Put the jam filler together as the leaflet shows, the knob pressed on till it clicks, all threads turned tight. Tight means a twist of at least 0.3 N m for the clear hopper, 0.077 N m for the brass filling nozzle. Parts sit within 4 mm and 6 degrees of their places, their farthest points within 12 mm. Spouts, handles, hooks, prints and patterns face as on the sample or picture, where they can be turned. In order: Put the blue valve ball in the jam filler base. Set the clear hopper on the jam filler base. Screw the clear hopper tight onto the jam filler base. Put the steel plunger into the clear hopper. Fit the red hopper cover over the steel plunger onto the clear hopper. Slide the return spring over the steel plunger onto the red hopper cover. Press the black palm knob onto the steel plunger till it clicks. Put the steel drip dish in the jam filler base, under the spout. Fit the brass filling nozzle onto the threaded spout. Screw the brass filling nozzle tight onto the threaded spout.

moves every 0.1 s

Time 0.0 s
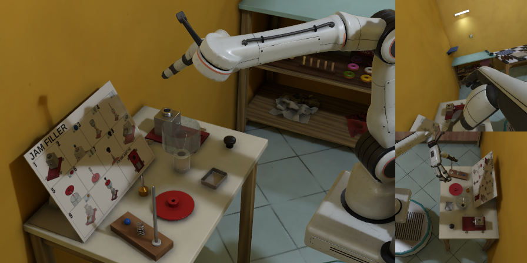C537 R495681570446564554568495573136t521485675i530648677m506649678r482650673l460647646e608649537

R501499501
Ri499500500m500498500
Ri497500500m500473498r500485502l500497502
Ri494500500m501437479r501441491l502469509
Ri493500499m502425446r502417458l509424494
Rm503449440r503434425l510416453
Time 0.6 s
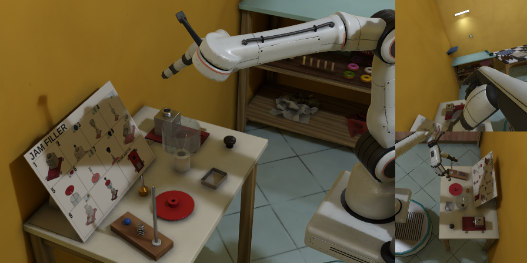C537 R495681570446564554568495573103t521484675i523645677m507571637r484570643l467583648e608649537

Rm502480460r501473440l505452435
Rm501496486r501495474l502489452
Rm500499491r501500497l500500484
Rr501500497l501500497
Rr501500497l501500497 B500498502
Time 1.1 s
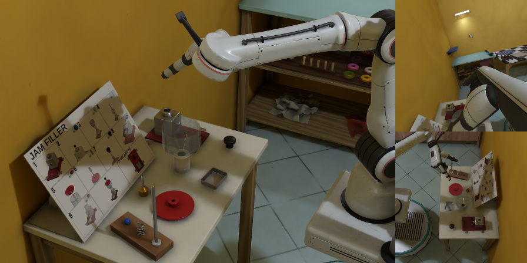C537 R495681570446564554568495573097t521484675i522643678m509562606r486557598l470555588e608649537

Rr500500497l501501496 B500492506
Rr500500497l500500498 B499483512
Rl500501499 B499474518
Rr500500498 B499465524
B499458529
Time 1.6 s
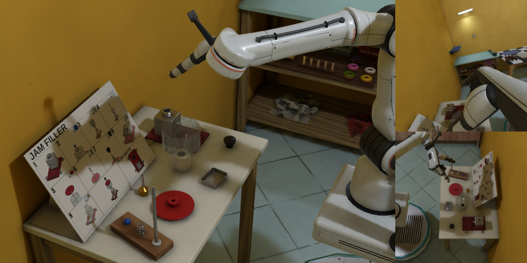C537 R500681571443564551563495577097t521484675i522643678m509562606r486557594l470556585e614649544

B498452534
B498446539
B499441542
B499436545
B499432548
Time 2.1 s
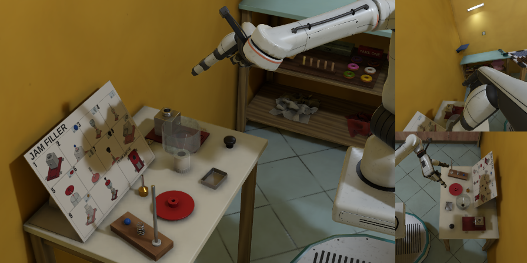C537 R511681576436564543552495585097t521484675i522643678m509562606r486557594l470556585e628649566

B499430550
B500430550
B500430550
B499431549
B499434547
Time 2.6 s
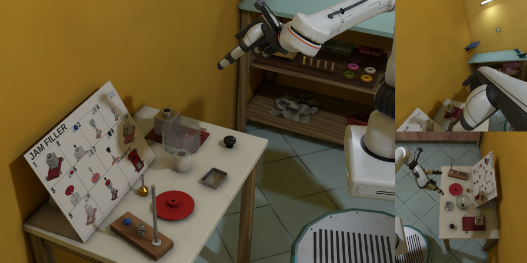C537 R524681585430564530535495593097t521484675i522643678m509562606r486557594l470556585e641649597

B499437545
B499440543
B498445539
B499452534
B499459530
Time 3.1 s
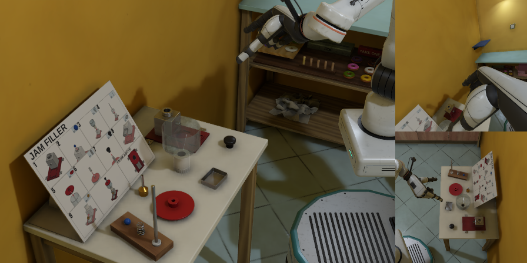C537 R534681595425564518519495598097t521484675i522643678m509562606r486557594l470556585e647649624

B499466524
B499474518
B499482513
B499491507
hold
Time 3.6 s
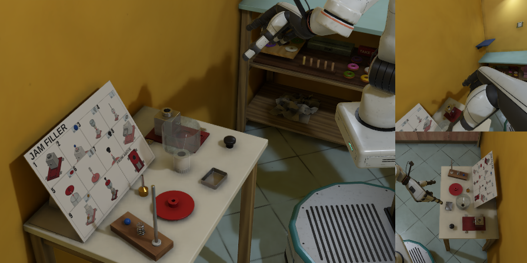C537 R537681598425564514514496599097t521484675i522643678m509562606r486557594l470556585e648649635

hold
hold
hold
R500500501500499499500i500501500
R495503499498497495500t500506501i500496500
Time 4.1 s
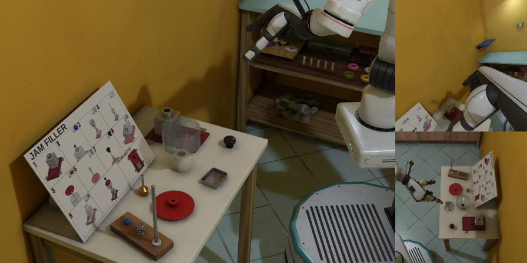C537 R536682597426566513513495599097t521485675i522643678m509562606r486557594l470556585e648649635

R488506496497493489500t500511501i500490500
R480512493495488483500t500514501i500488500
R475516490492483479500t500513500i500489500
R471519489491479478500t500513500i500488500
R470520488490476480500t500512500i500489500
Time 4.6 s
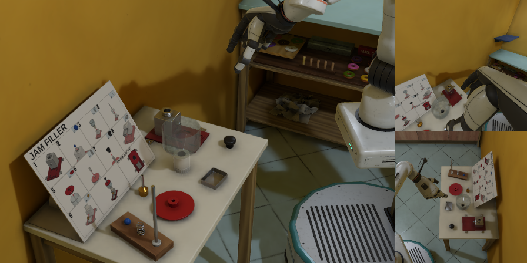C537 R526690591449585490489505599068t522504677i522625678m509562606r486557594l470556585e643650633

R469522487488475483500t500512500i500489500
R468523486487474486500t500511500i500489500
R467525486486473490500t500510500i500488500
R466526485484472493500t500510500i500488500
R465528484482472497500t500510500i500488500
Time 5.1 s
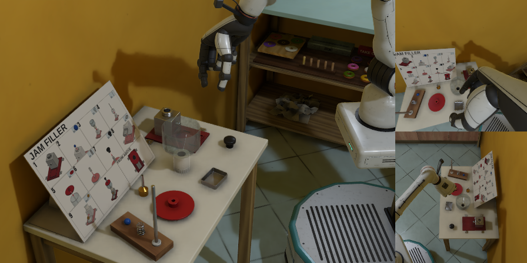C537 R509706580490586450445537575038t522524677i522604678m509562606r486557594l470556585e631653633

R464530483481474501500t500510500i500489500
R464532482481477505500t500510500i500494500
R465532481481480509500t500501500i500497499
R467531481482484512500t501512498i501485497m500500497r500501497l500500498
R468530482483489514500t500503500i499499500m500501500r500501500l500499500
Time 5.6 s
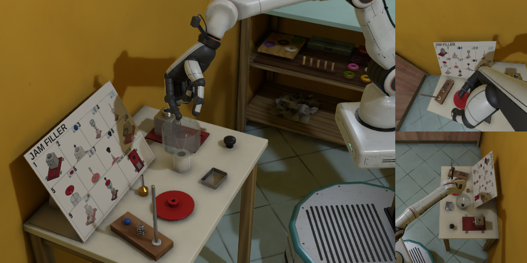C537 R490722567507566425418546533017t522537676i523589677m509562604r486557593l470556583e616659635

R470531483486493515500t500503501m500500501l500500501
R473531484489497515500t499499501r500500501
R476532485491500514500
R479533486494503514500
R481532486497506513500
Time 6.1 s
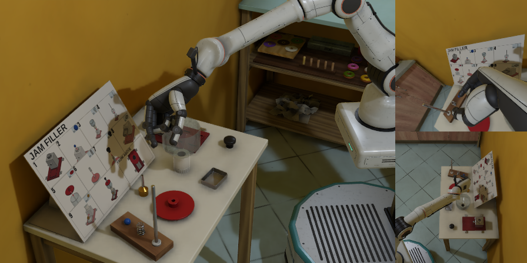C537 R476737558498555416407530522020t521537677i522595678m509562606r486557594l469556585e606666633

R484531487500507511500
R486530488503507509500
R487529489504508508500
R490525490505507507500
R494519493505505504500
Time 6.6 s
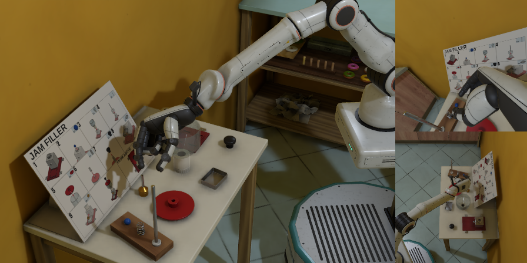C537 R466754552479558421407512534020t521537677i522595678m509562606r486557594l469556585e600672626

R497511495503504502500
R497509496503504502500
R497509496503503502500i500501500
R497510497503503501500
R497510498503503501500
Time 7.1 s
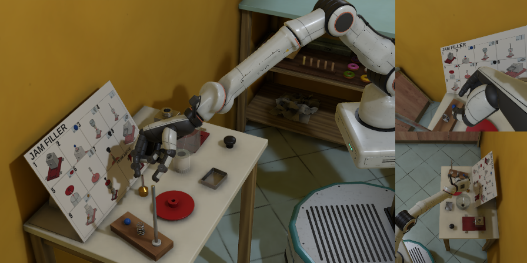C537 R464760550473562426409508540020t521537677i522595678m509562606r486557594l469556585e598675623

R496508496503502502500
R496509496503502502500
R495512496504503501500
R494513495505504500500
R494516494506504499500
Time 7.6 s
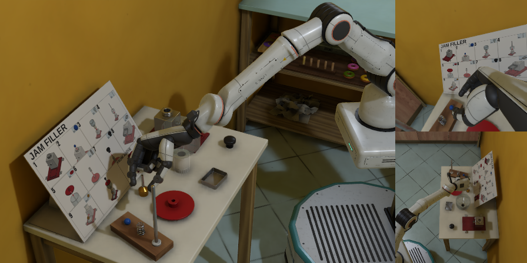C537 R460767547468566432411503545020t521537677i522595678m509562606r486557594l469556585e595680619

R494516493507504498500
R494516494506505499500
R493516493506505500500
R491518493507504499500
R491517493506504498500
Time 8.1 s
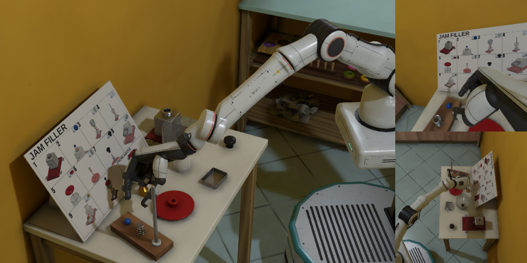C537 R456778544466575444415500552020t521537677i522595678m509562606r486557594l469556585e591689612

R496509496
hold
R501497502500500500500
hold
hold
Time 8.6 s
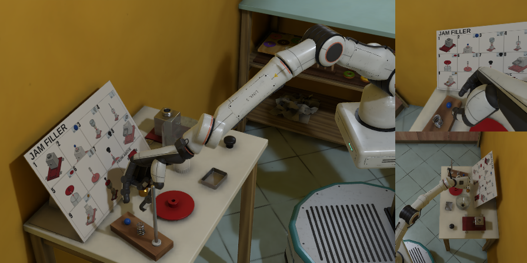C537 R455780543466577446415500553020t521537677i522595678m509562606r486557594l469556585e590692610

hold
hold
hold
R501498502
R502497502
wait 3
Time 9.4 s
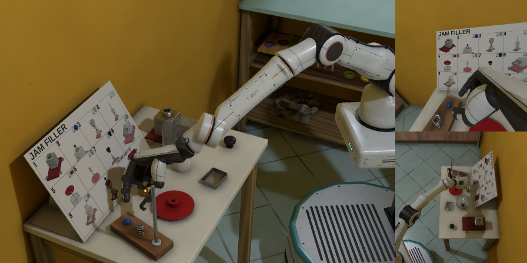C537 R455779544466576445415500553020t521537677i522595678m509562606r486557594l469556585e590692610

R496505493
R491510484499500500500
R489513480499499500500
R489512482t500504500i499497500
R493511488t500506500i499495500
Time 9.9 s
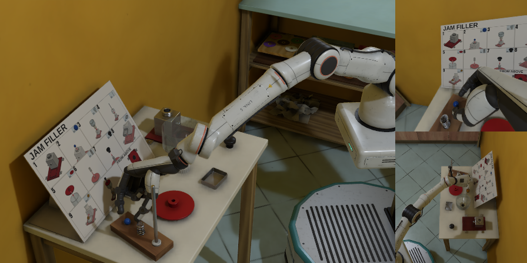C537 R451785536467576445415501552019t521538677i522595678m509562606r486557594l469556585e586703606

R498509495i500495500
R500503500t500505500i501494500
Rt499505500i500494500
Rt499505500i500494500
Rt499506500i501494500
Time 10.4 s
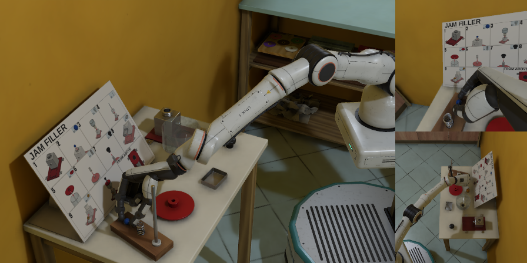C537 R450787534466576444415501552007t523546677i522586678m509562605r486557594l469556585e585705605

Rt499506500i501494500
Rt498507499i500498499
Ri500495498m500500499l501500499
Rt499510497i501490497m500500496r500500496l501500496
R500500502t499514495i502486496m500499495
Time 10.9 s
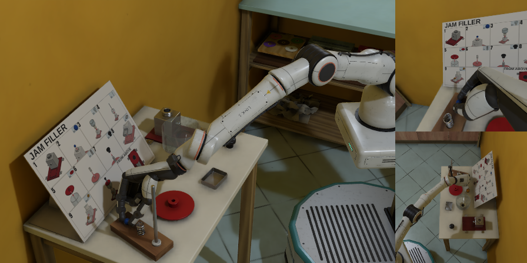C537 R450787534466576444415501552003t523549678i522583678m509562604r486557592l470556583e585705605

R501490502m500500495r500500496l501501496
R502479505500501501500t499515496i502486496m500500495r500500496l501501496
R505468517500505501500t501515496m500500496r500500496
R508467530500509500500t502513496i502488496m500500496r500501496l500501497
R510465538500511500500t502511497i502489497m500500496r499501496l500501497
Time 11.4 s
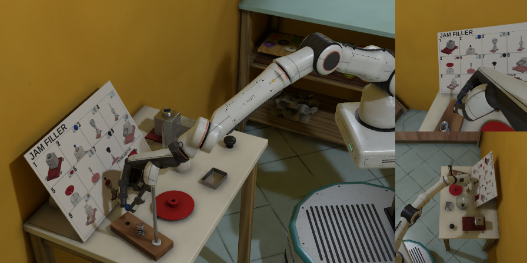C537 R451776541462575447419500558002t522549677i522582679m509562597r486557586l470557577e589695608

R511466540500511499500t502513496i502488496m500500496r499501496l500501497
R511466541500512499500t501514496i502487496m500500496r499501496l500501497
R511466542501512499500t501515495i502486495m500500496l500501497
R511466543501512499500m500501497r500502498
R510466543501513499500m500502498
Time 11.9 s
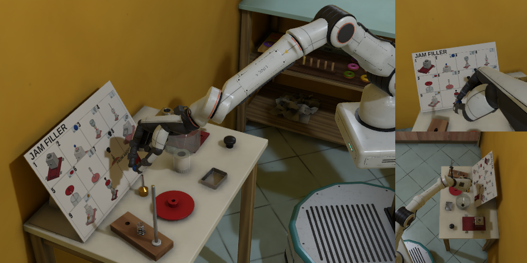C537 R456758563451575456433501575002t522549677i523582678m509563591r486559580l469559573e598678615

R511467542501513499500t502515496m500501498r500502499
R511468542501513499500
R511472545500513499500
R511478548500513499500
R512486551501514500500
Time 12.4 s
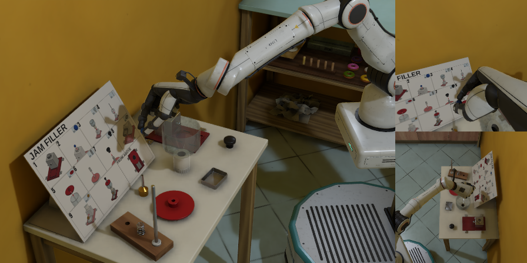C537 R462743587443576468453501588003t522549677i523582678m509564589r486561580l469559572e607668623

R513494552501515500500
R512504552501514499500
R512511551500513499500
R512517550500514499500
R512519549501513500500
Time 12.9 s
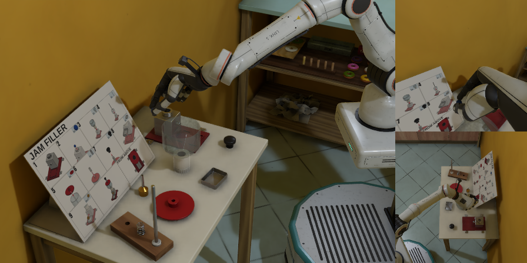C537 R468746615437576483476502597003t522549677i523582678m509564589r486561580l469559572e610664629

R511521549501513500500
R511520548500513499500
R511521548500513499500
R511520546501512499500
R509516538501510500500t503513496i502488496
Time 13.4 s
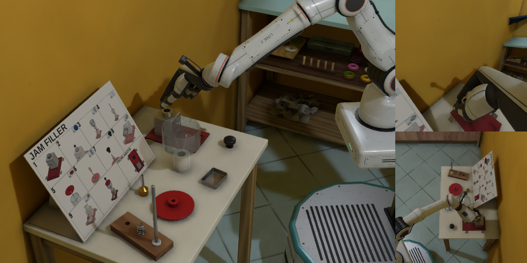C537 R473757639435576497497502600003t522549677i523582678m509564589r486561580l469559572e608664633

R507510527501508500500t503515496i502487496
R504505514
hold
Rt501510497i501490497
R501499500t501507498i501493498m500500501
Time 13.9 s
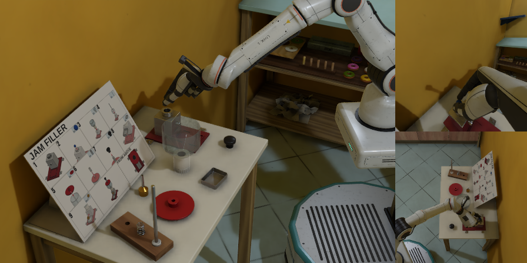C537 R475761649435576503506501600002t523549677i522582679m509564589r486561580l469559572e606665634

Rm500500502r500500501l501500501
Rm500500503r500500502l501499502
hold
R500500500
hold
hold
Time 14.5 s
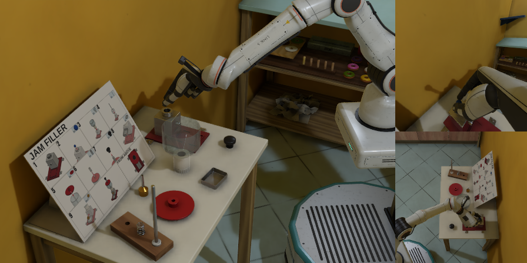C537 R475761649435576503506501600003t523549677i523583679m509564592r486560582l469558574e606665634

hold
R501504501
R502511501
R502514501500501500500
R502512501
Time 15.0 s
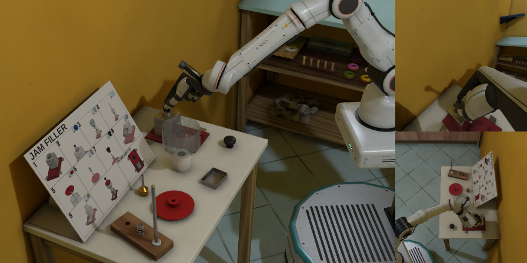C537 R475766649435576504507501600003t523549677i523583679m509564592r486560582l469558574e604667634

R501509501
R501507501
hold
hold
R501501500t500506498i501494498
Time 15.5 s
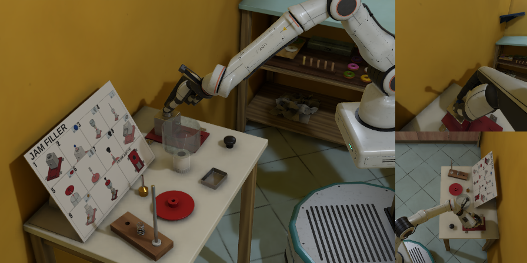C537 R475768649435576504507500600003t523549677i523582679m509564592r486560582l469558574e603668634

Rt500502499i500498499
Rt500499500i500501500
R501501501t500499500
Rt500499500i499502500
R502500501t500498500i499503500
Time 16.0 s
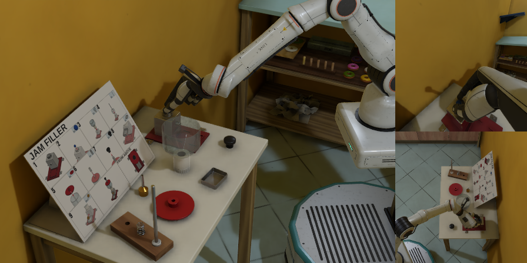C537 R475768649435576504507500600006t523546677i523583678m509564592r486560582l469558574e603668634

R510494500t500495500i499508500m500499502r500499502l500499502
R520487498t499491500i498514500m500498507r500500504
R529483493501500501500m500500506r499501505l501497504
R537487488502498502500t499501500i499500500m499502505r499500505l501497505
R541499479502496504500t499499499i500501500m499500503
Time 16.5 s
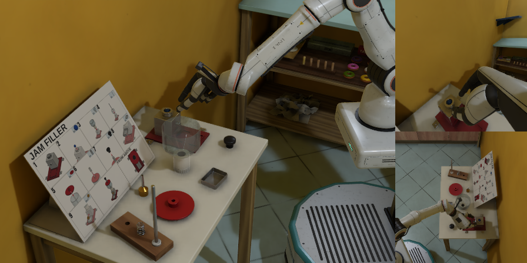C537 R487763646434575504505499600020t522538677i521596678m509563599r485560587l470555579e613661634

R541511472503494505500t499493499i500506499m500500503r500497506
R538519467503493506500t499486500i500513500m500500503l501500502
R534521465502492507500t500483500i500516500m500500503l501500502
R526522462500491508500i500511500
R517524459498490509500m500499502l500501502
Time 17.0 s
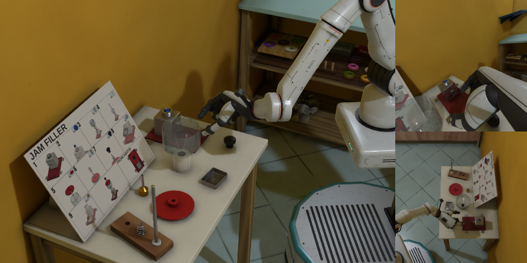C537 R506773625424565496491495599045t521521677i521612678m509563604r486557593l470554583e620659627

R506525457496490509500m500499502
R498524458495490509500
R495519465494492507500
R496513476495495505500
R498506488497497503500
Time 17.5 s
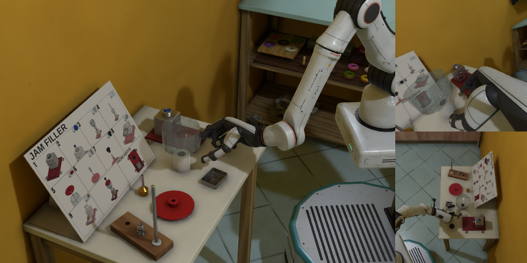C537 R504783605417553482479500598046t521520677i521613678m509562605r486557593l469555584e612666617

hold
hold
hold
R500499501
hold
R495500500
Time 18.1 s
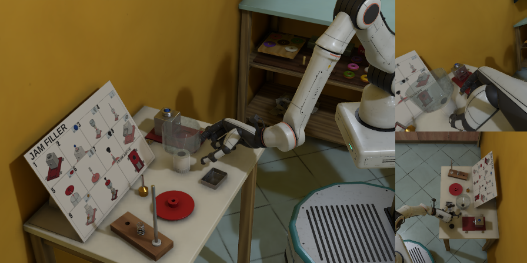C537 R504783605417552481478501598046t521520677i521613678m509562605r486557593l469555584e612667616

R485503497
R476505495
R471506494
R474505495t500506500i500495500
R481503497
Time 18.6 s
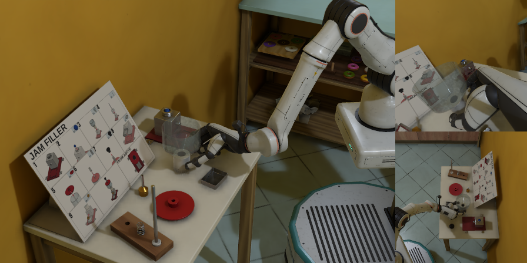C537 R490786602417552481478500598042t521523677i521610678m509562605r486557593l469555584e605673614

R490501498t500506500i500495500
Rt500504500i500495500
Rt500504500i500495500
R501499501t500504500i500495500
Rt500504500i500495500
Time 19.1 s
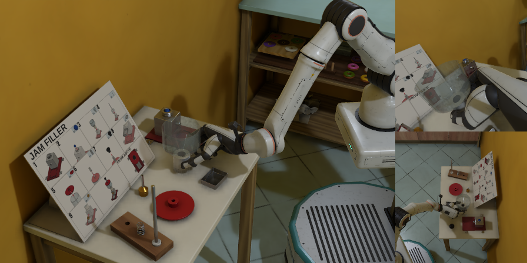C537 R489787602417552481478501598032t522529677i522603678m509562605r486557593l469555584e603674614

Rt500504500i500495500
Rt500499500i500495500
Rt501510498i501490498m500500498r500500499l501501499
Rt501522495i502479495m500499495r500500496l501501497
R501493501t502533491i503471491l501501496
R500482502t502531492m500500495r500500496l501501496
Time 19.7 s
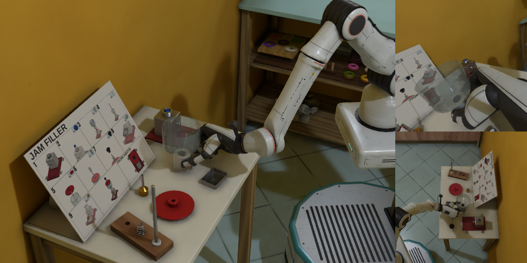C537 R489785602417552481478501598026t521532676i521599678m509561601r486557590l470556580e604674614

R498471509t503532492i505470491m500500495r500500496l501501497
R495465521500499500500i505470491m500500496r500501496l501501497
R492463532m500500496r500501496l500501497
R490462537500499501500m500500496r500501496l500501497
R490462538500498501500m500500496r500501496l500501497
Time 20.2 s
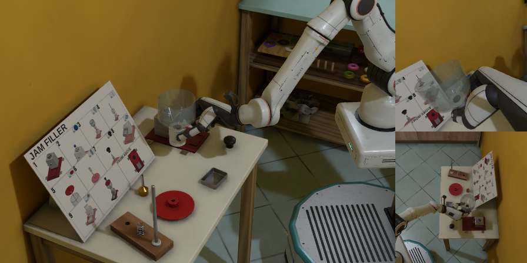C537 R485767616417552479476500597027t521532676i521599678m509561593r486558584l469558575e612664625

R491461538m500501496r500501496l500501497
R491465539500499501500
R489470542m500502498r499502498l500501499
R488483546500499502500
R488500548
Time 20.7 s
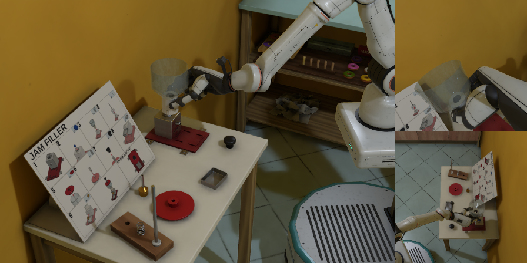C537 R478753638417551476473500596028t521532676i521599678m509564589r485560580l469560572e619657638

R490514542500499501500
R493518529
R497514517
R500506506500501501500
R501501501
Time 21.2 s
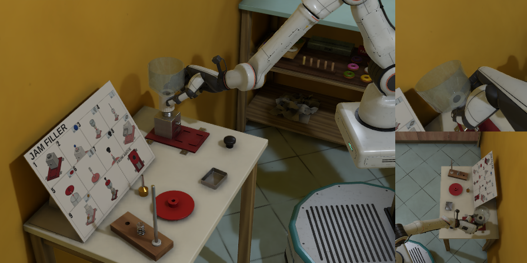C537 R475759650417550476472500596028t521532676i521599678m509564589r485560580l469560572e614660642

hold
hold
R501503499499500499500
R500506499499500498500
R500508500499500499500
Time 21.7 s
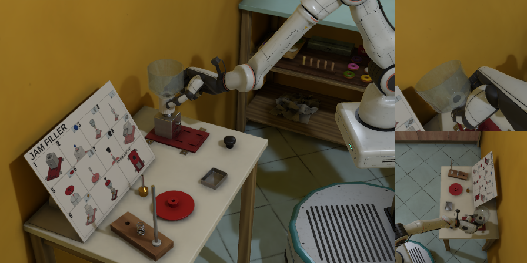C537 R475761649418551476472501596028t521532676i521599678m509564589r485560580l469560572e613660642

R501508500
R502508501
R501505500500501500500
R500503498500508500500
R500502497500515500500
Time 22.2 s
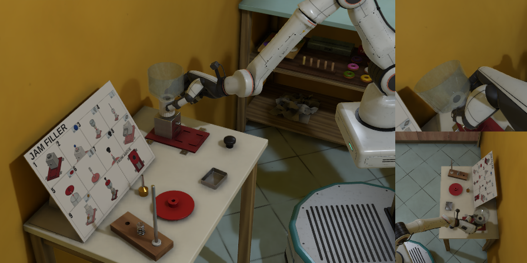C537 R475764649416551482479501598028t521532676i521599678m509564589r485560580l469560572e610662641

R500502496500518500500
R500502496500519500500
R499502496500520499500
R499502496500520499500
R499502496500519500500
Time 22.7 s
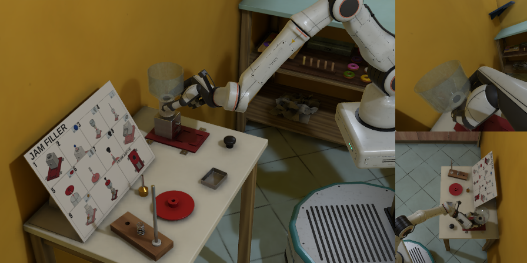C537 R476764649415551512514501599028t521532676i521599678m509564589r485560580l469560572e604668631

R499502496499517500500
R499502498499511500500
hold
R500502500500501500500
hold
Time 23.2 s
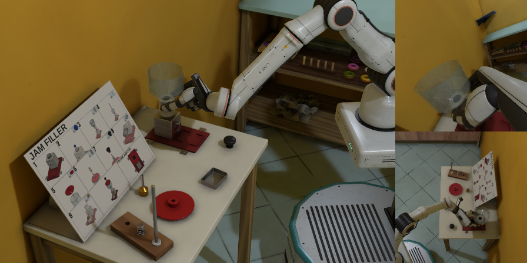C537 R476764648417551523528502596027t521533676i521599678m509564589r485560580l469560572e599673627

hold
R500503501t502524494i503477494
Rt501508499i501492499
Rt500499500i500501500
Rt500499500i500501500
Rt500498500i500501500
Ri500502500
R500500501t500495500i500505500m500499502r500499502l500499502
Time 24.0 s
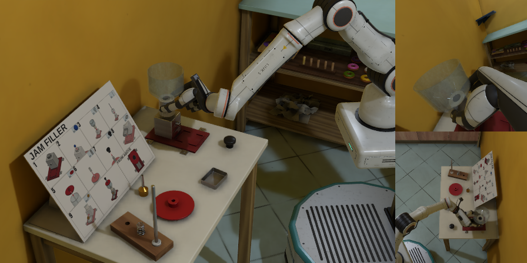C537 R475765648417551523527502596032t522530677i521602678m509564589r485560580l469560572e599673627

Rt500492500i500509500m500499508r500498506l500500504
Rt500494500i500506500m500499508r500499505l501498505
Rm500500509r500498509l502497508
R500499499m500500508
R491500493500498499500m500500506r500499506l501498504
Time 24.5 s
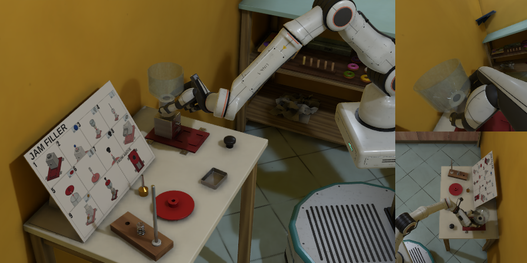C537 R475765648417551523527502596042t522523677i521610678m509562600r486557589l470556581e599673627

R485501488501496498500m500500504l500500502
R499500492l500500502
R516499495
R522499492i500495500
R522499484i500494500
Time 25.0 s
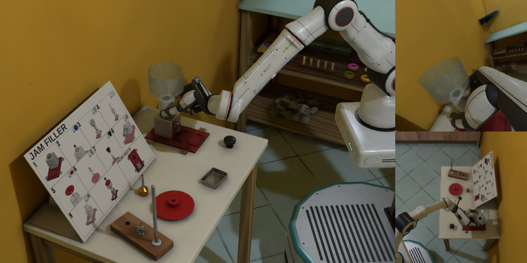C537 R477766644417552520524501597045t521523677i521615678m509562605r486557593l469556584e600672626

R514499476i500492499
R506499474i501491499
R506499485i501489499
R509499501i502487500
R510499523i502491500
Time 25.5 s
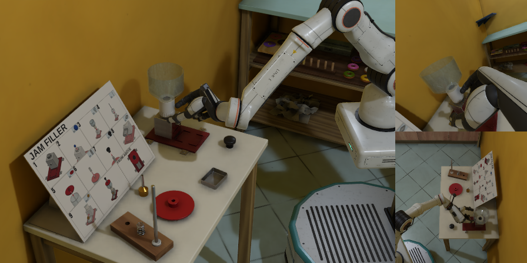C537 R482766635418553521525500597042t521522677i521609677m509562605r486557593l469556584e603671622

R510499540i501501500
R511499547i500505500
R512499544i499505500
R506498532
R497499516
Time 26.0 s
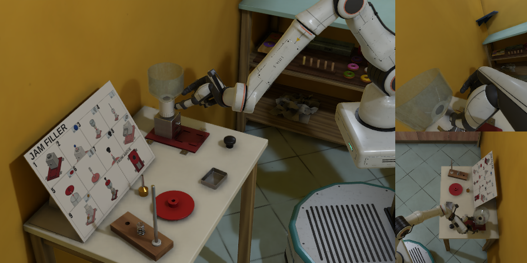C537 R487766657417552519523501597042t521522677i521609678m509562606r486557593l469556584e607665632

R490499497
R485500485t502503500
R478500484
R474500491t504502500
R473500502500501500500t505504501
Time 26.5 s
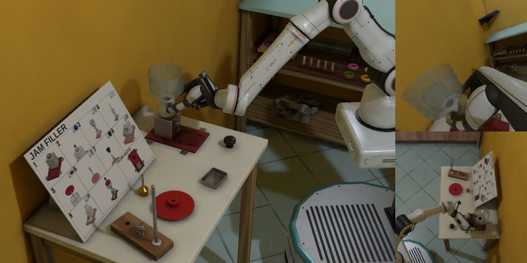C537 R479765651417553519523501597046t518518676i521609678m509562606r486557593l469556584e602669630

R476500507500500500500t505507501
R483499491500493500500t504509500
R493498473500487500500t503509500
R505498478499489500500t501504500
R515498491t498499500m499498501
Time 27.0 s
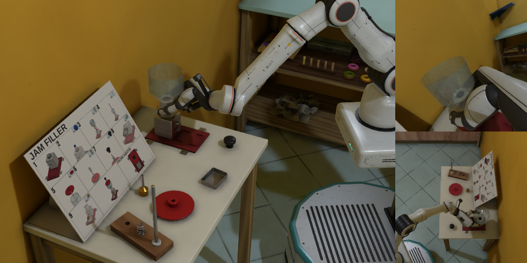C537 R473766646415553509511501599040t524526677i521613678m509562606r486557593l469556584e602670630

R523498493t498497499i501497500
R525498486i500495500
R518499477t499498500i501494500
R510499475i501492500
R508499485i501491500m501500500
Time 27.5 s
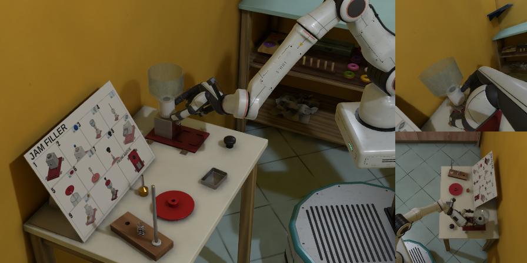C537 R483766639416553508510501599044t522523676i520615678m508561605r486557593l469556584e607666627

R508499500i502489500
R506499522i502491500
R504499540i500499500
R505499548i499504500
R507499545
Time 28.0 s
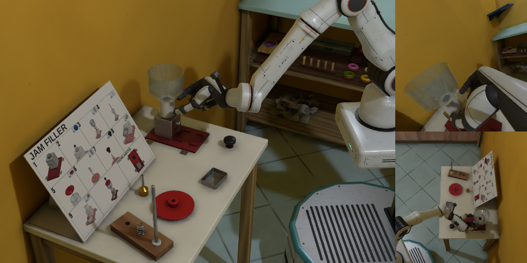C537 R486766651416553508510501600040t521522677i522607678m509561605r486557593l469556584e609663633

R502498532i500503500
R494499515
R490499495
R487500482t502502500
R480500480t504502500
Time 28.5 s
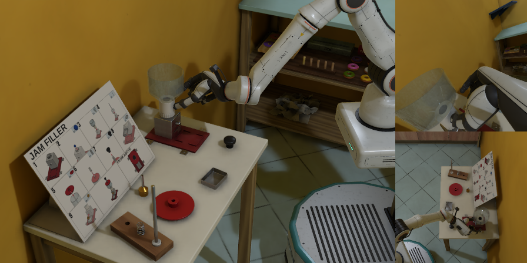C537 R484765655416553507509501600043t518522676i522610678m509561605r486557593l469556584e609663635

R476500487
R473500498t505504500
R475499506
R485499508t504508500
Rt503510500
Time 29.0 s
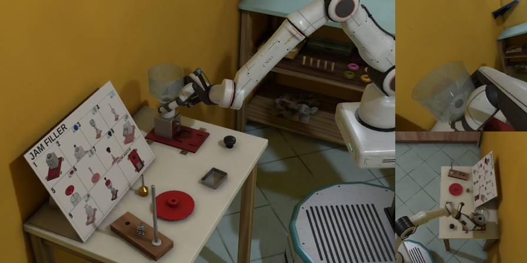C537 R473766653415553508509500600047t521517676i522610678m509561605r486557593l469556584e602669633

Rt504511500
Rt504513500
R498499501499500500500t504513500
R497499486499493499500t504514500
R499499472499487499500t504514500
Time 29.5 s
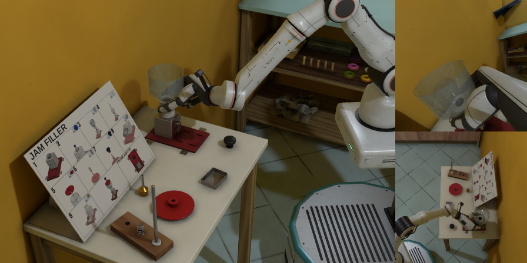C537 R472766651415552505505500600040t523525677i522610678m509562605r486557593l469556584e602668633

R509498478499490500500t502508499
R517498491t499497500
R524499496500499499500t497492500
R526498490t497492500
R520498480i500494499
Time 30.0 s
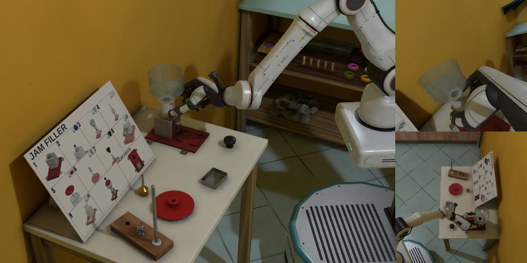C537 R481765644415553496496500600042t522525677i521616678m509562606r486557593l469556584e609663633

R513499476i500492499
R511500485i500489499
R510500502i501486499
R504499522i501488499
R498499537i500499500
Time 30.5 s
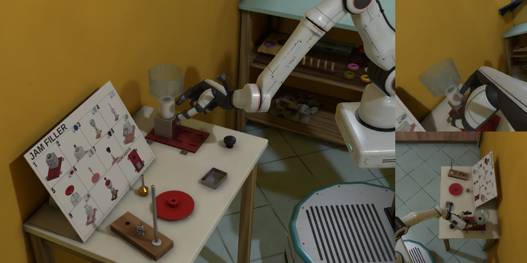C537 R486765640415553497496500600039t521523676i521606677m509561605r486557593l469556584e612662633

R495500537i500504501
R493499526i500505501
R491498513
R489499505
R485499497
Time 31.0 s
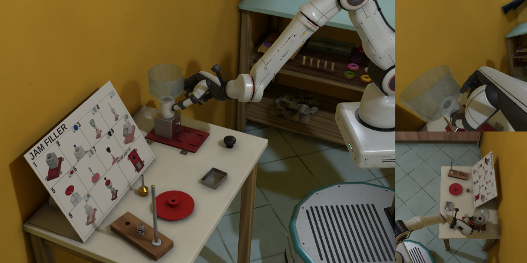C537 R481765654415553496496501600041t520523676i521610678m509561605r486557593l469556584e610662637

R480499494
R473500498t504500501
R473502502i500497500
R490502496t506503501i500495500
R509499488t504503500i500495500
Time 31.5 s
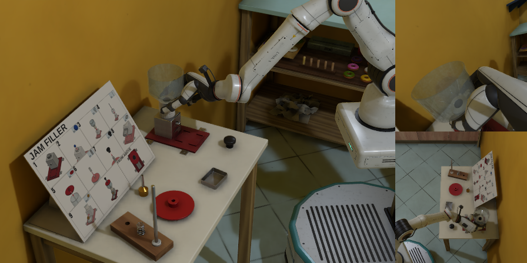C537 R473766652416553495495501600044t520519677i521607678m509561605r486557593l469556584e605666637

R513498488t501501500i500495500
Ri500495500
Ri500495500
R500499501500501500500t500502500i500499500
R501499499500508500500t501511499i501492498m500500498r500500499l501500499
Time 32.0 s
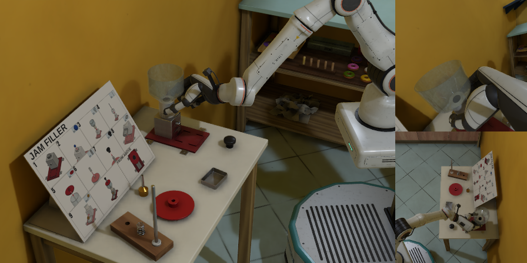C537 R476765649415553497497500600040t521520677i522601678m509561605r486557593l469556584e606665635

R501499496500516501500t501524496i502480495m500500496r500500496l501500496
R500499494500519501500t502535492i504467490m500500495
R500499494500520500500t503533492i505465489m500500495r500500496l501501496
R500500495500520500500t505532492i505462487m500500495r500500496l501501496
R500500496500519500500i505461487m500500496r500501496
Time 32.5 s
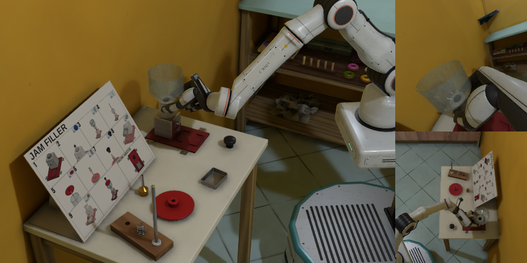C537 R475765648417553521525501597026t518533675i523600678m509562599r486557588l470556580e598673627

R501500499500513499500t508528494i504459486m500500496r500501496l500501497
R502501500t510526494i504460486m500500496r500501496l500501497
R503501502501504500500t511525495m500500496r500501496l500501497
Rt512525495m500501496r500501497l500501497
hold
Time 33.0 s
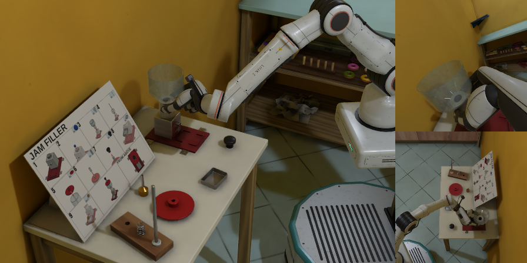C537 R475765648420553529535502594024t515536674i522602679m509562592r486558582l470558574e597676625

Rt510519497i503469491r500501499
Rt503506499i500489498m500500501r500500501l500500501
Rt500499500i500501500m500499502
Ri500501500
R502500501t500499500i500502499
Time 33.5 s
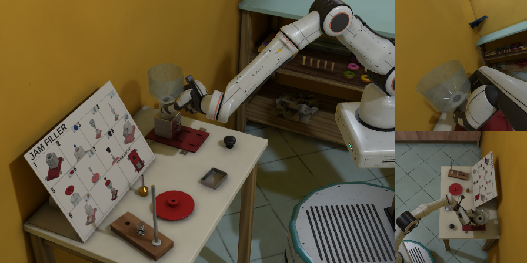C537 R476765648421553531537502593028t516533674i523604679m509562592r486558582l469559574e596676625

Rt499498500i500502499
R502500501t500494501i500506500m500500502r500499502l501499501
R511497498t503485502i500511500m500500507r500499503l500499502
R521493493t504486502i499508499m500500509r499501506l501497505
R528490485500499500500t504493501i499503499m499500509r499501506l501498508
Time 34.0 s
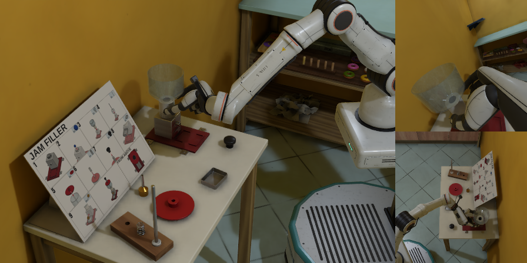C537 R482764645421553532538501592048t519519676i522614678m509561600r486558587l469556578e598674624

R530489477500497500500t503506501i499497499m499501507r500499508l501499508
R522489466500494499500t502514501i500491500
R512488456500491499500t501513500i500488500
R503489451500489499500t500511500i500489500r500500501
R499489451500488499500t500502500i500490500
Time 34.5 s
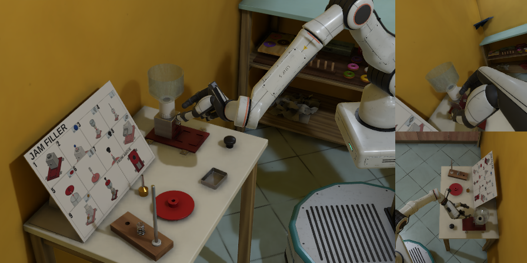C537 R489758623418554520524500597026t521534676i522601678m508562605r486557594l470556585e608668619

R498489451500487499500t500502500i500496500
R498489450500486499500t500499500i499500500
R499489452500486499500t500508499i500493499m500500498r500501498l500500498
R499489452499487499500t500501500i500498500m500499500r500501500l501500500
R498488452499487500500t500505499i500495499m500499500l501500500
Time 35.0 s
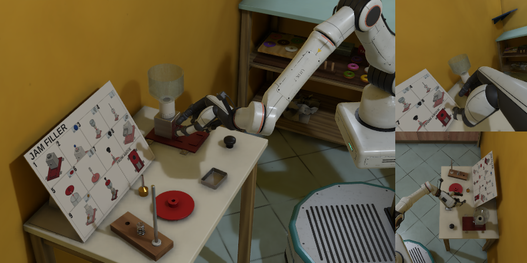C537 R487753595417555501501500600019t521538676i522596678m509561605r486558593l470556584e613667614

R497488451500486500500t501513497i501487497m500500497r500500497l500500497
R498489451500486499500t500499500i499501500m500501501r500499500l500499500
R498488452499487499500l500500501
R498489452499487500500t499492502
R497489451500486500500
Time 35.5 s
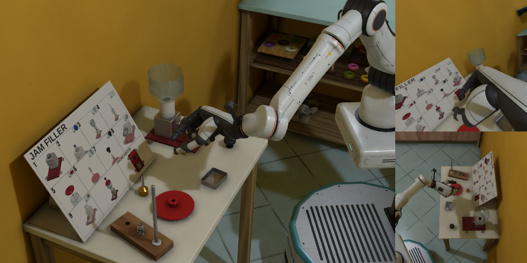C537 R485747567420556481477500597020t521537676i522596678m509562606r486557593l470556584e615668609

R497489451500486499500
R498488451499486499500
R498488451499486500500
R497488451499486500500
R496489451500486499500i500500501
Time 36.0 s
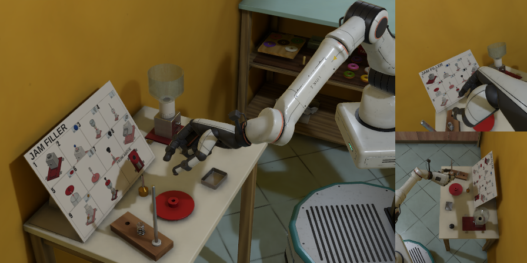C537 R484743541427558464456500590021t521537677i522596678m509562606r486557593l470556584e615672604

R497489453500487499500
R498491462499489500500
R499492473499492501500i500500499m499500500
R499495487
R500497497499498500500
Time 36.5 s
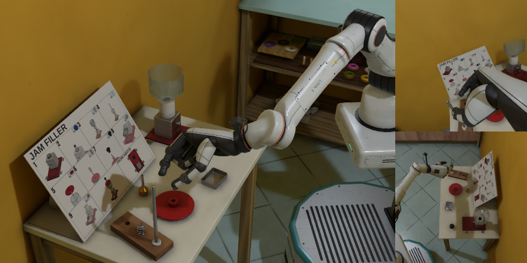C537 R482739522434559454443500582021t521537677i522596678m508562606r486557593l470556584e613676599

hold
hold
Ri500500501
hold
R500498502
Ri500500499m499500500
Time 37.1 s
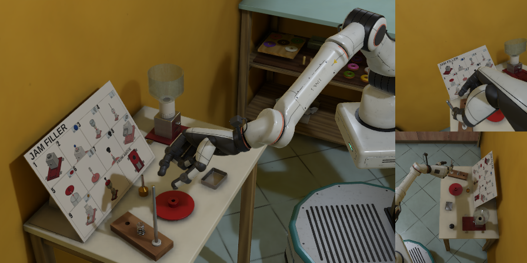C537 R482739522434558452442501581021t521537677i522596679m508562606r486557593l470556584e613675600

R501498502
hold
Ri500501500m499500500
hold
R497501499i500501500
R491506494i500501500
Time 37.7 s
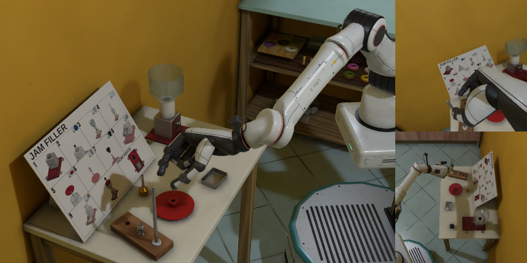C537 R481739522434558452442501581021t521537677i524596678m507562606r486557593l470556584e613676600

R485510490i501500500
R483512488m499500500
R485510490t500505500i500498500
R489507492
R494503495t500505500i500499500
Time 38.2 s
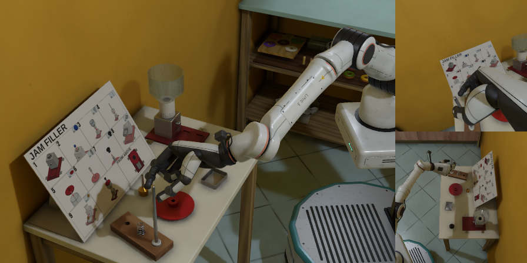C537 R473745516434559453442501581016t521541677i525595678m506562606r486557593l470556584e606686594

R498500498t500504500i500498500m499500500
Rt500504500
Rt500504500
Rt500504500i500498500m499500500
Rt500504500i501498500
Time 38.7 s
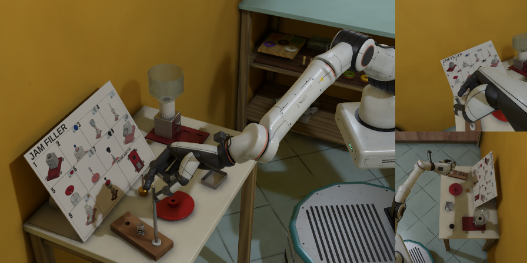C537 R473745516434558452442501581008t522548677i526593678m505562605r486557593l470556584e606687593

Rt500504500m499500500
Rt500504500m499500500
Rt500504500i500499500m499500500
Rt500504500m499500500
Rt499504500i500499500m499500500
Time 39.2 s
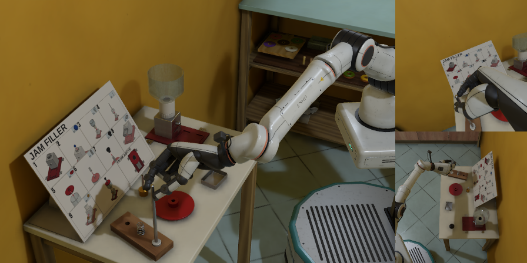C537 R473745516434558452442501581001t522554677i527592678m504562605r486557593l470556584e606687593

Rt499504500i500499500m498500501
Rt500504500i501502500
Rt500504500i500504500
Rt501502499i501500499m499501499
Rt500501500i500503500m498500500
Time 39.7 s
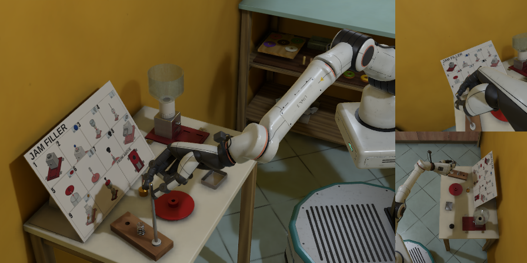C537 R473745516434558452442501581000t521559677i529593678m503562605r486557594l470556584e606687593

Rt500501500i500501500
Ri500502500
Ri500501500
Ri499502500
hold
Ri499504500
Rt500506498i500498499m499501498r500501498l500500498
Rt501511496i501492498m500499495r500500496l501500496
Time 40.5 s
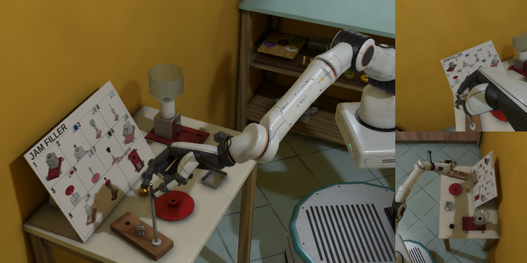C537 R473745516434558452442501581000t522560676i530598678m501561605r486557594l470556584e606687593

Rt501512495i501489497m500499495r499500496l501501496
Ri499492498m501499495r500500496l501501496
R502497501i497494499m502499495r500501496l501501497
R505493497i496494499m503500495r500501496l501501497
R507487494t502505498m503500495r500501496l500501497
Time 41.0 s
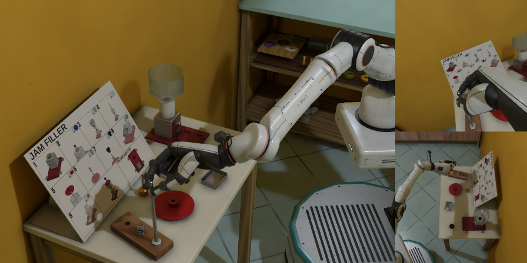C537 R473744515434558452442501581000t520567673i528593677m504560597r486558586l470557578e606687593

R506476501i498493498m503500496r500501496l500501497
R502467515i498494498m502501496r500501496l500501497
R500465532t503507498m502501497r500501497l500501497
R501469543i498494499m501502498r500501497
R501470548m501502498r499502498
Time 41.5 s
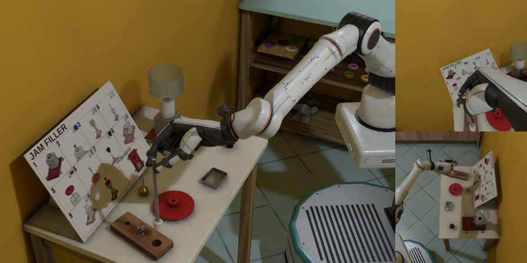C537 R475730525434558452442501581000t520566674i525593677m508562591r486559580l469559573e611676602

R501470549m501502498
R501470548t503509497i500492498
R501470548r500501499
R501470549i500492498
R501471549t502509497
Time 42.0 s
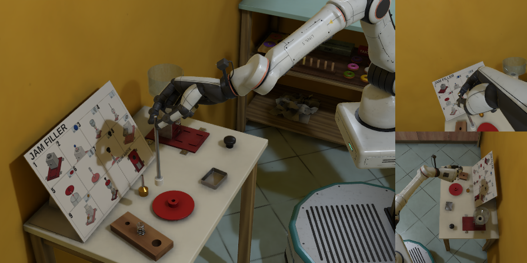C537 R475716548434558452442501581000t519566674i524592677m509564589r486561579l469559573e620661618

R501470548i500492498
R500471548501502500500
R501472549501504500500
R501474548500505500500
R501474549500507500500
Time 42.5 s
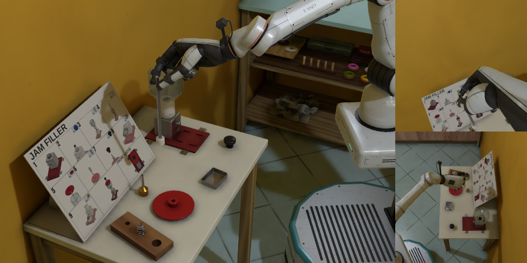C537 R475701575433558454444500583000t518566674i523592677m509564589r486561579l469559572e629654630

R502476550501509500500
R502478550501511500500t502509497i501491498
R502479550501513500500
R502480550501515500500
R502480550501516500500
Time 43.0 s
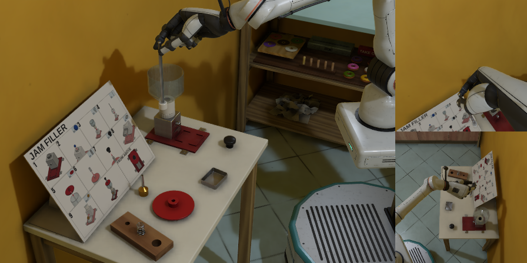C537 R476689605424558470463500593000t518566675i523592677m509564589r486561579l469559572e633652636

R501481550501516501500t501510497i501491498
R501481550501516501500
R501481550501516500500
R501482550501516500500t502510496i501489497
R501487547501516500500
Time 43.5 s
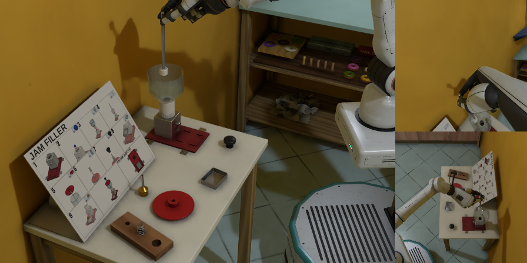C537 R476679633419558493491499600000t516567675i523592677m509564589r486561579l469559572e631652638

R500497541501514500500
R500517529501510501500
R500535517501506501500
R500548507
R501550502
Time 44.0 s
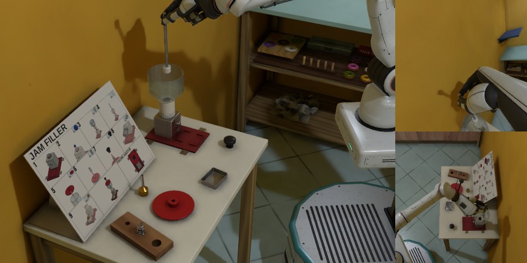C537 R476691647419558506506498600000t516567674i523592677m509564589r486561579l469559572e628653638

R502542500
R502528500
R502513500
hold
hold
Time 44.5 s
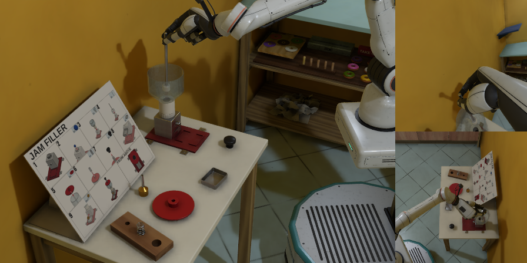C537 R476705647419558506506498600000t516567674i523592677m509564589r486561579l469559572e626654638

Rt502510497
R500500500
R500504497498500499500
R499509494496500498500
R499513493495500499500
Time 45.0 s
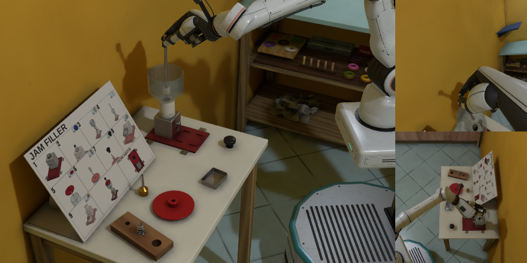C537 R475707645420559504506501600000t515567675i523592677m509564589r486561579l469559572e625654637

R500516495496500499500
R501517498
R501517500
R502516501
R502513501
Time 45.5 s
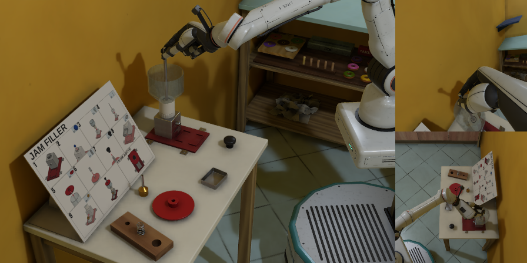C537 R475717644420560502506505600000t516567675i523592677m509564589r486561579l469559572e623655637

R501507501
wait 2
Rt501507497i501493498
R501500501t500502499i500498499
Rt500499500i500501500
Rt500498500i500501500
Rt500498500i500501500
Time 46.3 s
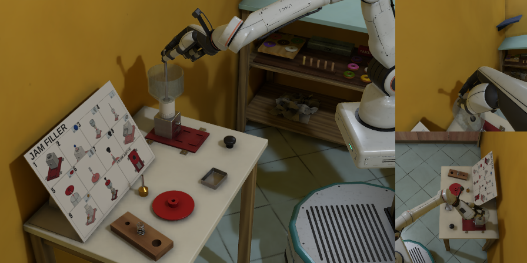C537 R475718644420560502506504600000t516565675i523594677m509564589r486561579l469559572e623656637

R503498501t500498500i500502500
R512493500t501491501i500507501m500499503r500499502l500499502
R523488498t503480501i499512501m500499508r500498506l501497504
R529491491500499500500t504476501m500499508r500498505l501497508
R528500483500497499500t503485501i499501500m500500509r500498509l501499505
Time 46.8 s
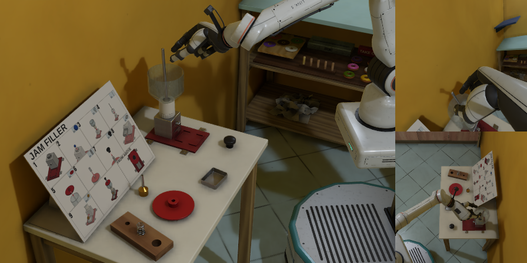C537 R484715641420560501505504600020t520543676i522606678m509562597r486558585l469556579e630653638

R518516472501494498500t502488501i499503500m500500508l501500502
R509529463501492497500t501490500i499506500m500499506r500499506l501500502
R504536459501492497500i500505500m500500503l500500502
R503536459501492498500i500501500m500500502r500500503l500500502
R503534460501492498500i500497500l500500503
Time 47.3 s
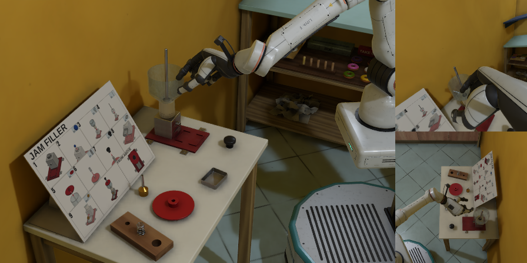C537 R488732620423563492492502600033t521532676i522609678m509562605r486557593l469556582e629653634

R504535460500491498500i500496500r500500501
R504535460500491498500i500495500
R503535460501491498500i499496500l501499501
R503534461501491497500i499496500
R504534460500491497500i500497500
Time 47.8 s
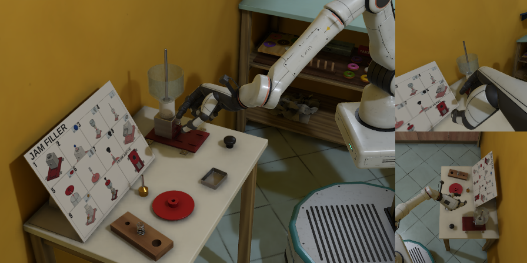C537 R489752597428567482476501597030t521531676i521604678m509562605r486557594l470555585e622658625

R503534460500491498500
R503535460500492498500
R503535460500491498500
R503534460500491498500
R503534461501491498500
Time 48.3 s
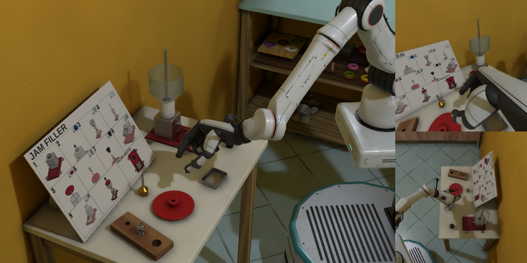C537 R490771574434570472462500592030t521531676i522603678m509562605r486557594l470555585e614666614

R503532462501492498500
R503526469500493498500
R502518478500495499500
R501509489499497500500
hold
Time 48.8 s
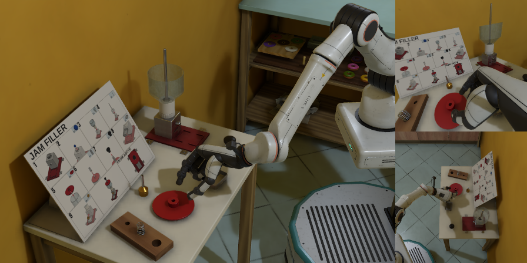C537 R491783561438572468454500589030t521531676i522603678m509562605r486557594l470555585e609674606

hold
hold
R494504498
R488511495
R485515493
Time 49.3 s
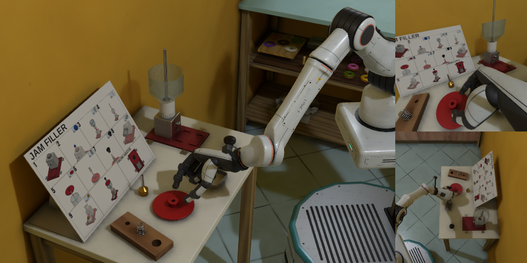C537 R488786559439572467454501589030t521531676i522603678m509562605r486557594l470555585e607677604

R485514493500499500500t500501500i499498500
R487511494t500504500i499495500
R491507497i500495500
R496503499t500504500i500495500
Rt500503500i500495500
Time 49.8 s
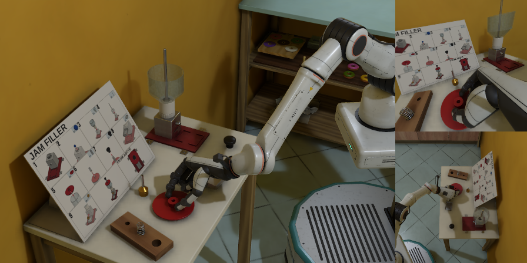C537 R482791556439572467453501588023t522535676i521598678m509562605r486557594l470555585e602683602

Ri500495500
Rt500503500i500494500
Rt499503500i500494500
Rt499504500i500494500
Rt499504500i500493499
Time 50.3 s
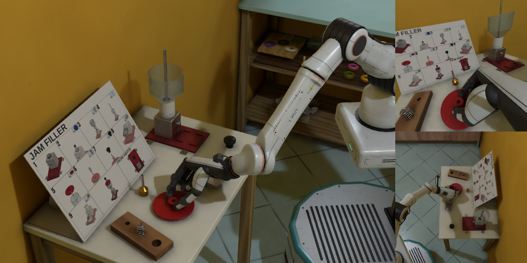C537 R482791556439572467453501588016t522539676i522591679m509562605r486557594l470555585e602683602

Rt499504500i500493499
R501498501t499504500i500499500
R501489501t499505499i500494499m500500499r500500499
R501476504500501500500t500513496i502485495m500500496r500500496l500501497
R500463514500503500500t502518495i503480493m500499495l501501496
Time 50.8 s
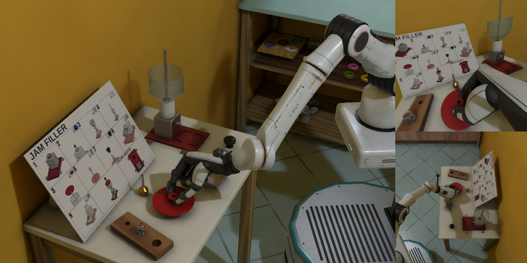C537 R482784557438572467454501589012t521541676i522587678m509562603r486557592l470556583e604681603

R499457525500505500500t502515496i503484495m500500495r500500496l501501496
R498454531500506500500t502519495i503483495m500500495r500500496l501501496
R498453532500506500500t502521494i503481494m500500496r500500496
R498454533500506500500t502523493i503478492m500500496r500501496l500501497
R498453533500506500500t503524493i504477492m500500496r500501496l500501497
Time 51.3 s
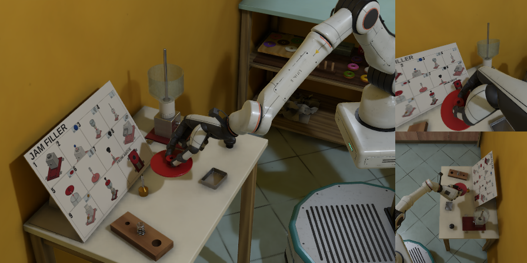C537 R481763572435571473462501592011t522541676i522586678m509562596r486557586l470557577e611669613

R498454533500506500500m500500496r500501496l500501497
R497453533500507500500m500500496r499501496l500501497
R497453533501507500500m500501496l500501497
R498453533501506500500i502477491r499502498l500501498
R498454533500506500500
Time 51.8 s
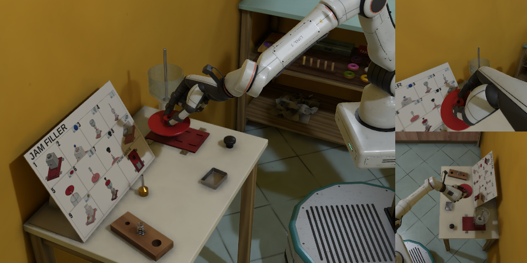C537 R480736592433572481474501596012t522541676i522586678m509563590r486559580l469559573e618661623

R497453533500507500500
R498454532500507500500i504478492m500501499r500502499
R498453532500507500500
R498453533500507501500
R497455534501506501500
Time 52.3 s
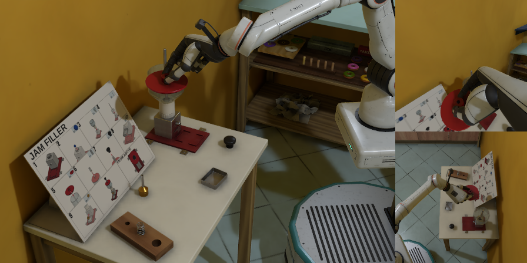C537 R479714608431572488484501599012t522541676i523586678m509564589r486561580l469559572e623657629

R497457536501506500500
R498461539500507500500
R497472545500508500500
R496485550500508501500
R496501552500508501500
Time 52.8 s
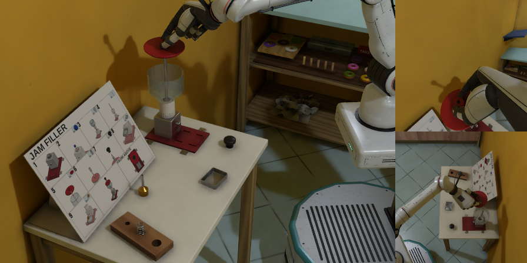C537 R477697631431572497497501600012t522541676i523586678m509564589r486561580l469559572e623656634

R497512549500508501500
R498516540501506500500
R499514527501504500500
R501507514
hold
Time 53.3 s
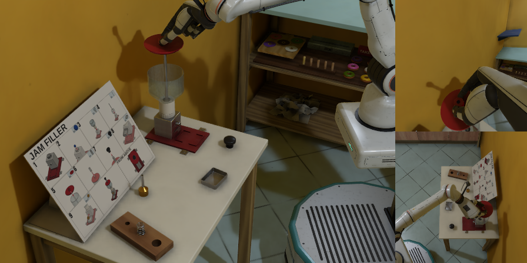C537 R475704649430572503506501600012t522541676i523586678m509564589r486561580l469559572e622656638

hold
hold
hold
hold
R501500500
hold
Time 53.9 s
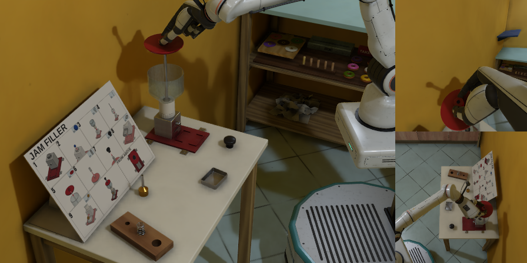C537 R475704649430572504506501600012t522541676i523586678m509564589r486561580l469559572e621656638

hold
Rt503525492
hold
hold
R502504501
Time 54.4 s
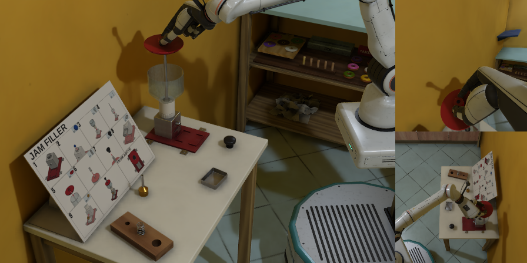C537 R475704649430572504506501600012t523542676i523586678m509564589r486561580l469559572e621656638

R502509501499500500500
R502511501
R502511501
R501517500
R501524500
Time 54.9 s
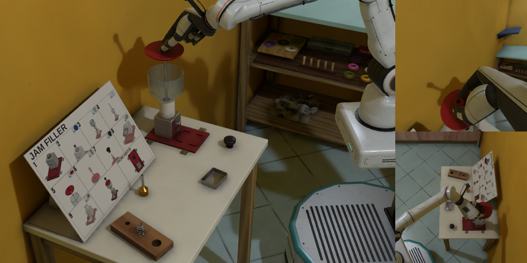C537 R475711649430572503506501600012t523542676i523586678m509564589r486561580l469559572e621656638

R501531501
R502534501
R502529501
R501521500
R501514500
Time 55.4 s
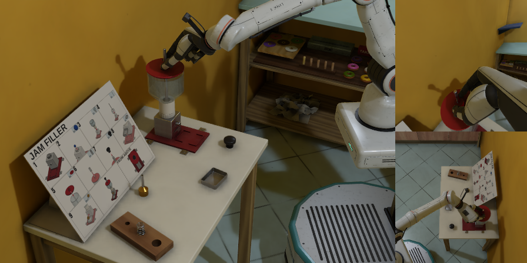C537 R475726649430572503506501600012t523542676i523586678m509564589r486561580l469559572e618658637

R502511501
R502505501
hold
hold
R500500499500501497500
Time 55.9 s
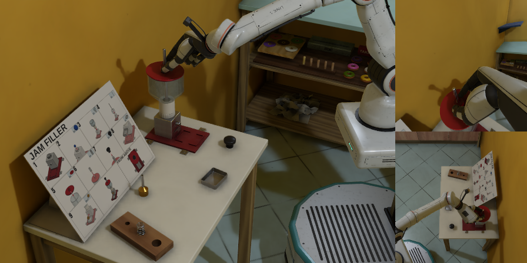C537 R476729649430571503506502600012t524542676i523587678m509564589r486561580l469559572e618658637

R500498497501501495500
R501498498501500496500
R502500500501500498500t501522493
R502500502
R502500503
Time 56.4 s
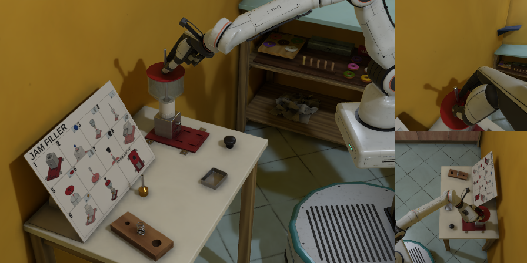C537 R476730649434575505507500600012t524543676i522587678m509564589r486561580l469559572e616659637

R501499503
R499499503
R498499502
R499500500
R499501498
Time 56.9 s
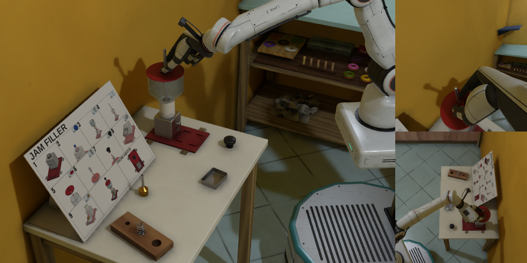C537 R475730649434575505507500600012t524542676i522587678m509564589r486561580l469559572e616659637

R500501497
R501500498
R502501498
R502501500
R502501501
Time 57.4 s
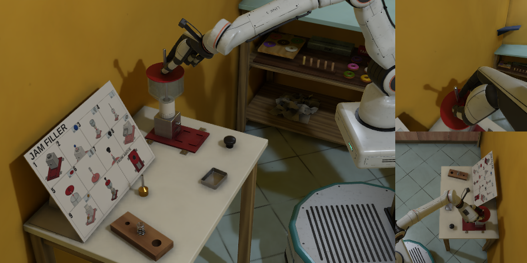C537 R475730649434575505507500600012t524542676i523587678m509564589r486561580l469559572e616659636

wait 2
R501500501t500512497i501488496
Rt501500500i500499500
Rt500499500i500501500
R501500501t500499500i500502500
Rt500499500i500502500
R503498501t500498500i500503500
R511492500t499491500i500511500m500498506r500497504l501498503
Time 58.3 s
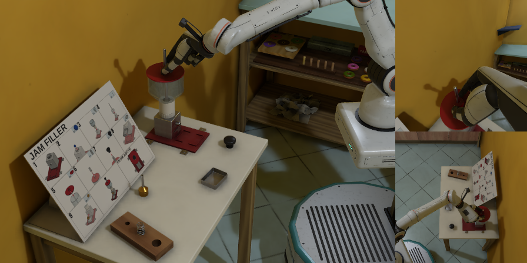C537 R476730649434575505507500600018t524539676i522591678m509564589r486561580l469559572e616659636

R519484497t498489500i499513500m500499506r500496505l501496505
R521480487500498501500t498494500i499508500m500498511r500498508l501498507
R518485475499496500500t499503500i499499500m500499510r500499505l500499505
R509495462499494500500m500500508
R499505453500493501500r500500503l501500502
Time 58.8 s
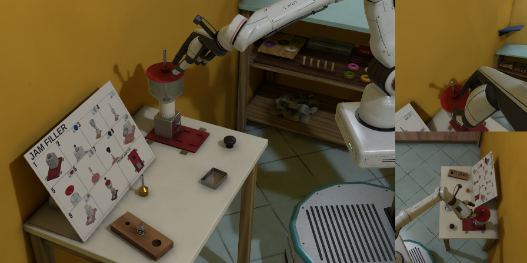C537 R484723638433574500501501600025t522534676i521599678m509561603r486557588l469556580e625655636

R494512448500492501500m499500502r500500503l501500502
R494514449499491501500r500500503l501500502
R495517451499491502500r500500503l500500503
R495521452499491502500r500500503
R495524453499491502500
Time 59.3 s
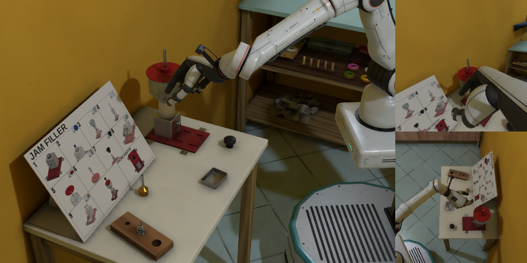C537 R479734607432573489485500599024t522535676i521599678m509561605r486557594l469556584e619659628

R495524454498491502500
R495526455498491502500l501500500
R495526456499491502500
R495526455499491502500
R495526455499491502500
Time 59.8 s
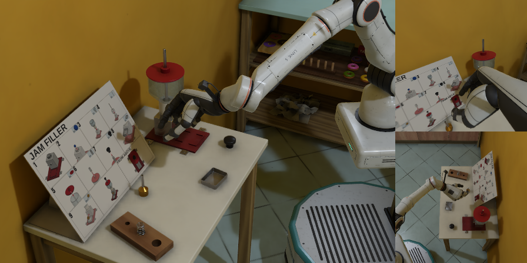C537 R476748581433571478469501595024t522535676i521599678m509561605r486557594l470556584e613665618

R495527455499491501500
R494526455498491501500
R494526455498492502500
R495526455499491502500
R495526455499491502500
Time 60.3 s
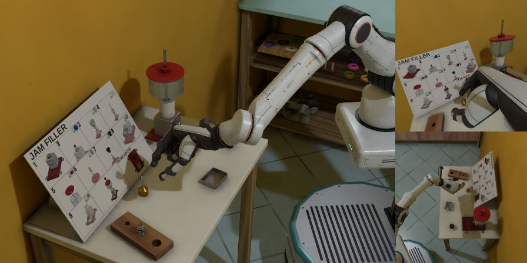C537 R472763556436569467455501589024t522535676i521599678m509561605r486557594l470556584e605676607

R494526455499491502500
R494527455499491502500
R494525457498492502500
R495519465498493502500
R497513474499495501500
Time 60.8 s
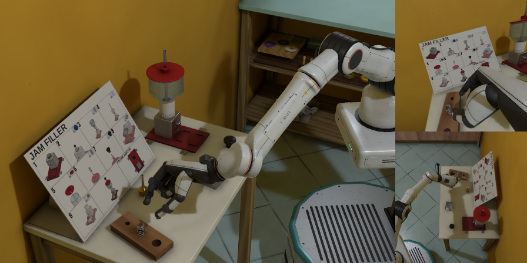C537 R469776534439567458444501583024t522535676i521599678m509561605r486557594l470556584e600691597

R499505488499497501500
R500501498
hold
hold
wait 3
R500498501
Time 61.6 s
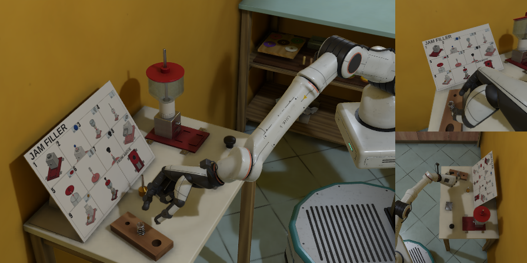C537 R469778530439567456442501581024t522535676i521599678m509561605r486557594l470556584e599694595

hold
R501498502
hold
hold
R495504497
R489511493
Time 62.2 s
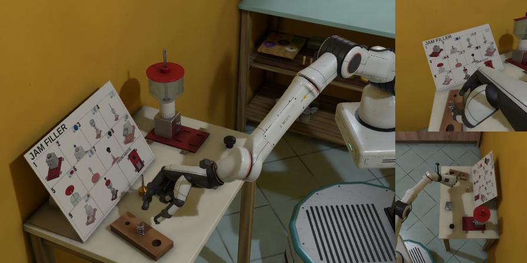C537 R468778530439566456442501581024t522535676i521599678m509561605r486557594l470556584e598695595

R487516491
R487514491t499502500i500497500
R489511493t499504500i500495500
R492508495i500495500
Rt500504500i500495500
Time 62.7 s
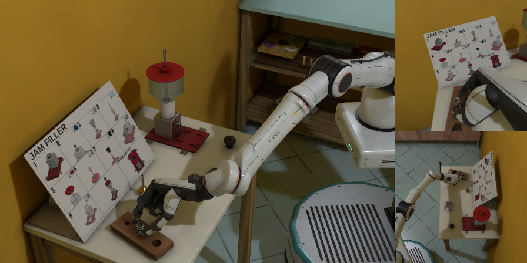C537 R461786526440567457442501582018t521538676i522595678m509561605r486557594l470556584e594708592

Rt500503500i500495500
Rt500503500i500495500
Rt500503500i501494500
Rt500504500i501494500
Rt500504500i501494500
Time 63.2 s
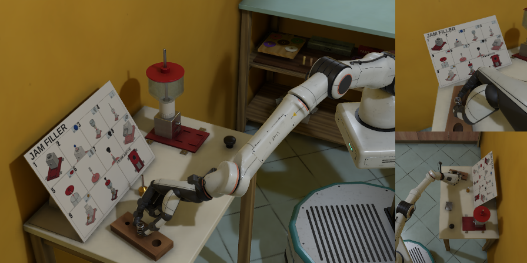C537 R461786525439567456442501581011t521543676i523588678m509561605r486557594l470556584e594708592

Rt500504500i501494500
Rt500501500i500499499
Rt500504499i499495498r500500499
Rt500509498i500491497m501500496r500500496l500500496
R501497501t501512496i501488496l501500496
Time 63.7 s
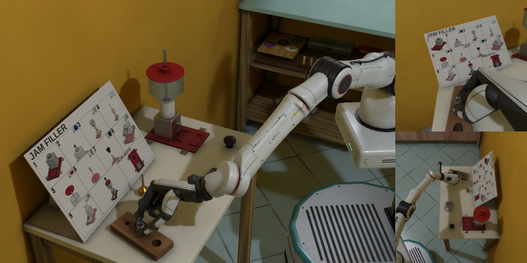C537 R461786525439567456442501581006t521545677i522583678m509562604r486557592l470556583e594708592

R500488501m500500495r500500496l501501496
R501477503t501513496i502488496m500500495r500500496l501501496
R502469513500502500500t501513497r500500496
R504467524500504500500i502489497m500500496r500501496l500501497
R505465533500506500500m500500496r500501496l500501497
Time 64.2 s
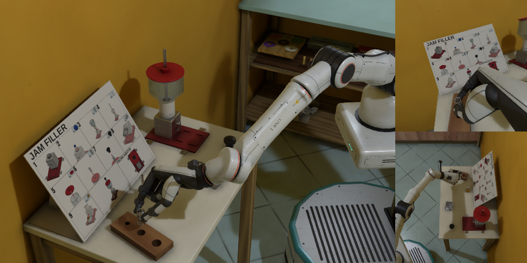C537 R461774531438566458444501583005t521546676i523582678m509562597r486557586l470557577e596699595

R506465538501506500500
R505465540501507500500i502488496m500500496r499501496l500501497
R505466541500507499500
R506465541500507499500m500501496r499502498l500501498
R506465541501507499500
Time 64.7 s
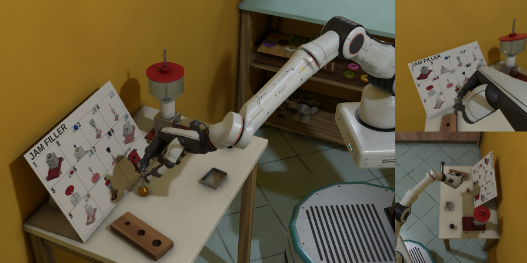C537 R464756552433566466455501589005t521546676i523582678m509563591r486559581l469559573e602681605

R505466540501507499500m500502498r500502499
R505465540500508500500
R505465541500508500500
R506465541501507500500
R506466541501507499500
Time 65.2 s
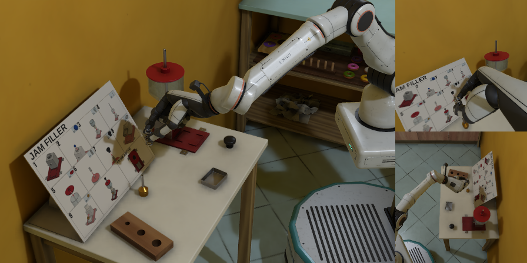C537 R467740571430566474465501594006t521546676i523582678m509564589r486560580l469559572e609670615

R505465541500508499500
R505465540500508500500
R505465541501507500500
R505465541501507500500
R505465541500508500500
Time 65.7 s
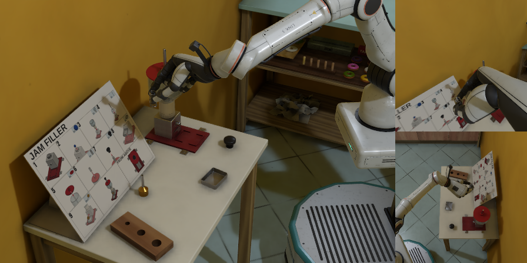C537 R470720595427566484479500598006t521546676i523582678m509564589r486560580l469559572e615662623

R505466542500508500500
R506469543500507500500
R506474545500507499500
R506478547501508499500
R505482549501508500500
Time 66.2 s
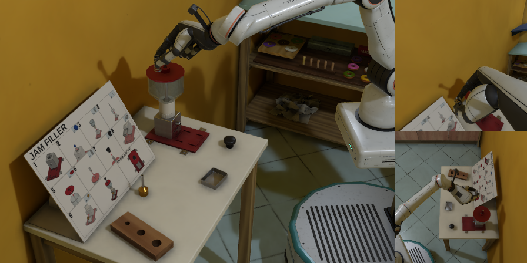C537 R473704619426567493492501600006t521546676i523582678m509564589r486560580l469559572e621657631

R506487550500508500500
R507492552500507500500
R507496550500507500500
R505499541500506500500
R504499528501505500500
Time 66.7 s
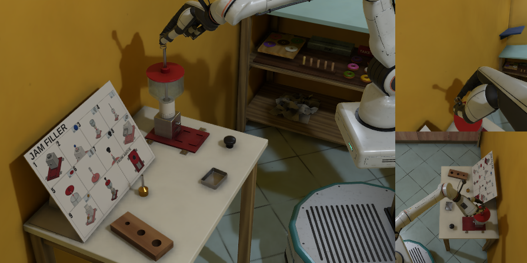C537 R475701645426567502504501600006t521546676i523582678m509564589r486560580l469559572e624655638

R503499515
R502499505
hold
hold
hold
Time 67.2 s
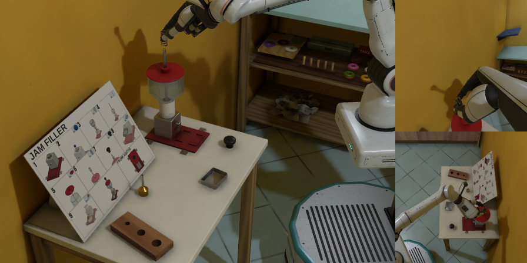C537 R476701649426567505506500600006t521546676i523582678m509564589r486560580l469559572e624655638

hold
hold
R502499500
hold
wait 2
R501504501
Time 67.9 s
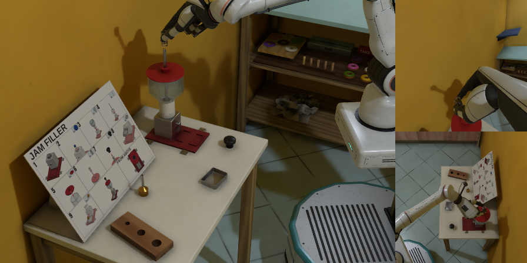C537 R476701649426567505506500600006t521546676i523582678m509564589r486560580l469559572e624655638

R501509500499500501500
R501512500
R501514501
R501522501
R501529501
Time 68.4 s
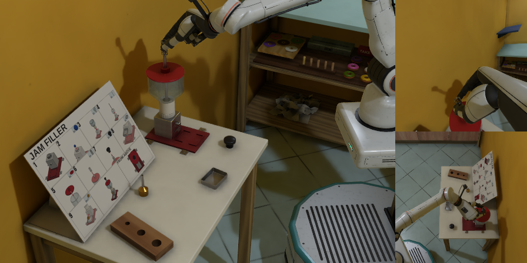C537 R476711649425566504506501600006t521546676i523582678m509564589r486560580l469559572e624655638

R501528501
R502521501
R502514501
R501509501
R501505501
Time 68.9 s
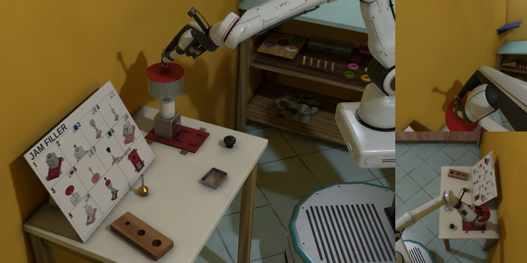C537 R476721649425566504506501600006t521546676i523582678m509564589r486560580l469559572e622656638

hold
R501500500500500499500
R501500500
hold
Rt501510497i501491497
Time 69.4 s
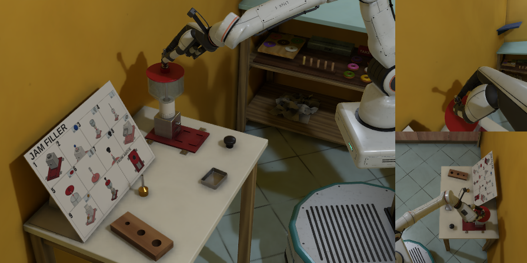C537 R476721649426567504506501600006t522546676i523582678m509564589r486560580l469559572e621656638

R501499500t500503499i500497499
Rt500499500i500501500
R501499501t500499500i500501500
Rt500498500i500502500
Rt500498500i500502500
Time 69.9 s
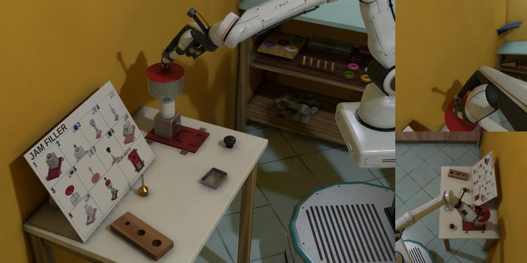C537 R476721649426567504506501600010t522543676i523585678m509565589r486560580l469559572e621656638

R502498500t500494500i499507500m500499502r500499502l500499502
R510491500t500490500i499512500m500501505r500498506
R519485499t500493500i499511500m500499507r500499505l501497507
R529487498i499506500m499498511r500498509l501499504
R535497495l502497505
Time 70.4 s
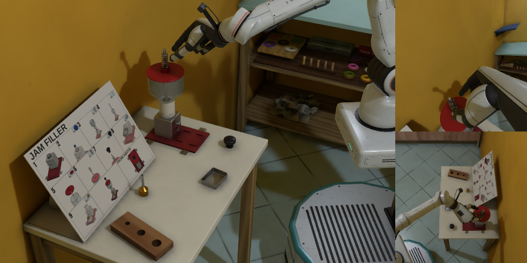C537 R485717648426567504507501600024t522535676i522598678m509562600r486557589l469557579e628653639

R535515492500501499500t500495500i500506500m500500503r500499506l501498504
R533531490500502498500t500492500i500508500m500500503
R532540488500502498500m500500503l500500502
R531540489500502499500r500500501l500501502
R531541489500502498500m500500502
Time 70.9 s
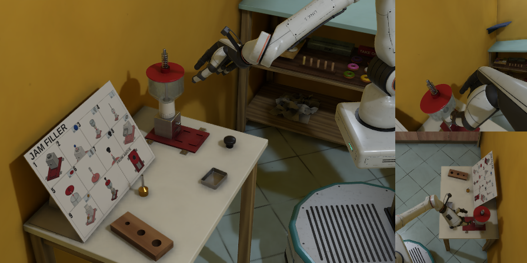C537 R501732643426567506509501600036t522527676i522606678m509562604r486557593l470555583e636651639

R531541489l500501502
R531540489500502498500
R532541489499502498500
R531541489499502498500
R531541489
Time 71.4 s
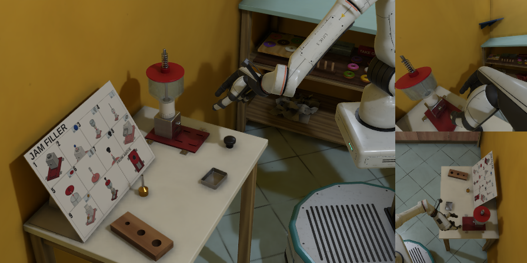C537 R519757636428569509513501599036t522527676i522606678m509562605r486557594l470556585e635651635

R531541489500501497500
R531540490500502497500
R531539490
R530538490499501498500
R524531492499501498500
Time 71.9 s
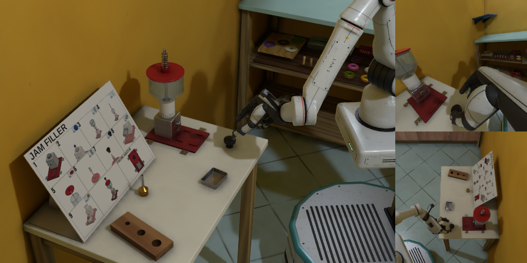C537 R534777630430571511516500599036t522527676i522606678m509562605r486557594l470556585e630655627

R516522494
R509511498
R503502500
hold
hold
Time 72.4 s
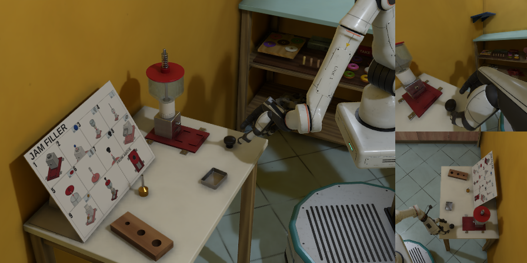C537 R539783628431572511516501599036t522527676i522606678m509562605r486557594l470556585e628656624

hold
hold
R500500501
R499500501
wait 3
R494506502500501500500
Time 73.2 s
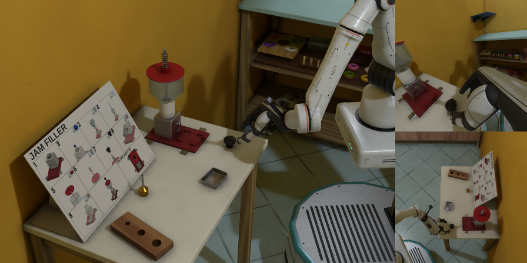C537 R538783628431572511516501599036t522527676i522606678m509562605r486557594l470556585e628656624

R488512503
R484515504
R483514504t500503500i500497500
R486512503t500505500i500495500
R491508502i500495500
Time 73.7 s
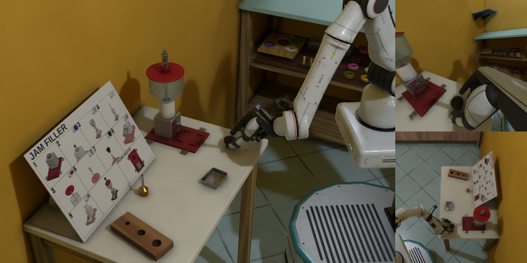C537 R530790630431572512517500599032t522529676i522604678m509562605r486557594l470556585e618661620

R496503502t500504500i500494500
R499501501t499504500i499494500
Ri499494500
Rt500504500i500494500
Rt500504500i500493500
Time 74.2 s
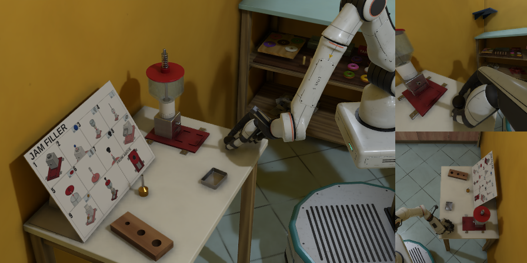C537 R529791630431572511517501599023t521535677i521596679m509562605r486557594l470556585e617662620

Rt500499500i500498499
Rt501508498i501491497m500500498r500500498l501500498
R501499501t501517496i502483495m500499495r500500496l501500496
Rt502524494i503479494r500500496
Rm500500495r500500496l501501496
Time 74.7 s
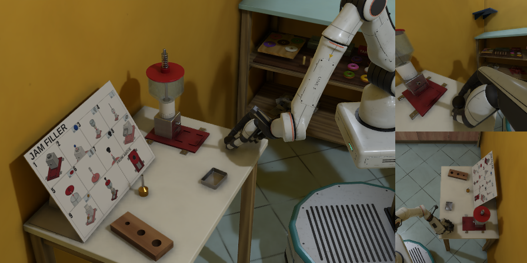C537 R529791630431572511517501599020t521535676i522592678m509561601r486557590l470556581e617662620

R500493501i503479494m500500495r500500496l501501496
R500482501m500500496r500500496
R495469503m500500496r500501496l500501497
R486459506m500500496r500501496l500501497
R479453508500499500500m500500496r499501496l500501497
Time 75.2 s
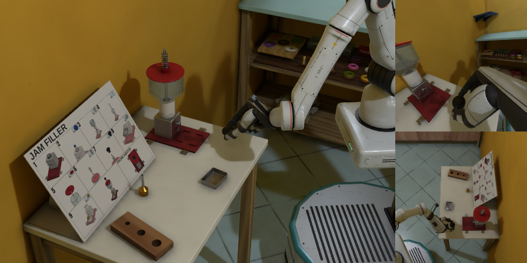C537 R526779631431572511517501599020t521536676i521592678m509562594r487557584l470558576e623657625

R477451509500498500500m500501496r499501497l500501497
R476451509500498501500
R476450510m500502498r500502498l500501498
R476450510500499501500
R476451509
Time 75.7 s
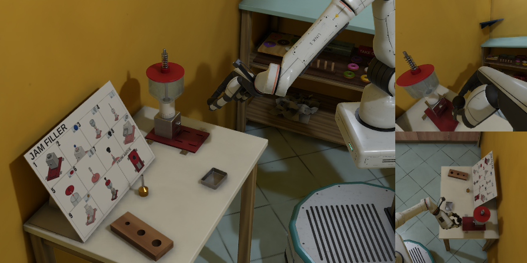C537 R513753636431572508513501599021t521536676i521592678m510564590r486559580l469559572e633652635

R476451509500498501500m500500499r499502499
R476451509
R476450509
R476450509501499501500
R476451510501498502500
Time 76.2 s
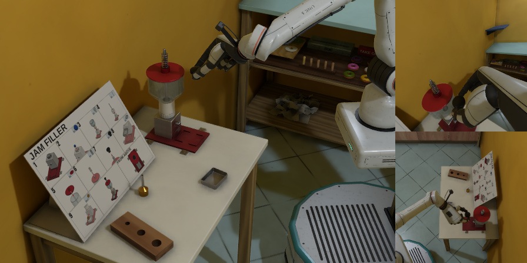C537 R499726641431572507511501599021t521536676i521592678m510564589r485561579l469560572e635651638

R474453511500498502500
R469457512500498501500
R462466514500498501500
R461476515
R467488513500499502500
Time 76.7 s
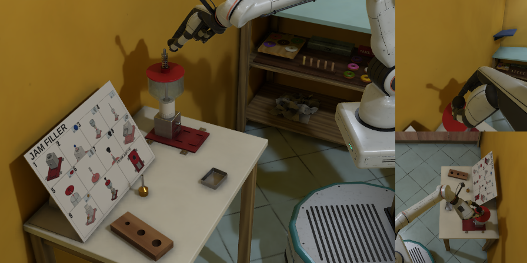C537 R481706647431572505508501600021t521536676i521592678m510564589r485561579l469560572e626654638

R480496508
R492498504
hold
hold
R501500500
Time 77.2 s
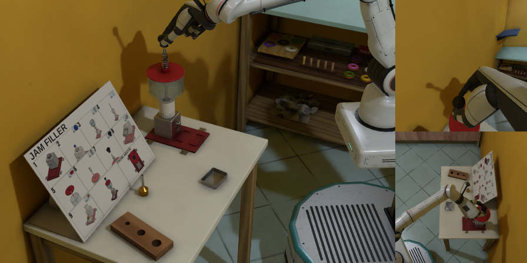C537 R476704649430571504507501600021t521536676i521592678m510564589r485561579l469560572e622656638

hold
R501501500t503527492i504475492
R501504500t504536489i506467488m500500501
R500508500500499500500t504537488i506466487
R500510500i506465487
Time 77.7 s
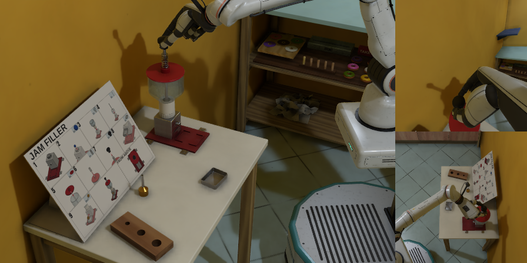C537 R475706649430571504507501600020t521537676i522592678m510564589r485561579l469560572e622656638

R501510501500500500500
R501512500m500500499
R501515500
R501516501
R501520501
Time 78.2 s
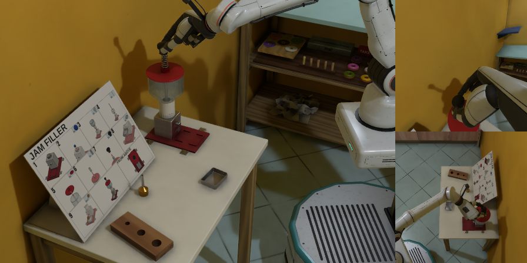C537 R475711649429570504506501600020t524537676i524592678m510564589r485561579l469560572e621656638

R500525501i503464486
R499528500
R499528500
hold
hold
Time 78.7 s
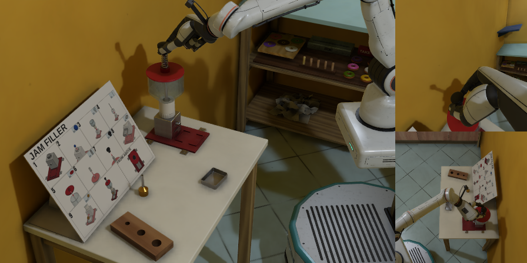C537 R476714649428569503506501600014t535541675i522588677m510564588r485561579l469560572e622656638

hold
R498513502t490528492i505472490
R498507502t490525493i505475491
R498498502t489523494i504476492
R498490502t489521495i503478493
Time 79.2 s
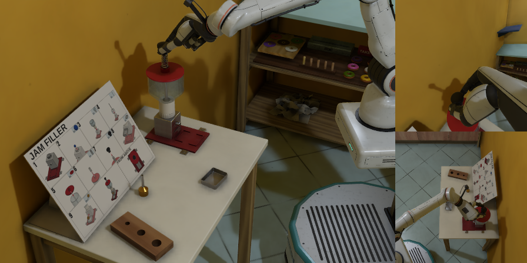C537 R476714648429570503506502600014t534541675i522589677m510564588r485561579l469560572e621656638

R499485503
R501483503t492519495i503478493
R501488503i503479493
R501494503
Rt492518495
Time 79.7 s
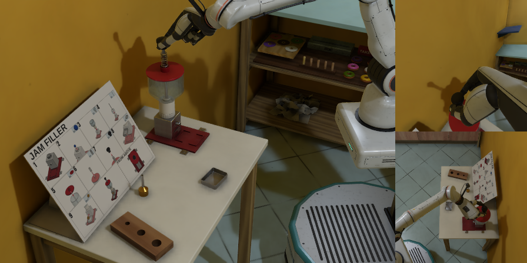C537 R475709648429571502506503600015t533541675i522590677m510564588r485561579l469560572e621656638

Rt493518495
Ri504480494
R502503502i503480494
R502508501
R502511501
R502510501
R502506501
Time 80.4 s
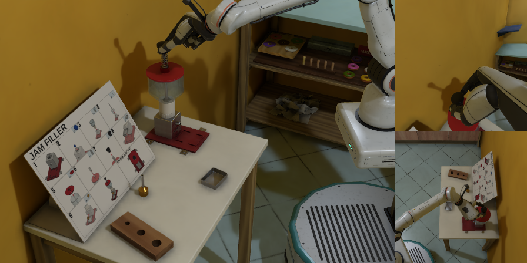C537 R475713648429571503506503600015t533541675i522590678m510564588r485561579l469560572e621656638

hold
hold
hold
Rt497509498i502490497
R501500502t499500500i500499500
Rt500499500i500501500
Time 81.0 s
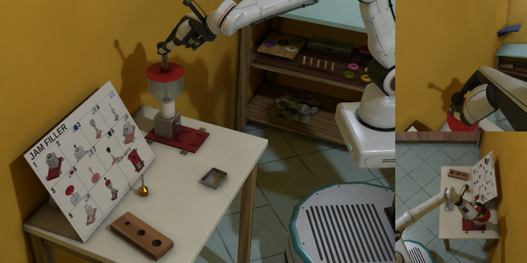C537 R475714648429571503506502600016t534540675i521591678m510564588r485561579l469560572e621656638

Rt499499500i500501500
Rt499498500i500502500
R503497500t499498500i500503500
R510491500t494490501i500512500m500499506r500500504l501498504
R519485498t491489501i500512500m500499508r500498505l500498504
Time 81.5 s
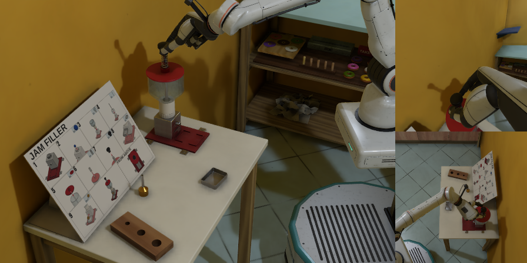C537 R478712648430571504506501600028t530532676i521600678m510563592r486560582l469558574e623656638

R528486492t491492501m499499508r500497510l501497508
R533494484t494499500i500501500m499500509l500499505
R530508477500501501500t497495500i500505500m500500508r500500505l500500504
R523521473501501502500t498492500i500508500m500500506r500500503l501500502
R520532471505495501500r500500503l501500502
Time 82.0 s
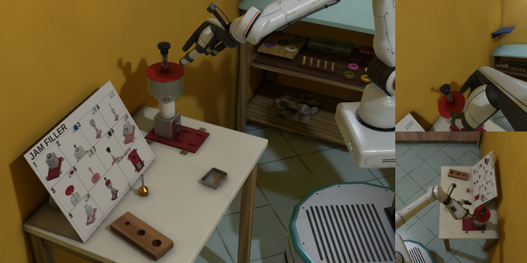C537 R492715637428569505506499600043t522522677i521611678m509562605r486558591l469556582e633652637

R520538471508488501500i500504500l501500502
R520541474510484502500r500499502l500500502
R519543476510481503500
R518544477508479502500l501499501
R518544478506478501500l501499501
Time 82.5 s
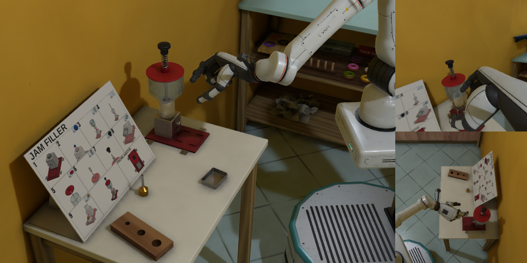C537 R502738622425566493474481595047t521520677i521613678m509562605r486557594l470556584e638651637

R518544479503478500500
R517543479501479498500
R516543479500480496500
R516543479499480494500
R515542479497481493500
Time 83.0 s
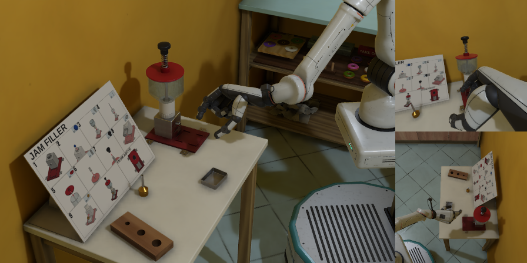C537 R511762608437570467440482578047t521520677i521613678m509562605r486557594l470555585e637651636

R515542479497482491500
R514542479497483489500
R513540480497484488500
R510533484498487490500
R507522490499491493500
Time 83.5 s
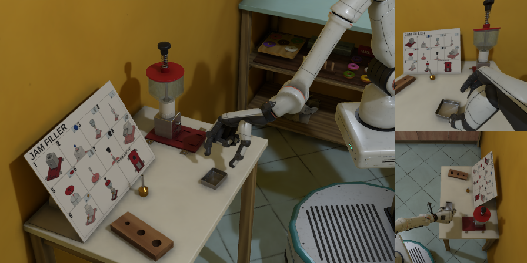C537 R518782597460578451420497560047t521519677i521614678m509562605r486557594l470555585e628654635

R504511495499496496500
hold
hold
hold
hold
hold
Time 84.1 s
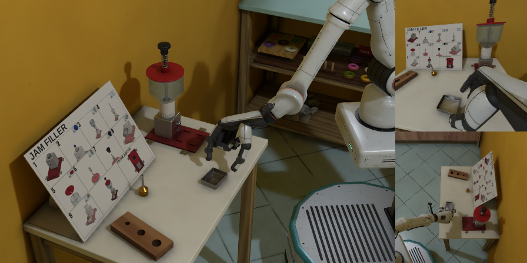C537 R519786595465578449418500557047t521519677i521614678m509562605r486557594l470555585e626654634

R496504495500499500500
R492511489
R489515485
R490514485t500503500i500497500
R492511488t500505500i500495500
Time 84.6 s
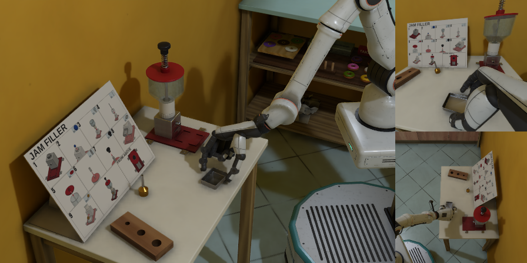C537 R514792589466579449417500556045t521521677i521612678m509562605r486557594l470555585e619658630

R495508493t500505500i500495500
R498504497t500505500i500495500
Rt500504500i500495500
Rt499504500i500495500
Rt499505500i500495500
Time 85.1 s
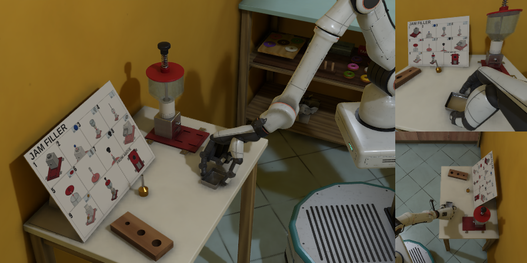C537 R513794587465579449417500556035t522526677i522604678m509562605r486557594l470555585e616660628

Rt499505500i500495500
Rt499505500i500495500
Rt499504499i500496499r500501499
Rt500511498i501490498m500500496r500501496l500501497
R500498501t500518496i502483496r500500496l501501496
R500489501t500519496i502483496m500500495r500500496
R500480503500502500500t501519496i502481496m500500496r500500496l501501496
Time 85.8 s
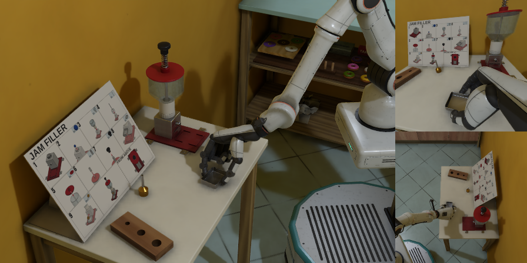C537 R513792587465579449417500556031t522530676i522601678m509562601r486557590l470556581e617660629

R498482511500509500500m500500496r500500496
R495490519500516500500m500500496r500501496l500501497
R493496524500521500500m500500496r500501496l500501497
R493498527501524500500m500500496r500501496l500501497
R492499530501527500500m500500496r500501496l500501497
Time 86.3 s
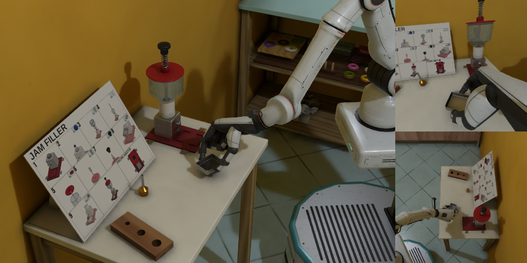C537 R510787598452578461437501578030t522530676i521601678m509562594r486558583l469558575e620658628

R491499532501529501500m500501496l500501497
R490500534501531500500r499502498
R489500535500532500500
R488499536500533500500
R487499536501533500500m500501499r500502499
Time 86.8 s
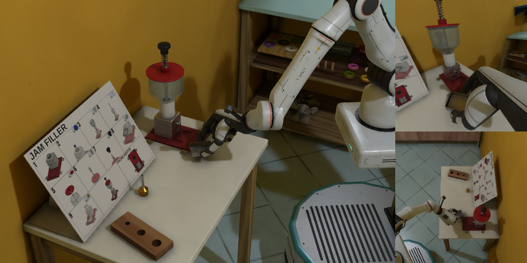C537 R503787618438578492489502599031t522530676i521601678m509563590r486560580l469559573e612664623

R487499536501532500500
R487500536501532500500
R488500531501528500500
R491500522501520500500
R495499514501512500500
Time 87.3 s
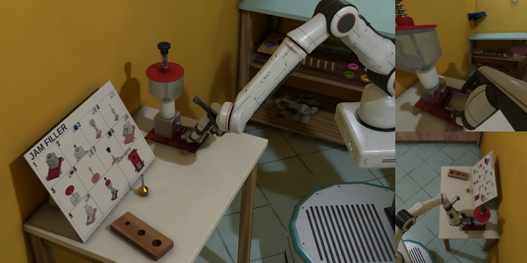C537 R497787635443579524540501592031t522530676i521601678m509564589r486561580l469559572e598676621

hold
hold
hold
hold
R500499502
R497502504500501500500
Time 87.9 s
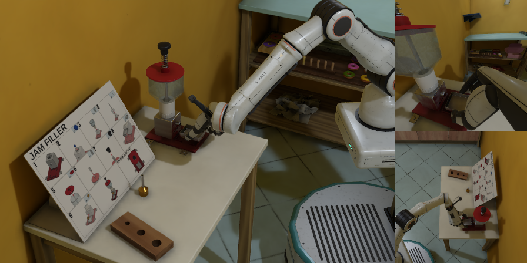C537 R497787637444579527544500590031t522530676i521601678m509564589r486561580l469559572e597677621

R493506505
R493508504500501500500
R496508503
R499506502
R501506501
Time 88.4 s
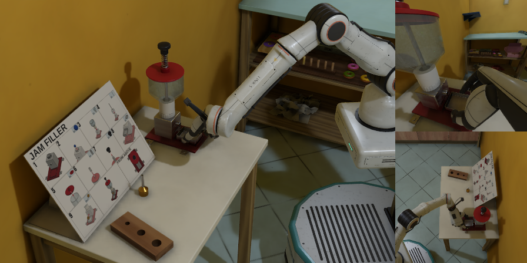C537 R494791639445579528545500589031t522530676i521601678m509564589r486561580l469559572e593681621

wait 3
Rt500509499i501490499
Rt499500500i500499500
R500499501t500499500i500501500
Rt500499500i500501500
Rt500498500i500502500
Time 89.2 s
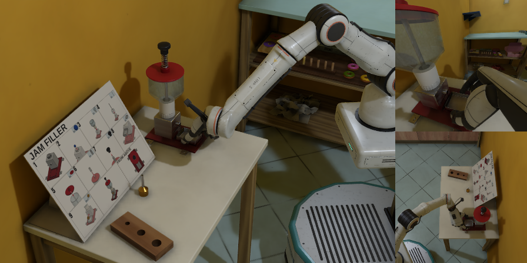C537 R494792639445579528545500589034t523529676i521604678m509564589r486561580l469559572e593681621

R502498500t500497500i500502500
R508492497t499491500i500509500m500498506r500497504l501498503
R515485491t499491500i500509500m500497510r500496505l501496505
R515480481500497499500t499494500i500506500m500498511r500497509l500499506
R509481472500493498500t499506500i500495500m500500511r500499511l501499509
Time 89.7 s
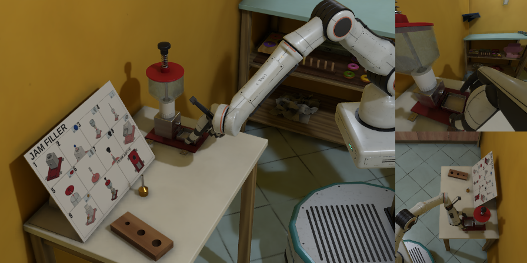C537 R498787634445579527543500590047t522519676i521613678m509561599r486557586l469556577e598677620

R496488463500489498500t499513500i500488500m500501507r500500508
R484496458499487497500t500512500i500488500
R477499455499485497500t501505499i501496499m500500499r499500500
R476499456499485497500t500499500i500498500m499500500r499500500
R476499456499485498500t500499500i500498500r500499500
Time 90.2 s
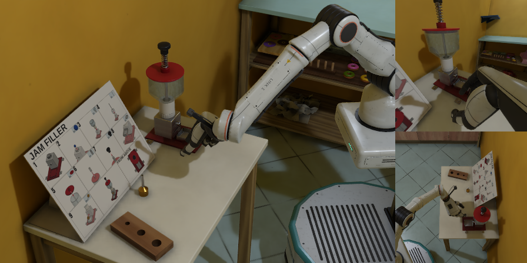C537 R491784613444582514523499597029t521532676i522602678m509562605r486557594l470556584e598680613

R475500455499484498500t500506500i500491499m500500498r500500498l500500498
R476500456499484498500t500501500i499499500m500500501r501500500l500500501
R476499456498484498500t500503500i500497500m500500501l500500501
R476499457498484498500t500499500i500503500r500500501
R476499458499484498500
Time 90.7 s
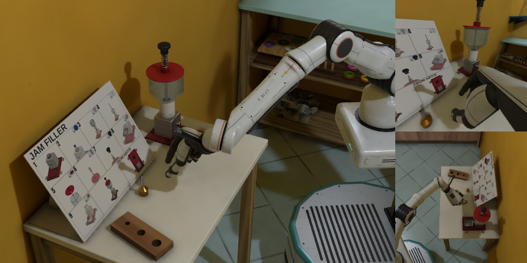C537 R476784585448585496492499600025t521534676i522598678m509561605r486557594l469556585e595688606

R480499465499487499500
R486499475498490500500
R493499488
R498498498499498501500
hold
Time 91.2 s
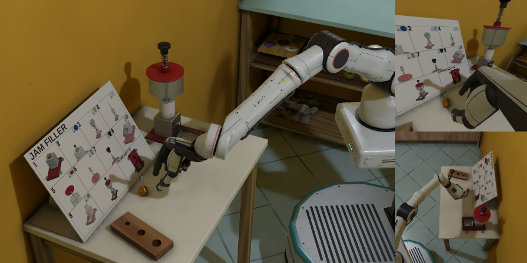C537 R470785573451586489478500598026t521533676i522600678m509562605r486557594l469556585e593694603

hold
R500499501
hold
R497502500
R490508499
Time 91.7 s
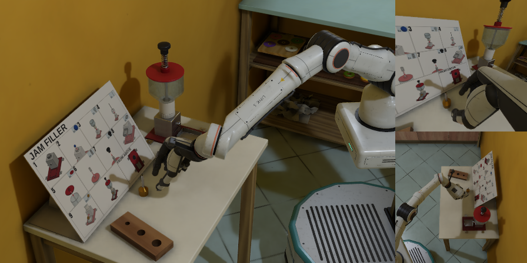C537 R469785573451586488478501597026t521533676i522600678m509562605r486557594l469556585e592694603

R483513497
R479515496
R481513496t500504500i499497500
R486510497
R492505499i500497500
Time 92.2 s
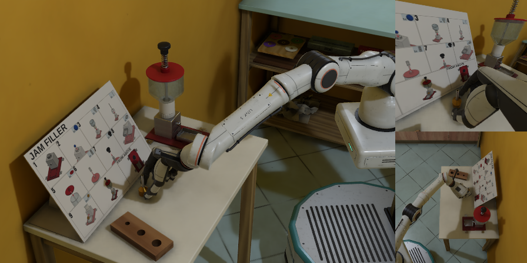C537 R460792571451587488478501598024t521535676i522599678m509561605r486557594l469556585e586710601

R497501500t500503500i500496500
hold
R501499501t500503500i500496500
Ri500496500
Rt500503500i500496500
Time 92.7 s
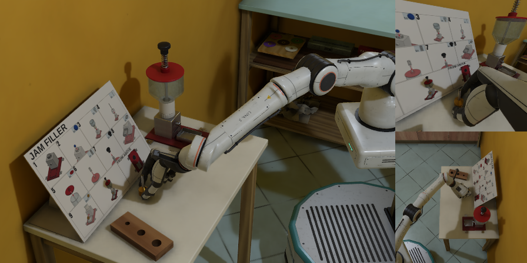C537 R459793571451586488478501597017t522540676i522594678m509561605r486557594l469556585e585711601

Ri500496500
Rt500503500i500496500
Rt500498500i500496500
Rt499498500i500495500
Rt500504499i500496499
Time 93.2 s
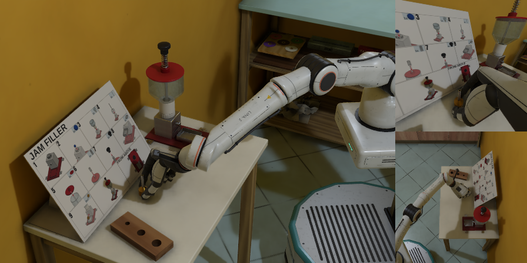C537 R459793571451586488478501597014t522539676i522588678m509561605r486557594l469556585e585711601

Rt500515497i501488496m500500497r500501497l501500497
Rt502524494i503480493m500500495r500500496l501501496
R501498501t502525493i504478492r500500496
Rt501517496i502484495m500500495r500500496l501501496
Rt501509498i501491497m500500496r500500496
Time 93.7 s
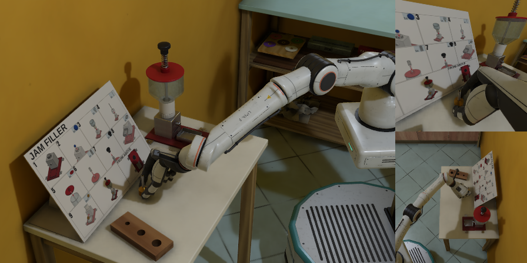C537 R459793571451586488478501597011t522542676i522587678m509562599r486557588l470557579e585711601

R501497501m500500496r500501496l501501497
R502488502501499499500m500500496r500501496l500501497
R503479504502497499500m500500496r500501496l500501497
R506479511508491497500t501511497i501490497m500500496r499501496l500501497
R510488518515484495500m500500496r499501497l500501497
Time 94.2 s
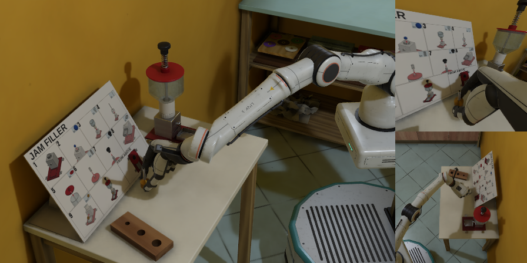C537 R461787574455589491468493594012t521542676i522588678m509562592r486558582l469559574e587705603

R512493522520480494500t501514496i501487496m500501497r499502498
R513494523521478494500t502516495i502485495m500502498r500502498
R514495523522478494500t502519495i503482495l500500499
R514496523521478494500t502521494i503480493m500501499r500502499
R514496522521478494500t503523493i504478492
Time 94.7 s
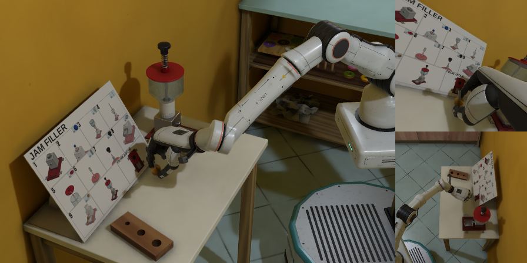C537 R468785587465593512431466564012t521542676i522587677m509564589r486561579l469559572e593689608

R514496523521478494500
R515496523522478493500
R515497524521478493500i503479493
R515497523520478494500
R516497524521478494500
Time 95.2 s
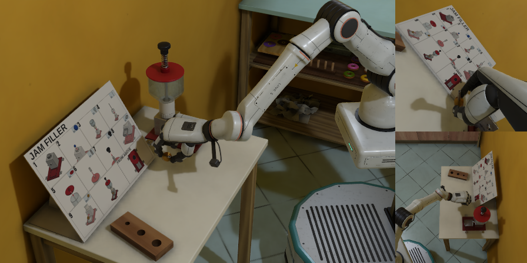C537 R476784601467587536409460513012t521542676i522587677m509564589r486561579l469559572e600677616

R516497524521478494500
R516498524521478493500
R515498524521478493500
R515498524520478494500
R516498525520478493500
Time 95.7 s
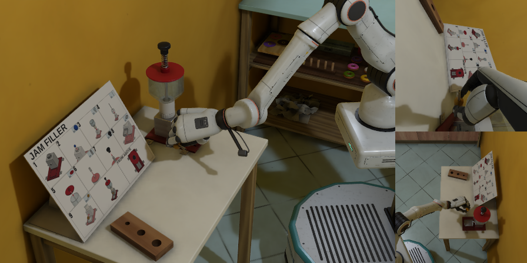C537 R484782614458573553411477461012t521542676i522587677m509564589r486561579l469559572e606668625

R517498525521478493500
R517497525521478493500
R516498526521478493500
R516498527521478493500
R516499527520479493500
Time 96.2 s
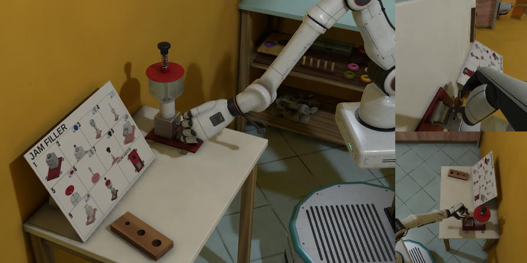C537 R491781627444558559432508427012t521543676i522587677m509564589r486561579l469559572e614660634

R513499528520479493500
R508501527519481494500
R498505523513487496500
R490507518506493497500
R491504510502497498500
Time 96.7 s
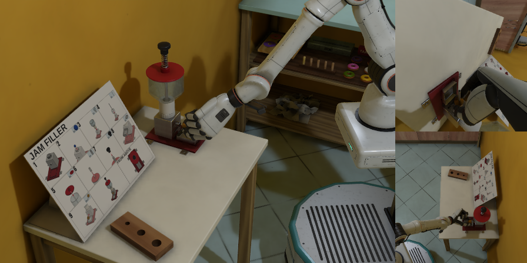C537 R492783639431547555458536417012t521543676i522587677m509564589r486561579l469559572e615659641

hold
hold
hold
hold
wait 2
R500498499
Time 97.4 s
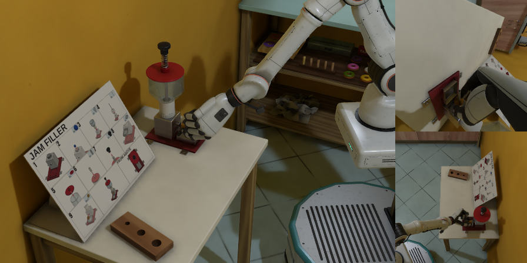C537 R492783640431547555459537417012t521543676i522587677m509564589r486561579l469559572e614659641

hold
R501499500
hold
hold
R497499502501502501500
R494499503501504502500
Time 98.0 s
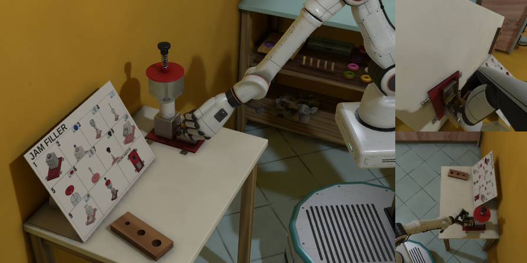C537 R491783640432546556457537417012t521543676i522587677m509564589r486561579l469559572e613660641

R492500504501504501500
R492499504
R492499504
R493498505499500501500
R497498504494500503500
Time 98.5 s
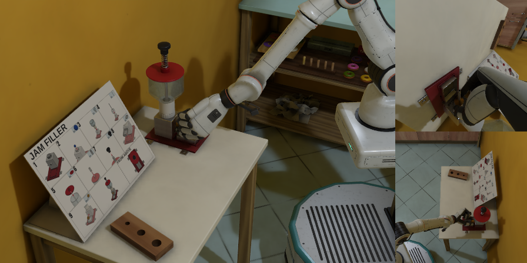C537 R487783642433546559454537419011t522543676i522587677m509564589r486561579l469559572e611662640

R498497505489500506500
R499498505486500507500
R499498505485500508500
R499498505483500509500
R499498505483500509500
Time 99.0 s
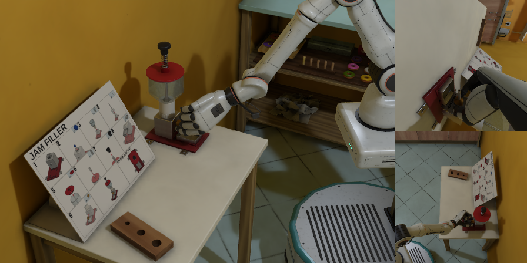C537 R487783642427550547451510413011t522543676i522587677m509564589r486561579l469559572e610662645

R499498505483500509500
R499499505483500509500
R499499505487500507500
R499499504493500503500
R499499503498500501500
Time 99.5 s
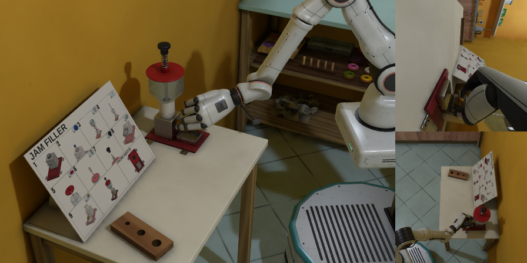C537 R487783642421551534452483414011t522543676i522587677m509564589r486561579l469559572e606664649

hold
hold
R498499502t501512497i501489497
Rt500499500i500499500
Ri500501500
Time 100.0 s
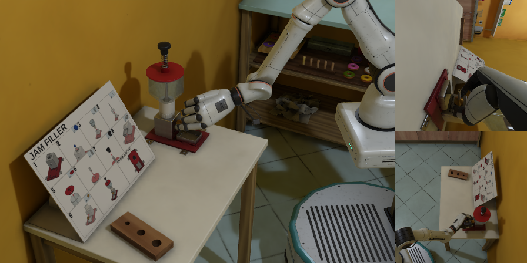C537 R487783642421551534452483414013t523542676i522588678m509564589r486561579l469559572e606665649

Rt500499500i500502500
Rt500499500i500502500
Rt500498500i500503500
Rt499493500i499510500m500498506r500497504l501498504
Ri499512500m500499506r500498504
Ri499512501m500499510r500497509l501498508
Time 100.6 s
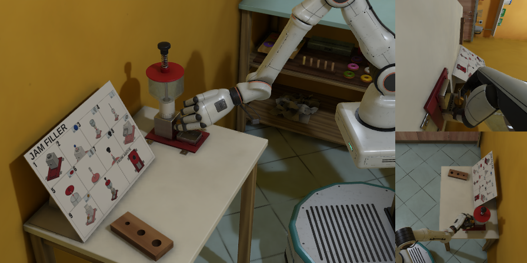C537 R486783643421551534452483414022t522535676i522595677m509563594r486559583l469557575e606665649

Ri498510501m500499508r500499506l501499506
R503503504502499500500i498508501m500500508l500499503
R508509509506496499500t499500501m500499504r500500503l500500502
R509506510506495499500i499504501m500500503r500500503l500500502
R505495505i500497500r500500503l501500502
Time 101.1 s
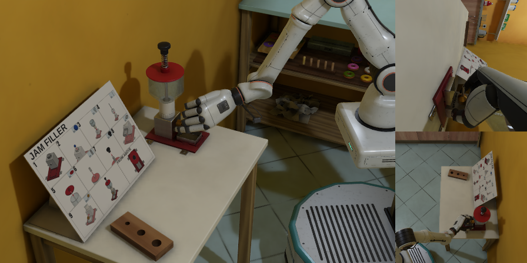C537 R489785646420549534456488411028t521534677i520606678m509561604r486558591l469556582e606665651

R503485502i501494500r500500503l501500502
R504483505i501493500r500499502
R506486511i501494500
R508492515i500493499l500499501
R507494512
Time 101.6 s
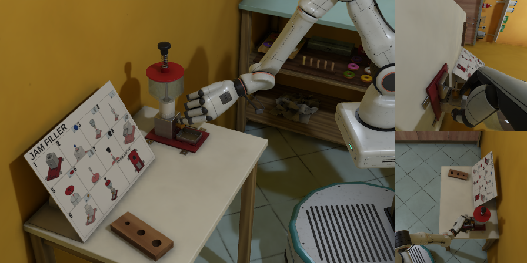C537 R491778649419549533456489411027t521534677i521603679m509562605r486557594l470556584e612661653

R503491504i501493499
R496490491
R490493478501500500500i500501500
R487496471
R486494468
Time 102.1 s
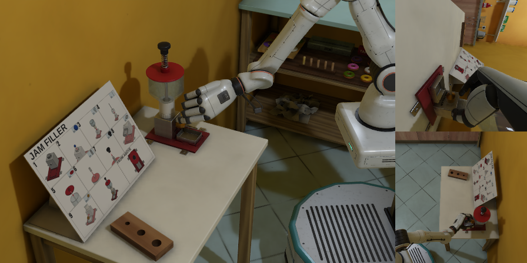C537 R487775643420549534456489411024t521534677i522598678m509562605r486557594l469555585e613660649

R489496473500500500500
R494505484i500501500
R499510497
R504508508
R507508513t502499500
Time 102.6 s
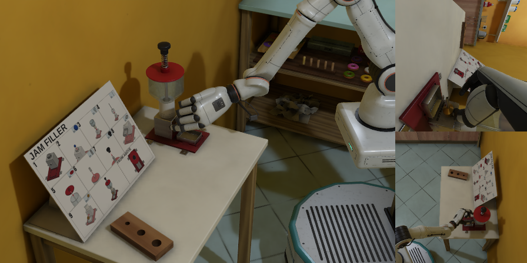C537 R484777636420549534456490411023t519536677i522599678m509562605r486557594l469555585e610662647

R506514512
R503518506t504498500
R500518499
R503513504504500498500t505503499
R510506519511500495500t503505499
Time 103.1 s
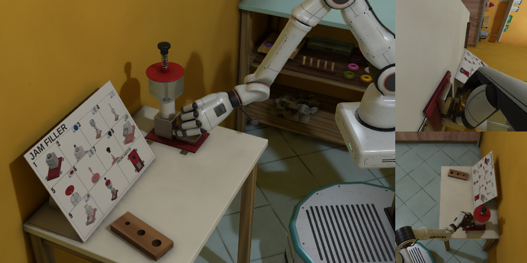C537 R486785640420549535456493411028t522531677i522599678m509562605r486557594l469555585e605665648

R512497522512500494500t501503500
R506488511507500497500t499501500
R501483502t498500500
R502481504
R505485510i500495499
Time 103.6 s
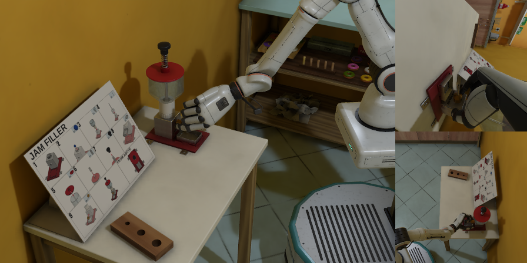C537 R489780646423549541456505410027t522534676i521603678m509562605r486557594l469555585e613660648

R507491514i500494499
R506492511
R502490504i500493500
R496491491i500495500
R490497477i500501500
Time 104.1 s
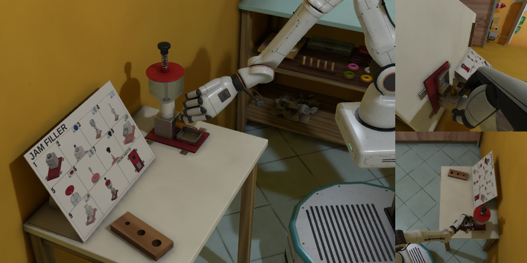C537 R490775648423549540456505410024t521534676i521596678m509562605r486557594l469555585e617658649

R487502470
R486501468
R489501474
R494507485i500501500
R500509498
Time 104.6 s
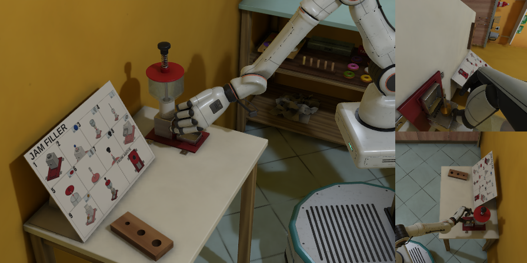C537 R483777634423549541455505411025t521534676i522599678m509562605r486557594l469555585e612661644

R505506509
R508506514
R507512514t503499501
R504516509
R501518503
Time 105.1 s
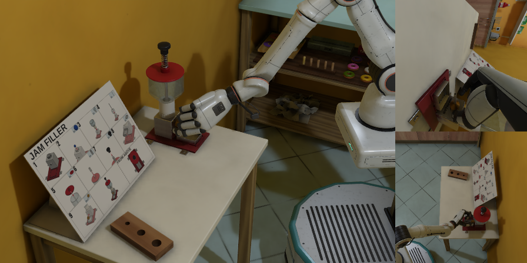C537 R486782639423549541456505410029t519530677i522599678m509562605r486557594l469555585e609662646

R503513507504500498500t504504500
R510503520511500494500t503505500
R512496523512500494500t501503500
R508496513506500497500t499500499
Rt498500500
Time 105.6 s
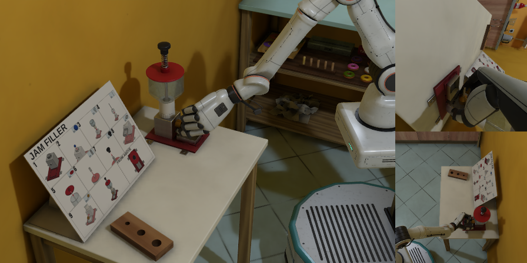C537 R489785646426548547457520412027t523534677i521603678m509562605r486557594l469555585e611661646

Ri500495500
Ri500494500
hold
R500495499i500493499
R498489497i500492499
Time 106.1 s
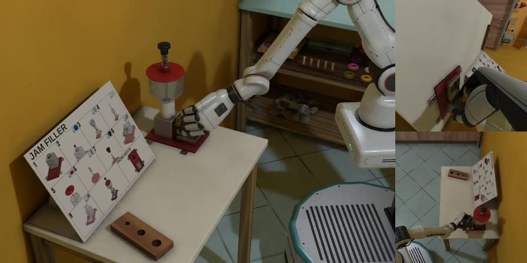C537 R489785646427549547457520412027t521534677i521603679m509562605r486557594l469555585e611661646

R498483497500500500500i500492498
R501480501i500491498
R504483508i500490498
R507488514
R506491511i501492499
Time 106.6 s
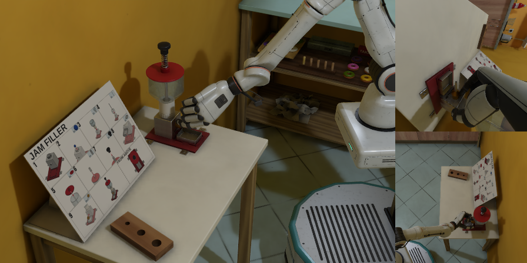C537 R489777646426548547457520412025t521534677i520600678m509562605r486557594l469555585e617657647

R502490502i501493499
R495493489
R490500478i500503501
R487507471i500506501
R486505469
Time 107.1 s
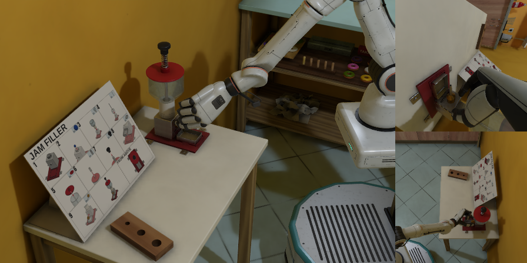C537 R486776640427549548457521412023t521534677i522596678m509562605r486557594l469555585e616658644

R489506475
R495510486
R501510499
R506504510
R508504516t502499500
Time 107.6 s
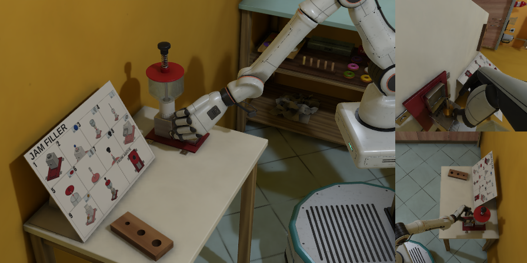C537 R484779635427548548457521412023t519536677i522599678m509562605r486557594l469555585e611661642

R507509516
R505515511t504498500
R503518505t505501500
R505512508504500498500
R510500520510500495500t503505499
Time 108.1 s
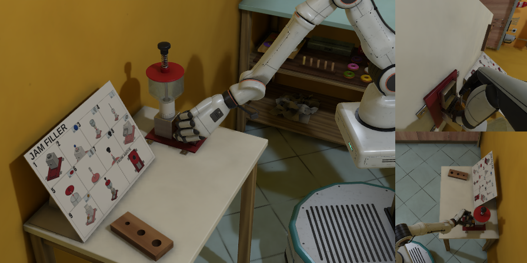C537 R486786640427548549457523413027t522532677i522599678m509562605r486557594l469555585e609663643

R510489521511500495500t500503499
R505485507t499501500
R500484498
R500481499t499500500
R503482505500501500500i500494499
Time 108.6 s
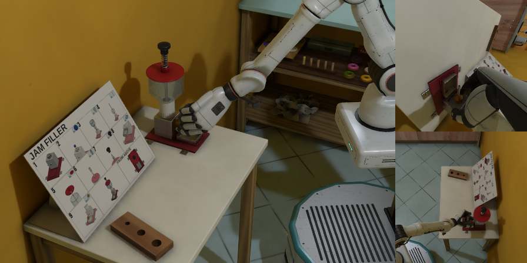C537 R489779644429547553459534415027t522534677i521604679m509562605r486557594l469555585e615659644

R506485511i500493499
R505488510i500492499
R501490502
R495495490i500494499
R490504479i500501500
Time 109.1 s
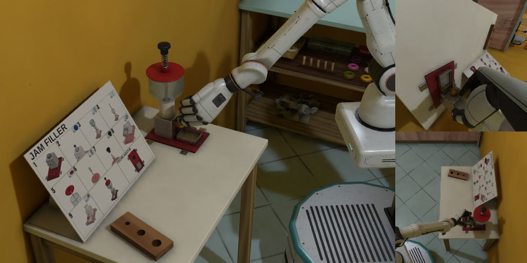C537 R489773645430547553458534416023t522534676i521596678m509562605r486557594l469555585e619657644

R491516483t499503500i500496500
R497525497t499504500i500497500
R501522506t500504500i500496500
R502511505t500504500i500496500
Rt500503500
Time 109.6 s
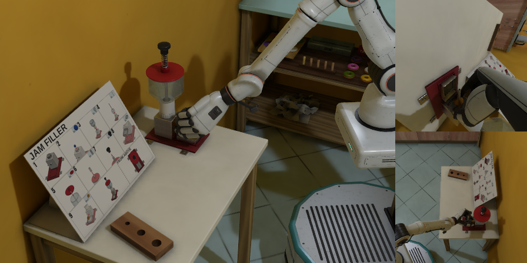C537 R486783642430547554458534416017t521539676i522593678m509562605r486557594l469555585e611661642

Rt500503500i500496500
Rt500503500i500496500
Rt500504500i500501500
R501499502496500502500t500499500i500499500
R501499503490500505500t501511497i502486496m500500499r500500498l501501498
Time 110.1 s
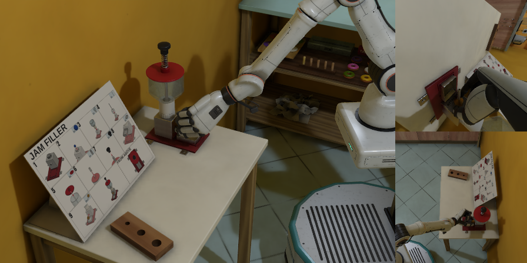C537 R486783642429547552457530415013t522542676i522591678m509562605r486557594l469555585e611661643

R501499503485500508500t502525492i504472491m500500495r500500496l501501496
R502499504481500509500t503535487i506463485r500500496
R502499504479499510500i506465486m500500495r500500496l501501496
R503501504479499510500i501464485m500500496r500500496l501501496
R503502502479499510500t504531489i498462484m500500496r500500496
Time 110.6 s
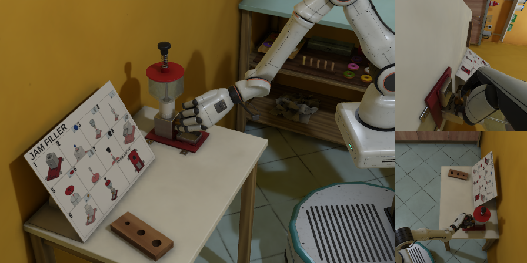C537 R487783643420549535455490411009t518546675i524589678m509562597r486557587l470557578e608663649

R502499503479499511500t508532488i505463484m500500496r500501496l500501497
R502500503480499510500m500500496r500501496l500501497
R502501501488499506500t508532488m500500496r499501496l500501497
R502502499496498502500t508530489i495462482m500501496r499501497l500501497
hold
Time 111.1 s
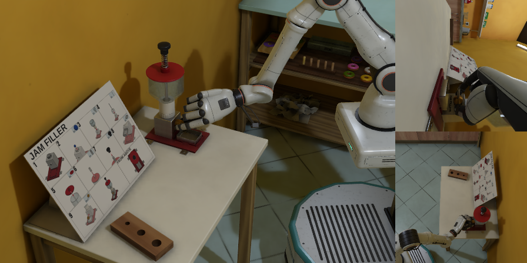C537 R487783644415547525457466416008t518547674i529590679m509563591r486558581l469559573e601668653

Rt511530489m500502498r500502498l500501498
hold
Rt513532489i502463484r500502499
Rt506517495i500480493r500501500
R500498500t499500500i501500500m500499500r500499501l500500501
R500498500t500499500i501501500
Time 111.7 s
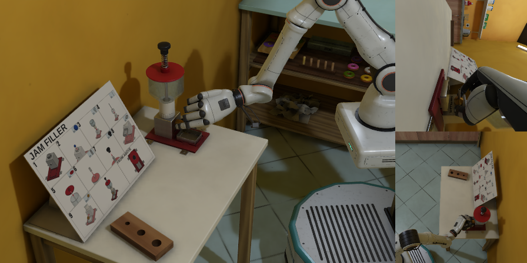C537 R487783643415547524458467416011t518545675i526590679m509564589r486560580l469560572e601668654

Rt500499500i500501500
Rt500499500i500502500
Rt500498500i500502500
R504496499t502491500i499508499m500499506r500499503l500499502
R512490498t503488501i497508499m500498510r500498508l502496505
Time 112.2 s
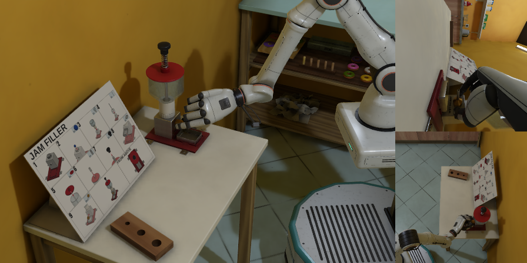C537 R488782643415547523458466416021t519538675i525597678m509562593r486558583l468559574e602668654

R521483495t503492501i497506500m500498510l501498504
R528476493t501497501i497502500m499500508l501498507
R532472492i498500500m499501506r500500503
R533469492t500501500m500500503r500500503l501499505
R530471493m500500502r500500503
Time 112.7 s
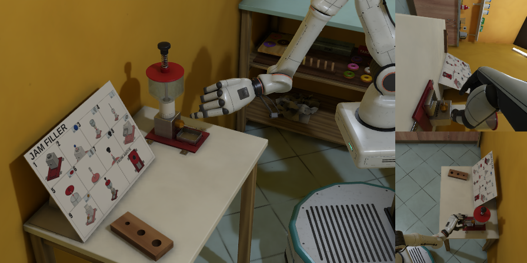C537 R502770639415546523459466416028t521532677i522601678m509561604r486557591l470555583e618657651

R524476494r500500503l500500502
R514485497
R505494499
R501499500
hold
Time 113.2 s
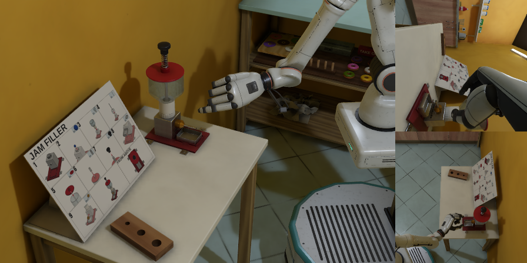C537 R509763637415547523459466416027t521533676i522601678m509561605r486557593l469555585e629653649

hold
hold
hold
hold
hold
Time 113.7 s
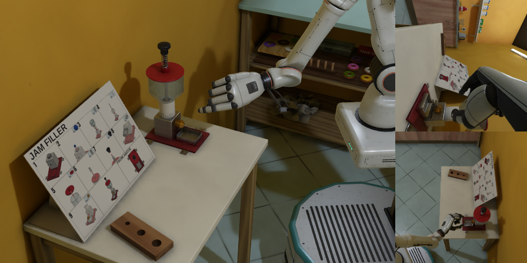C537 R509763637415547523459466416027t521533676i522601678m509561605r486557593l469555585e629653649

done
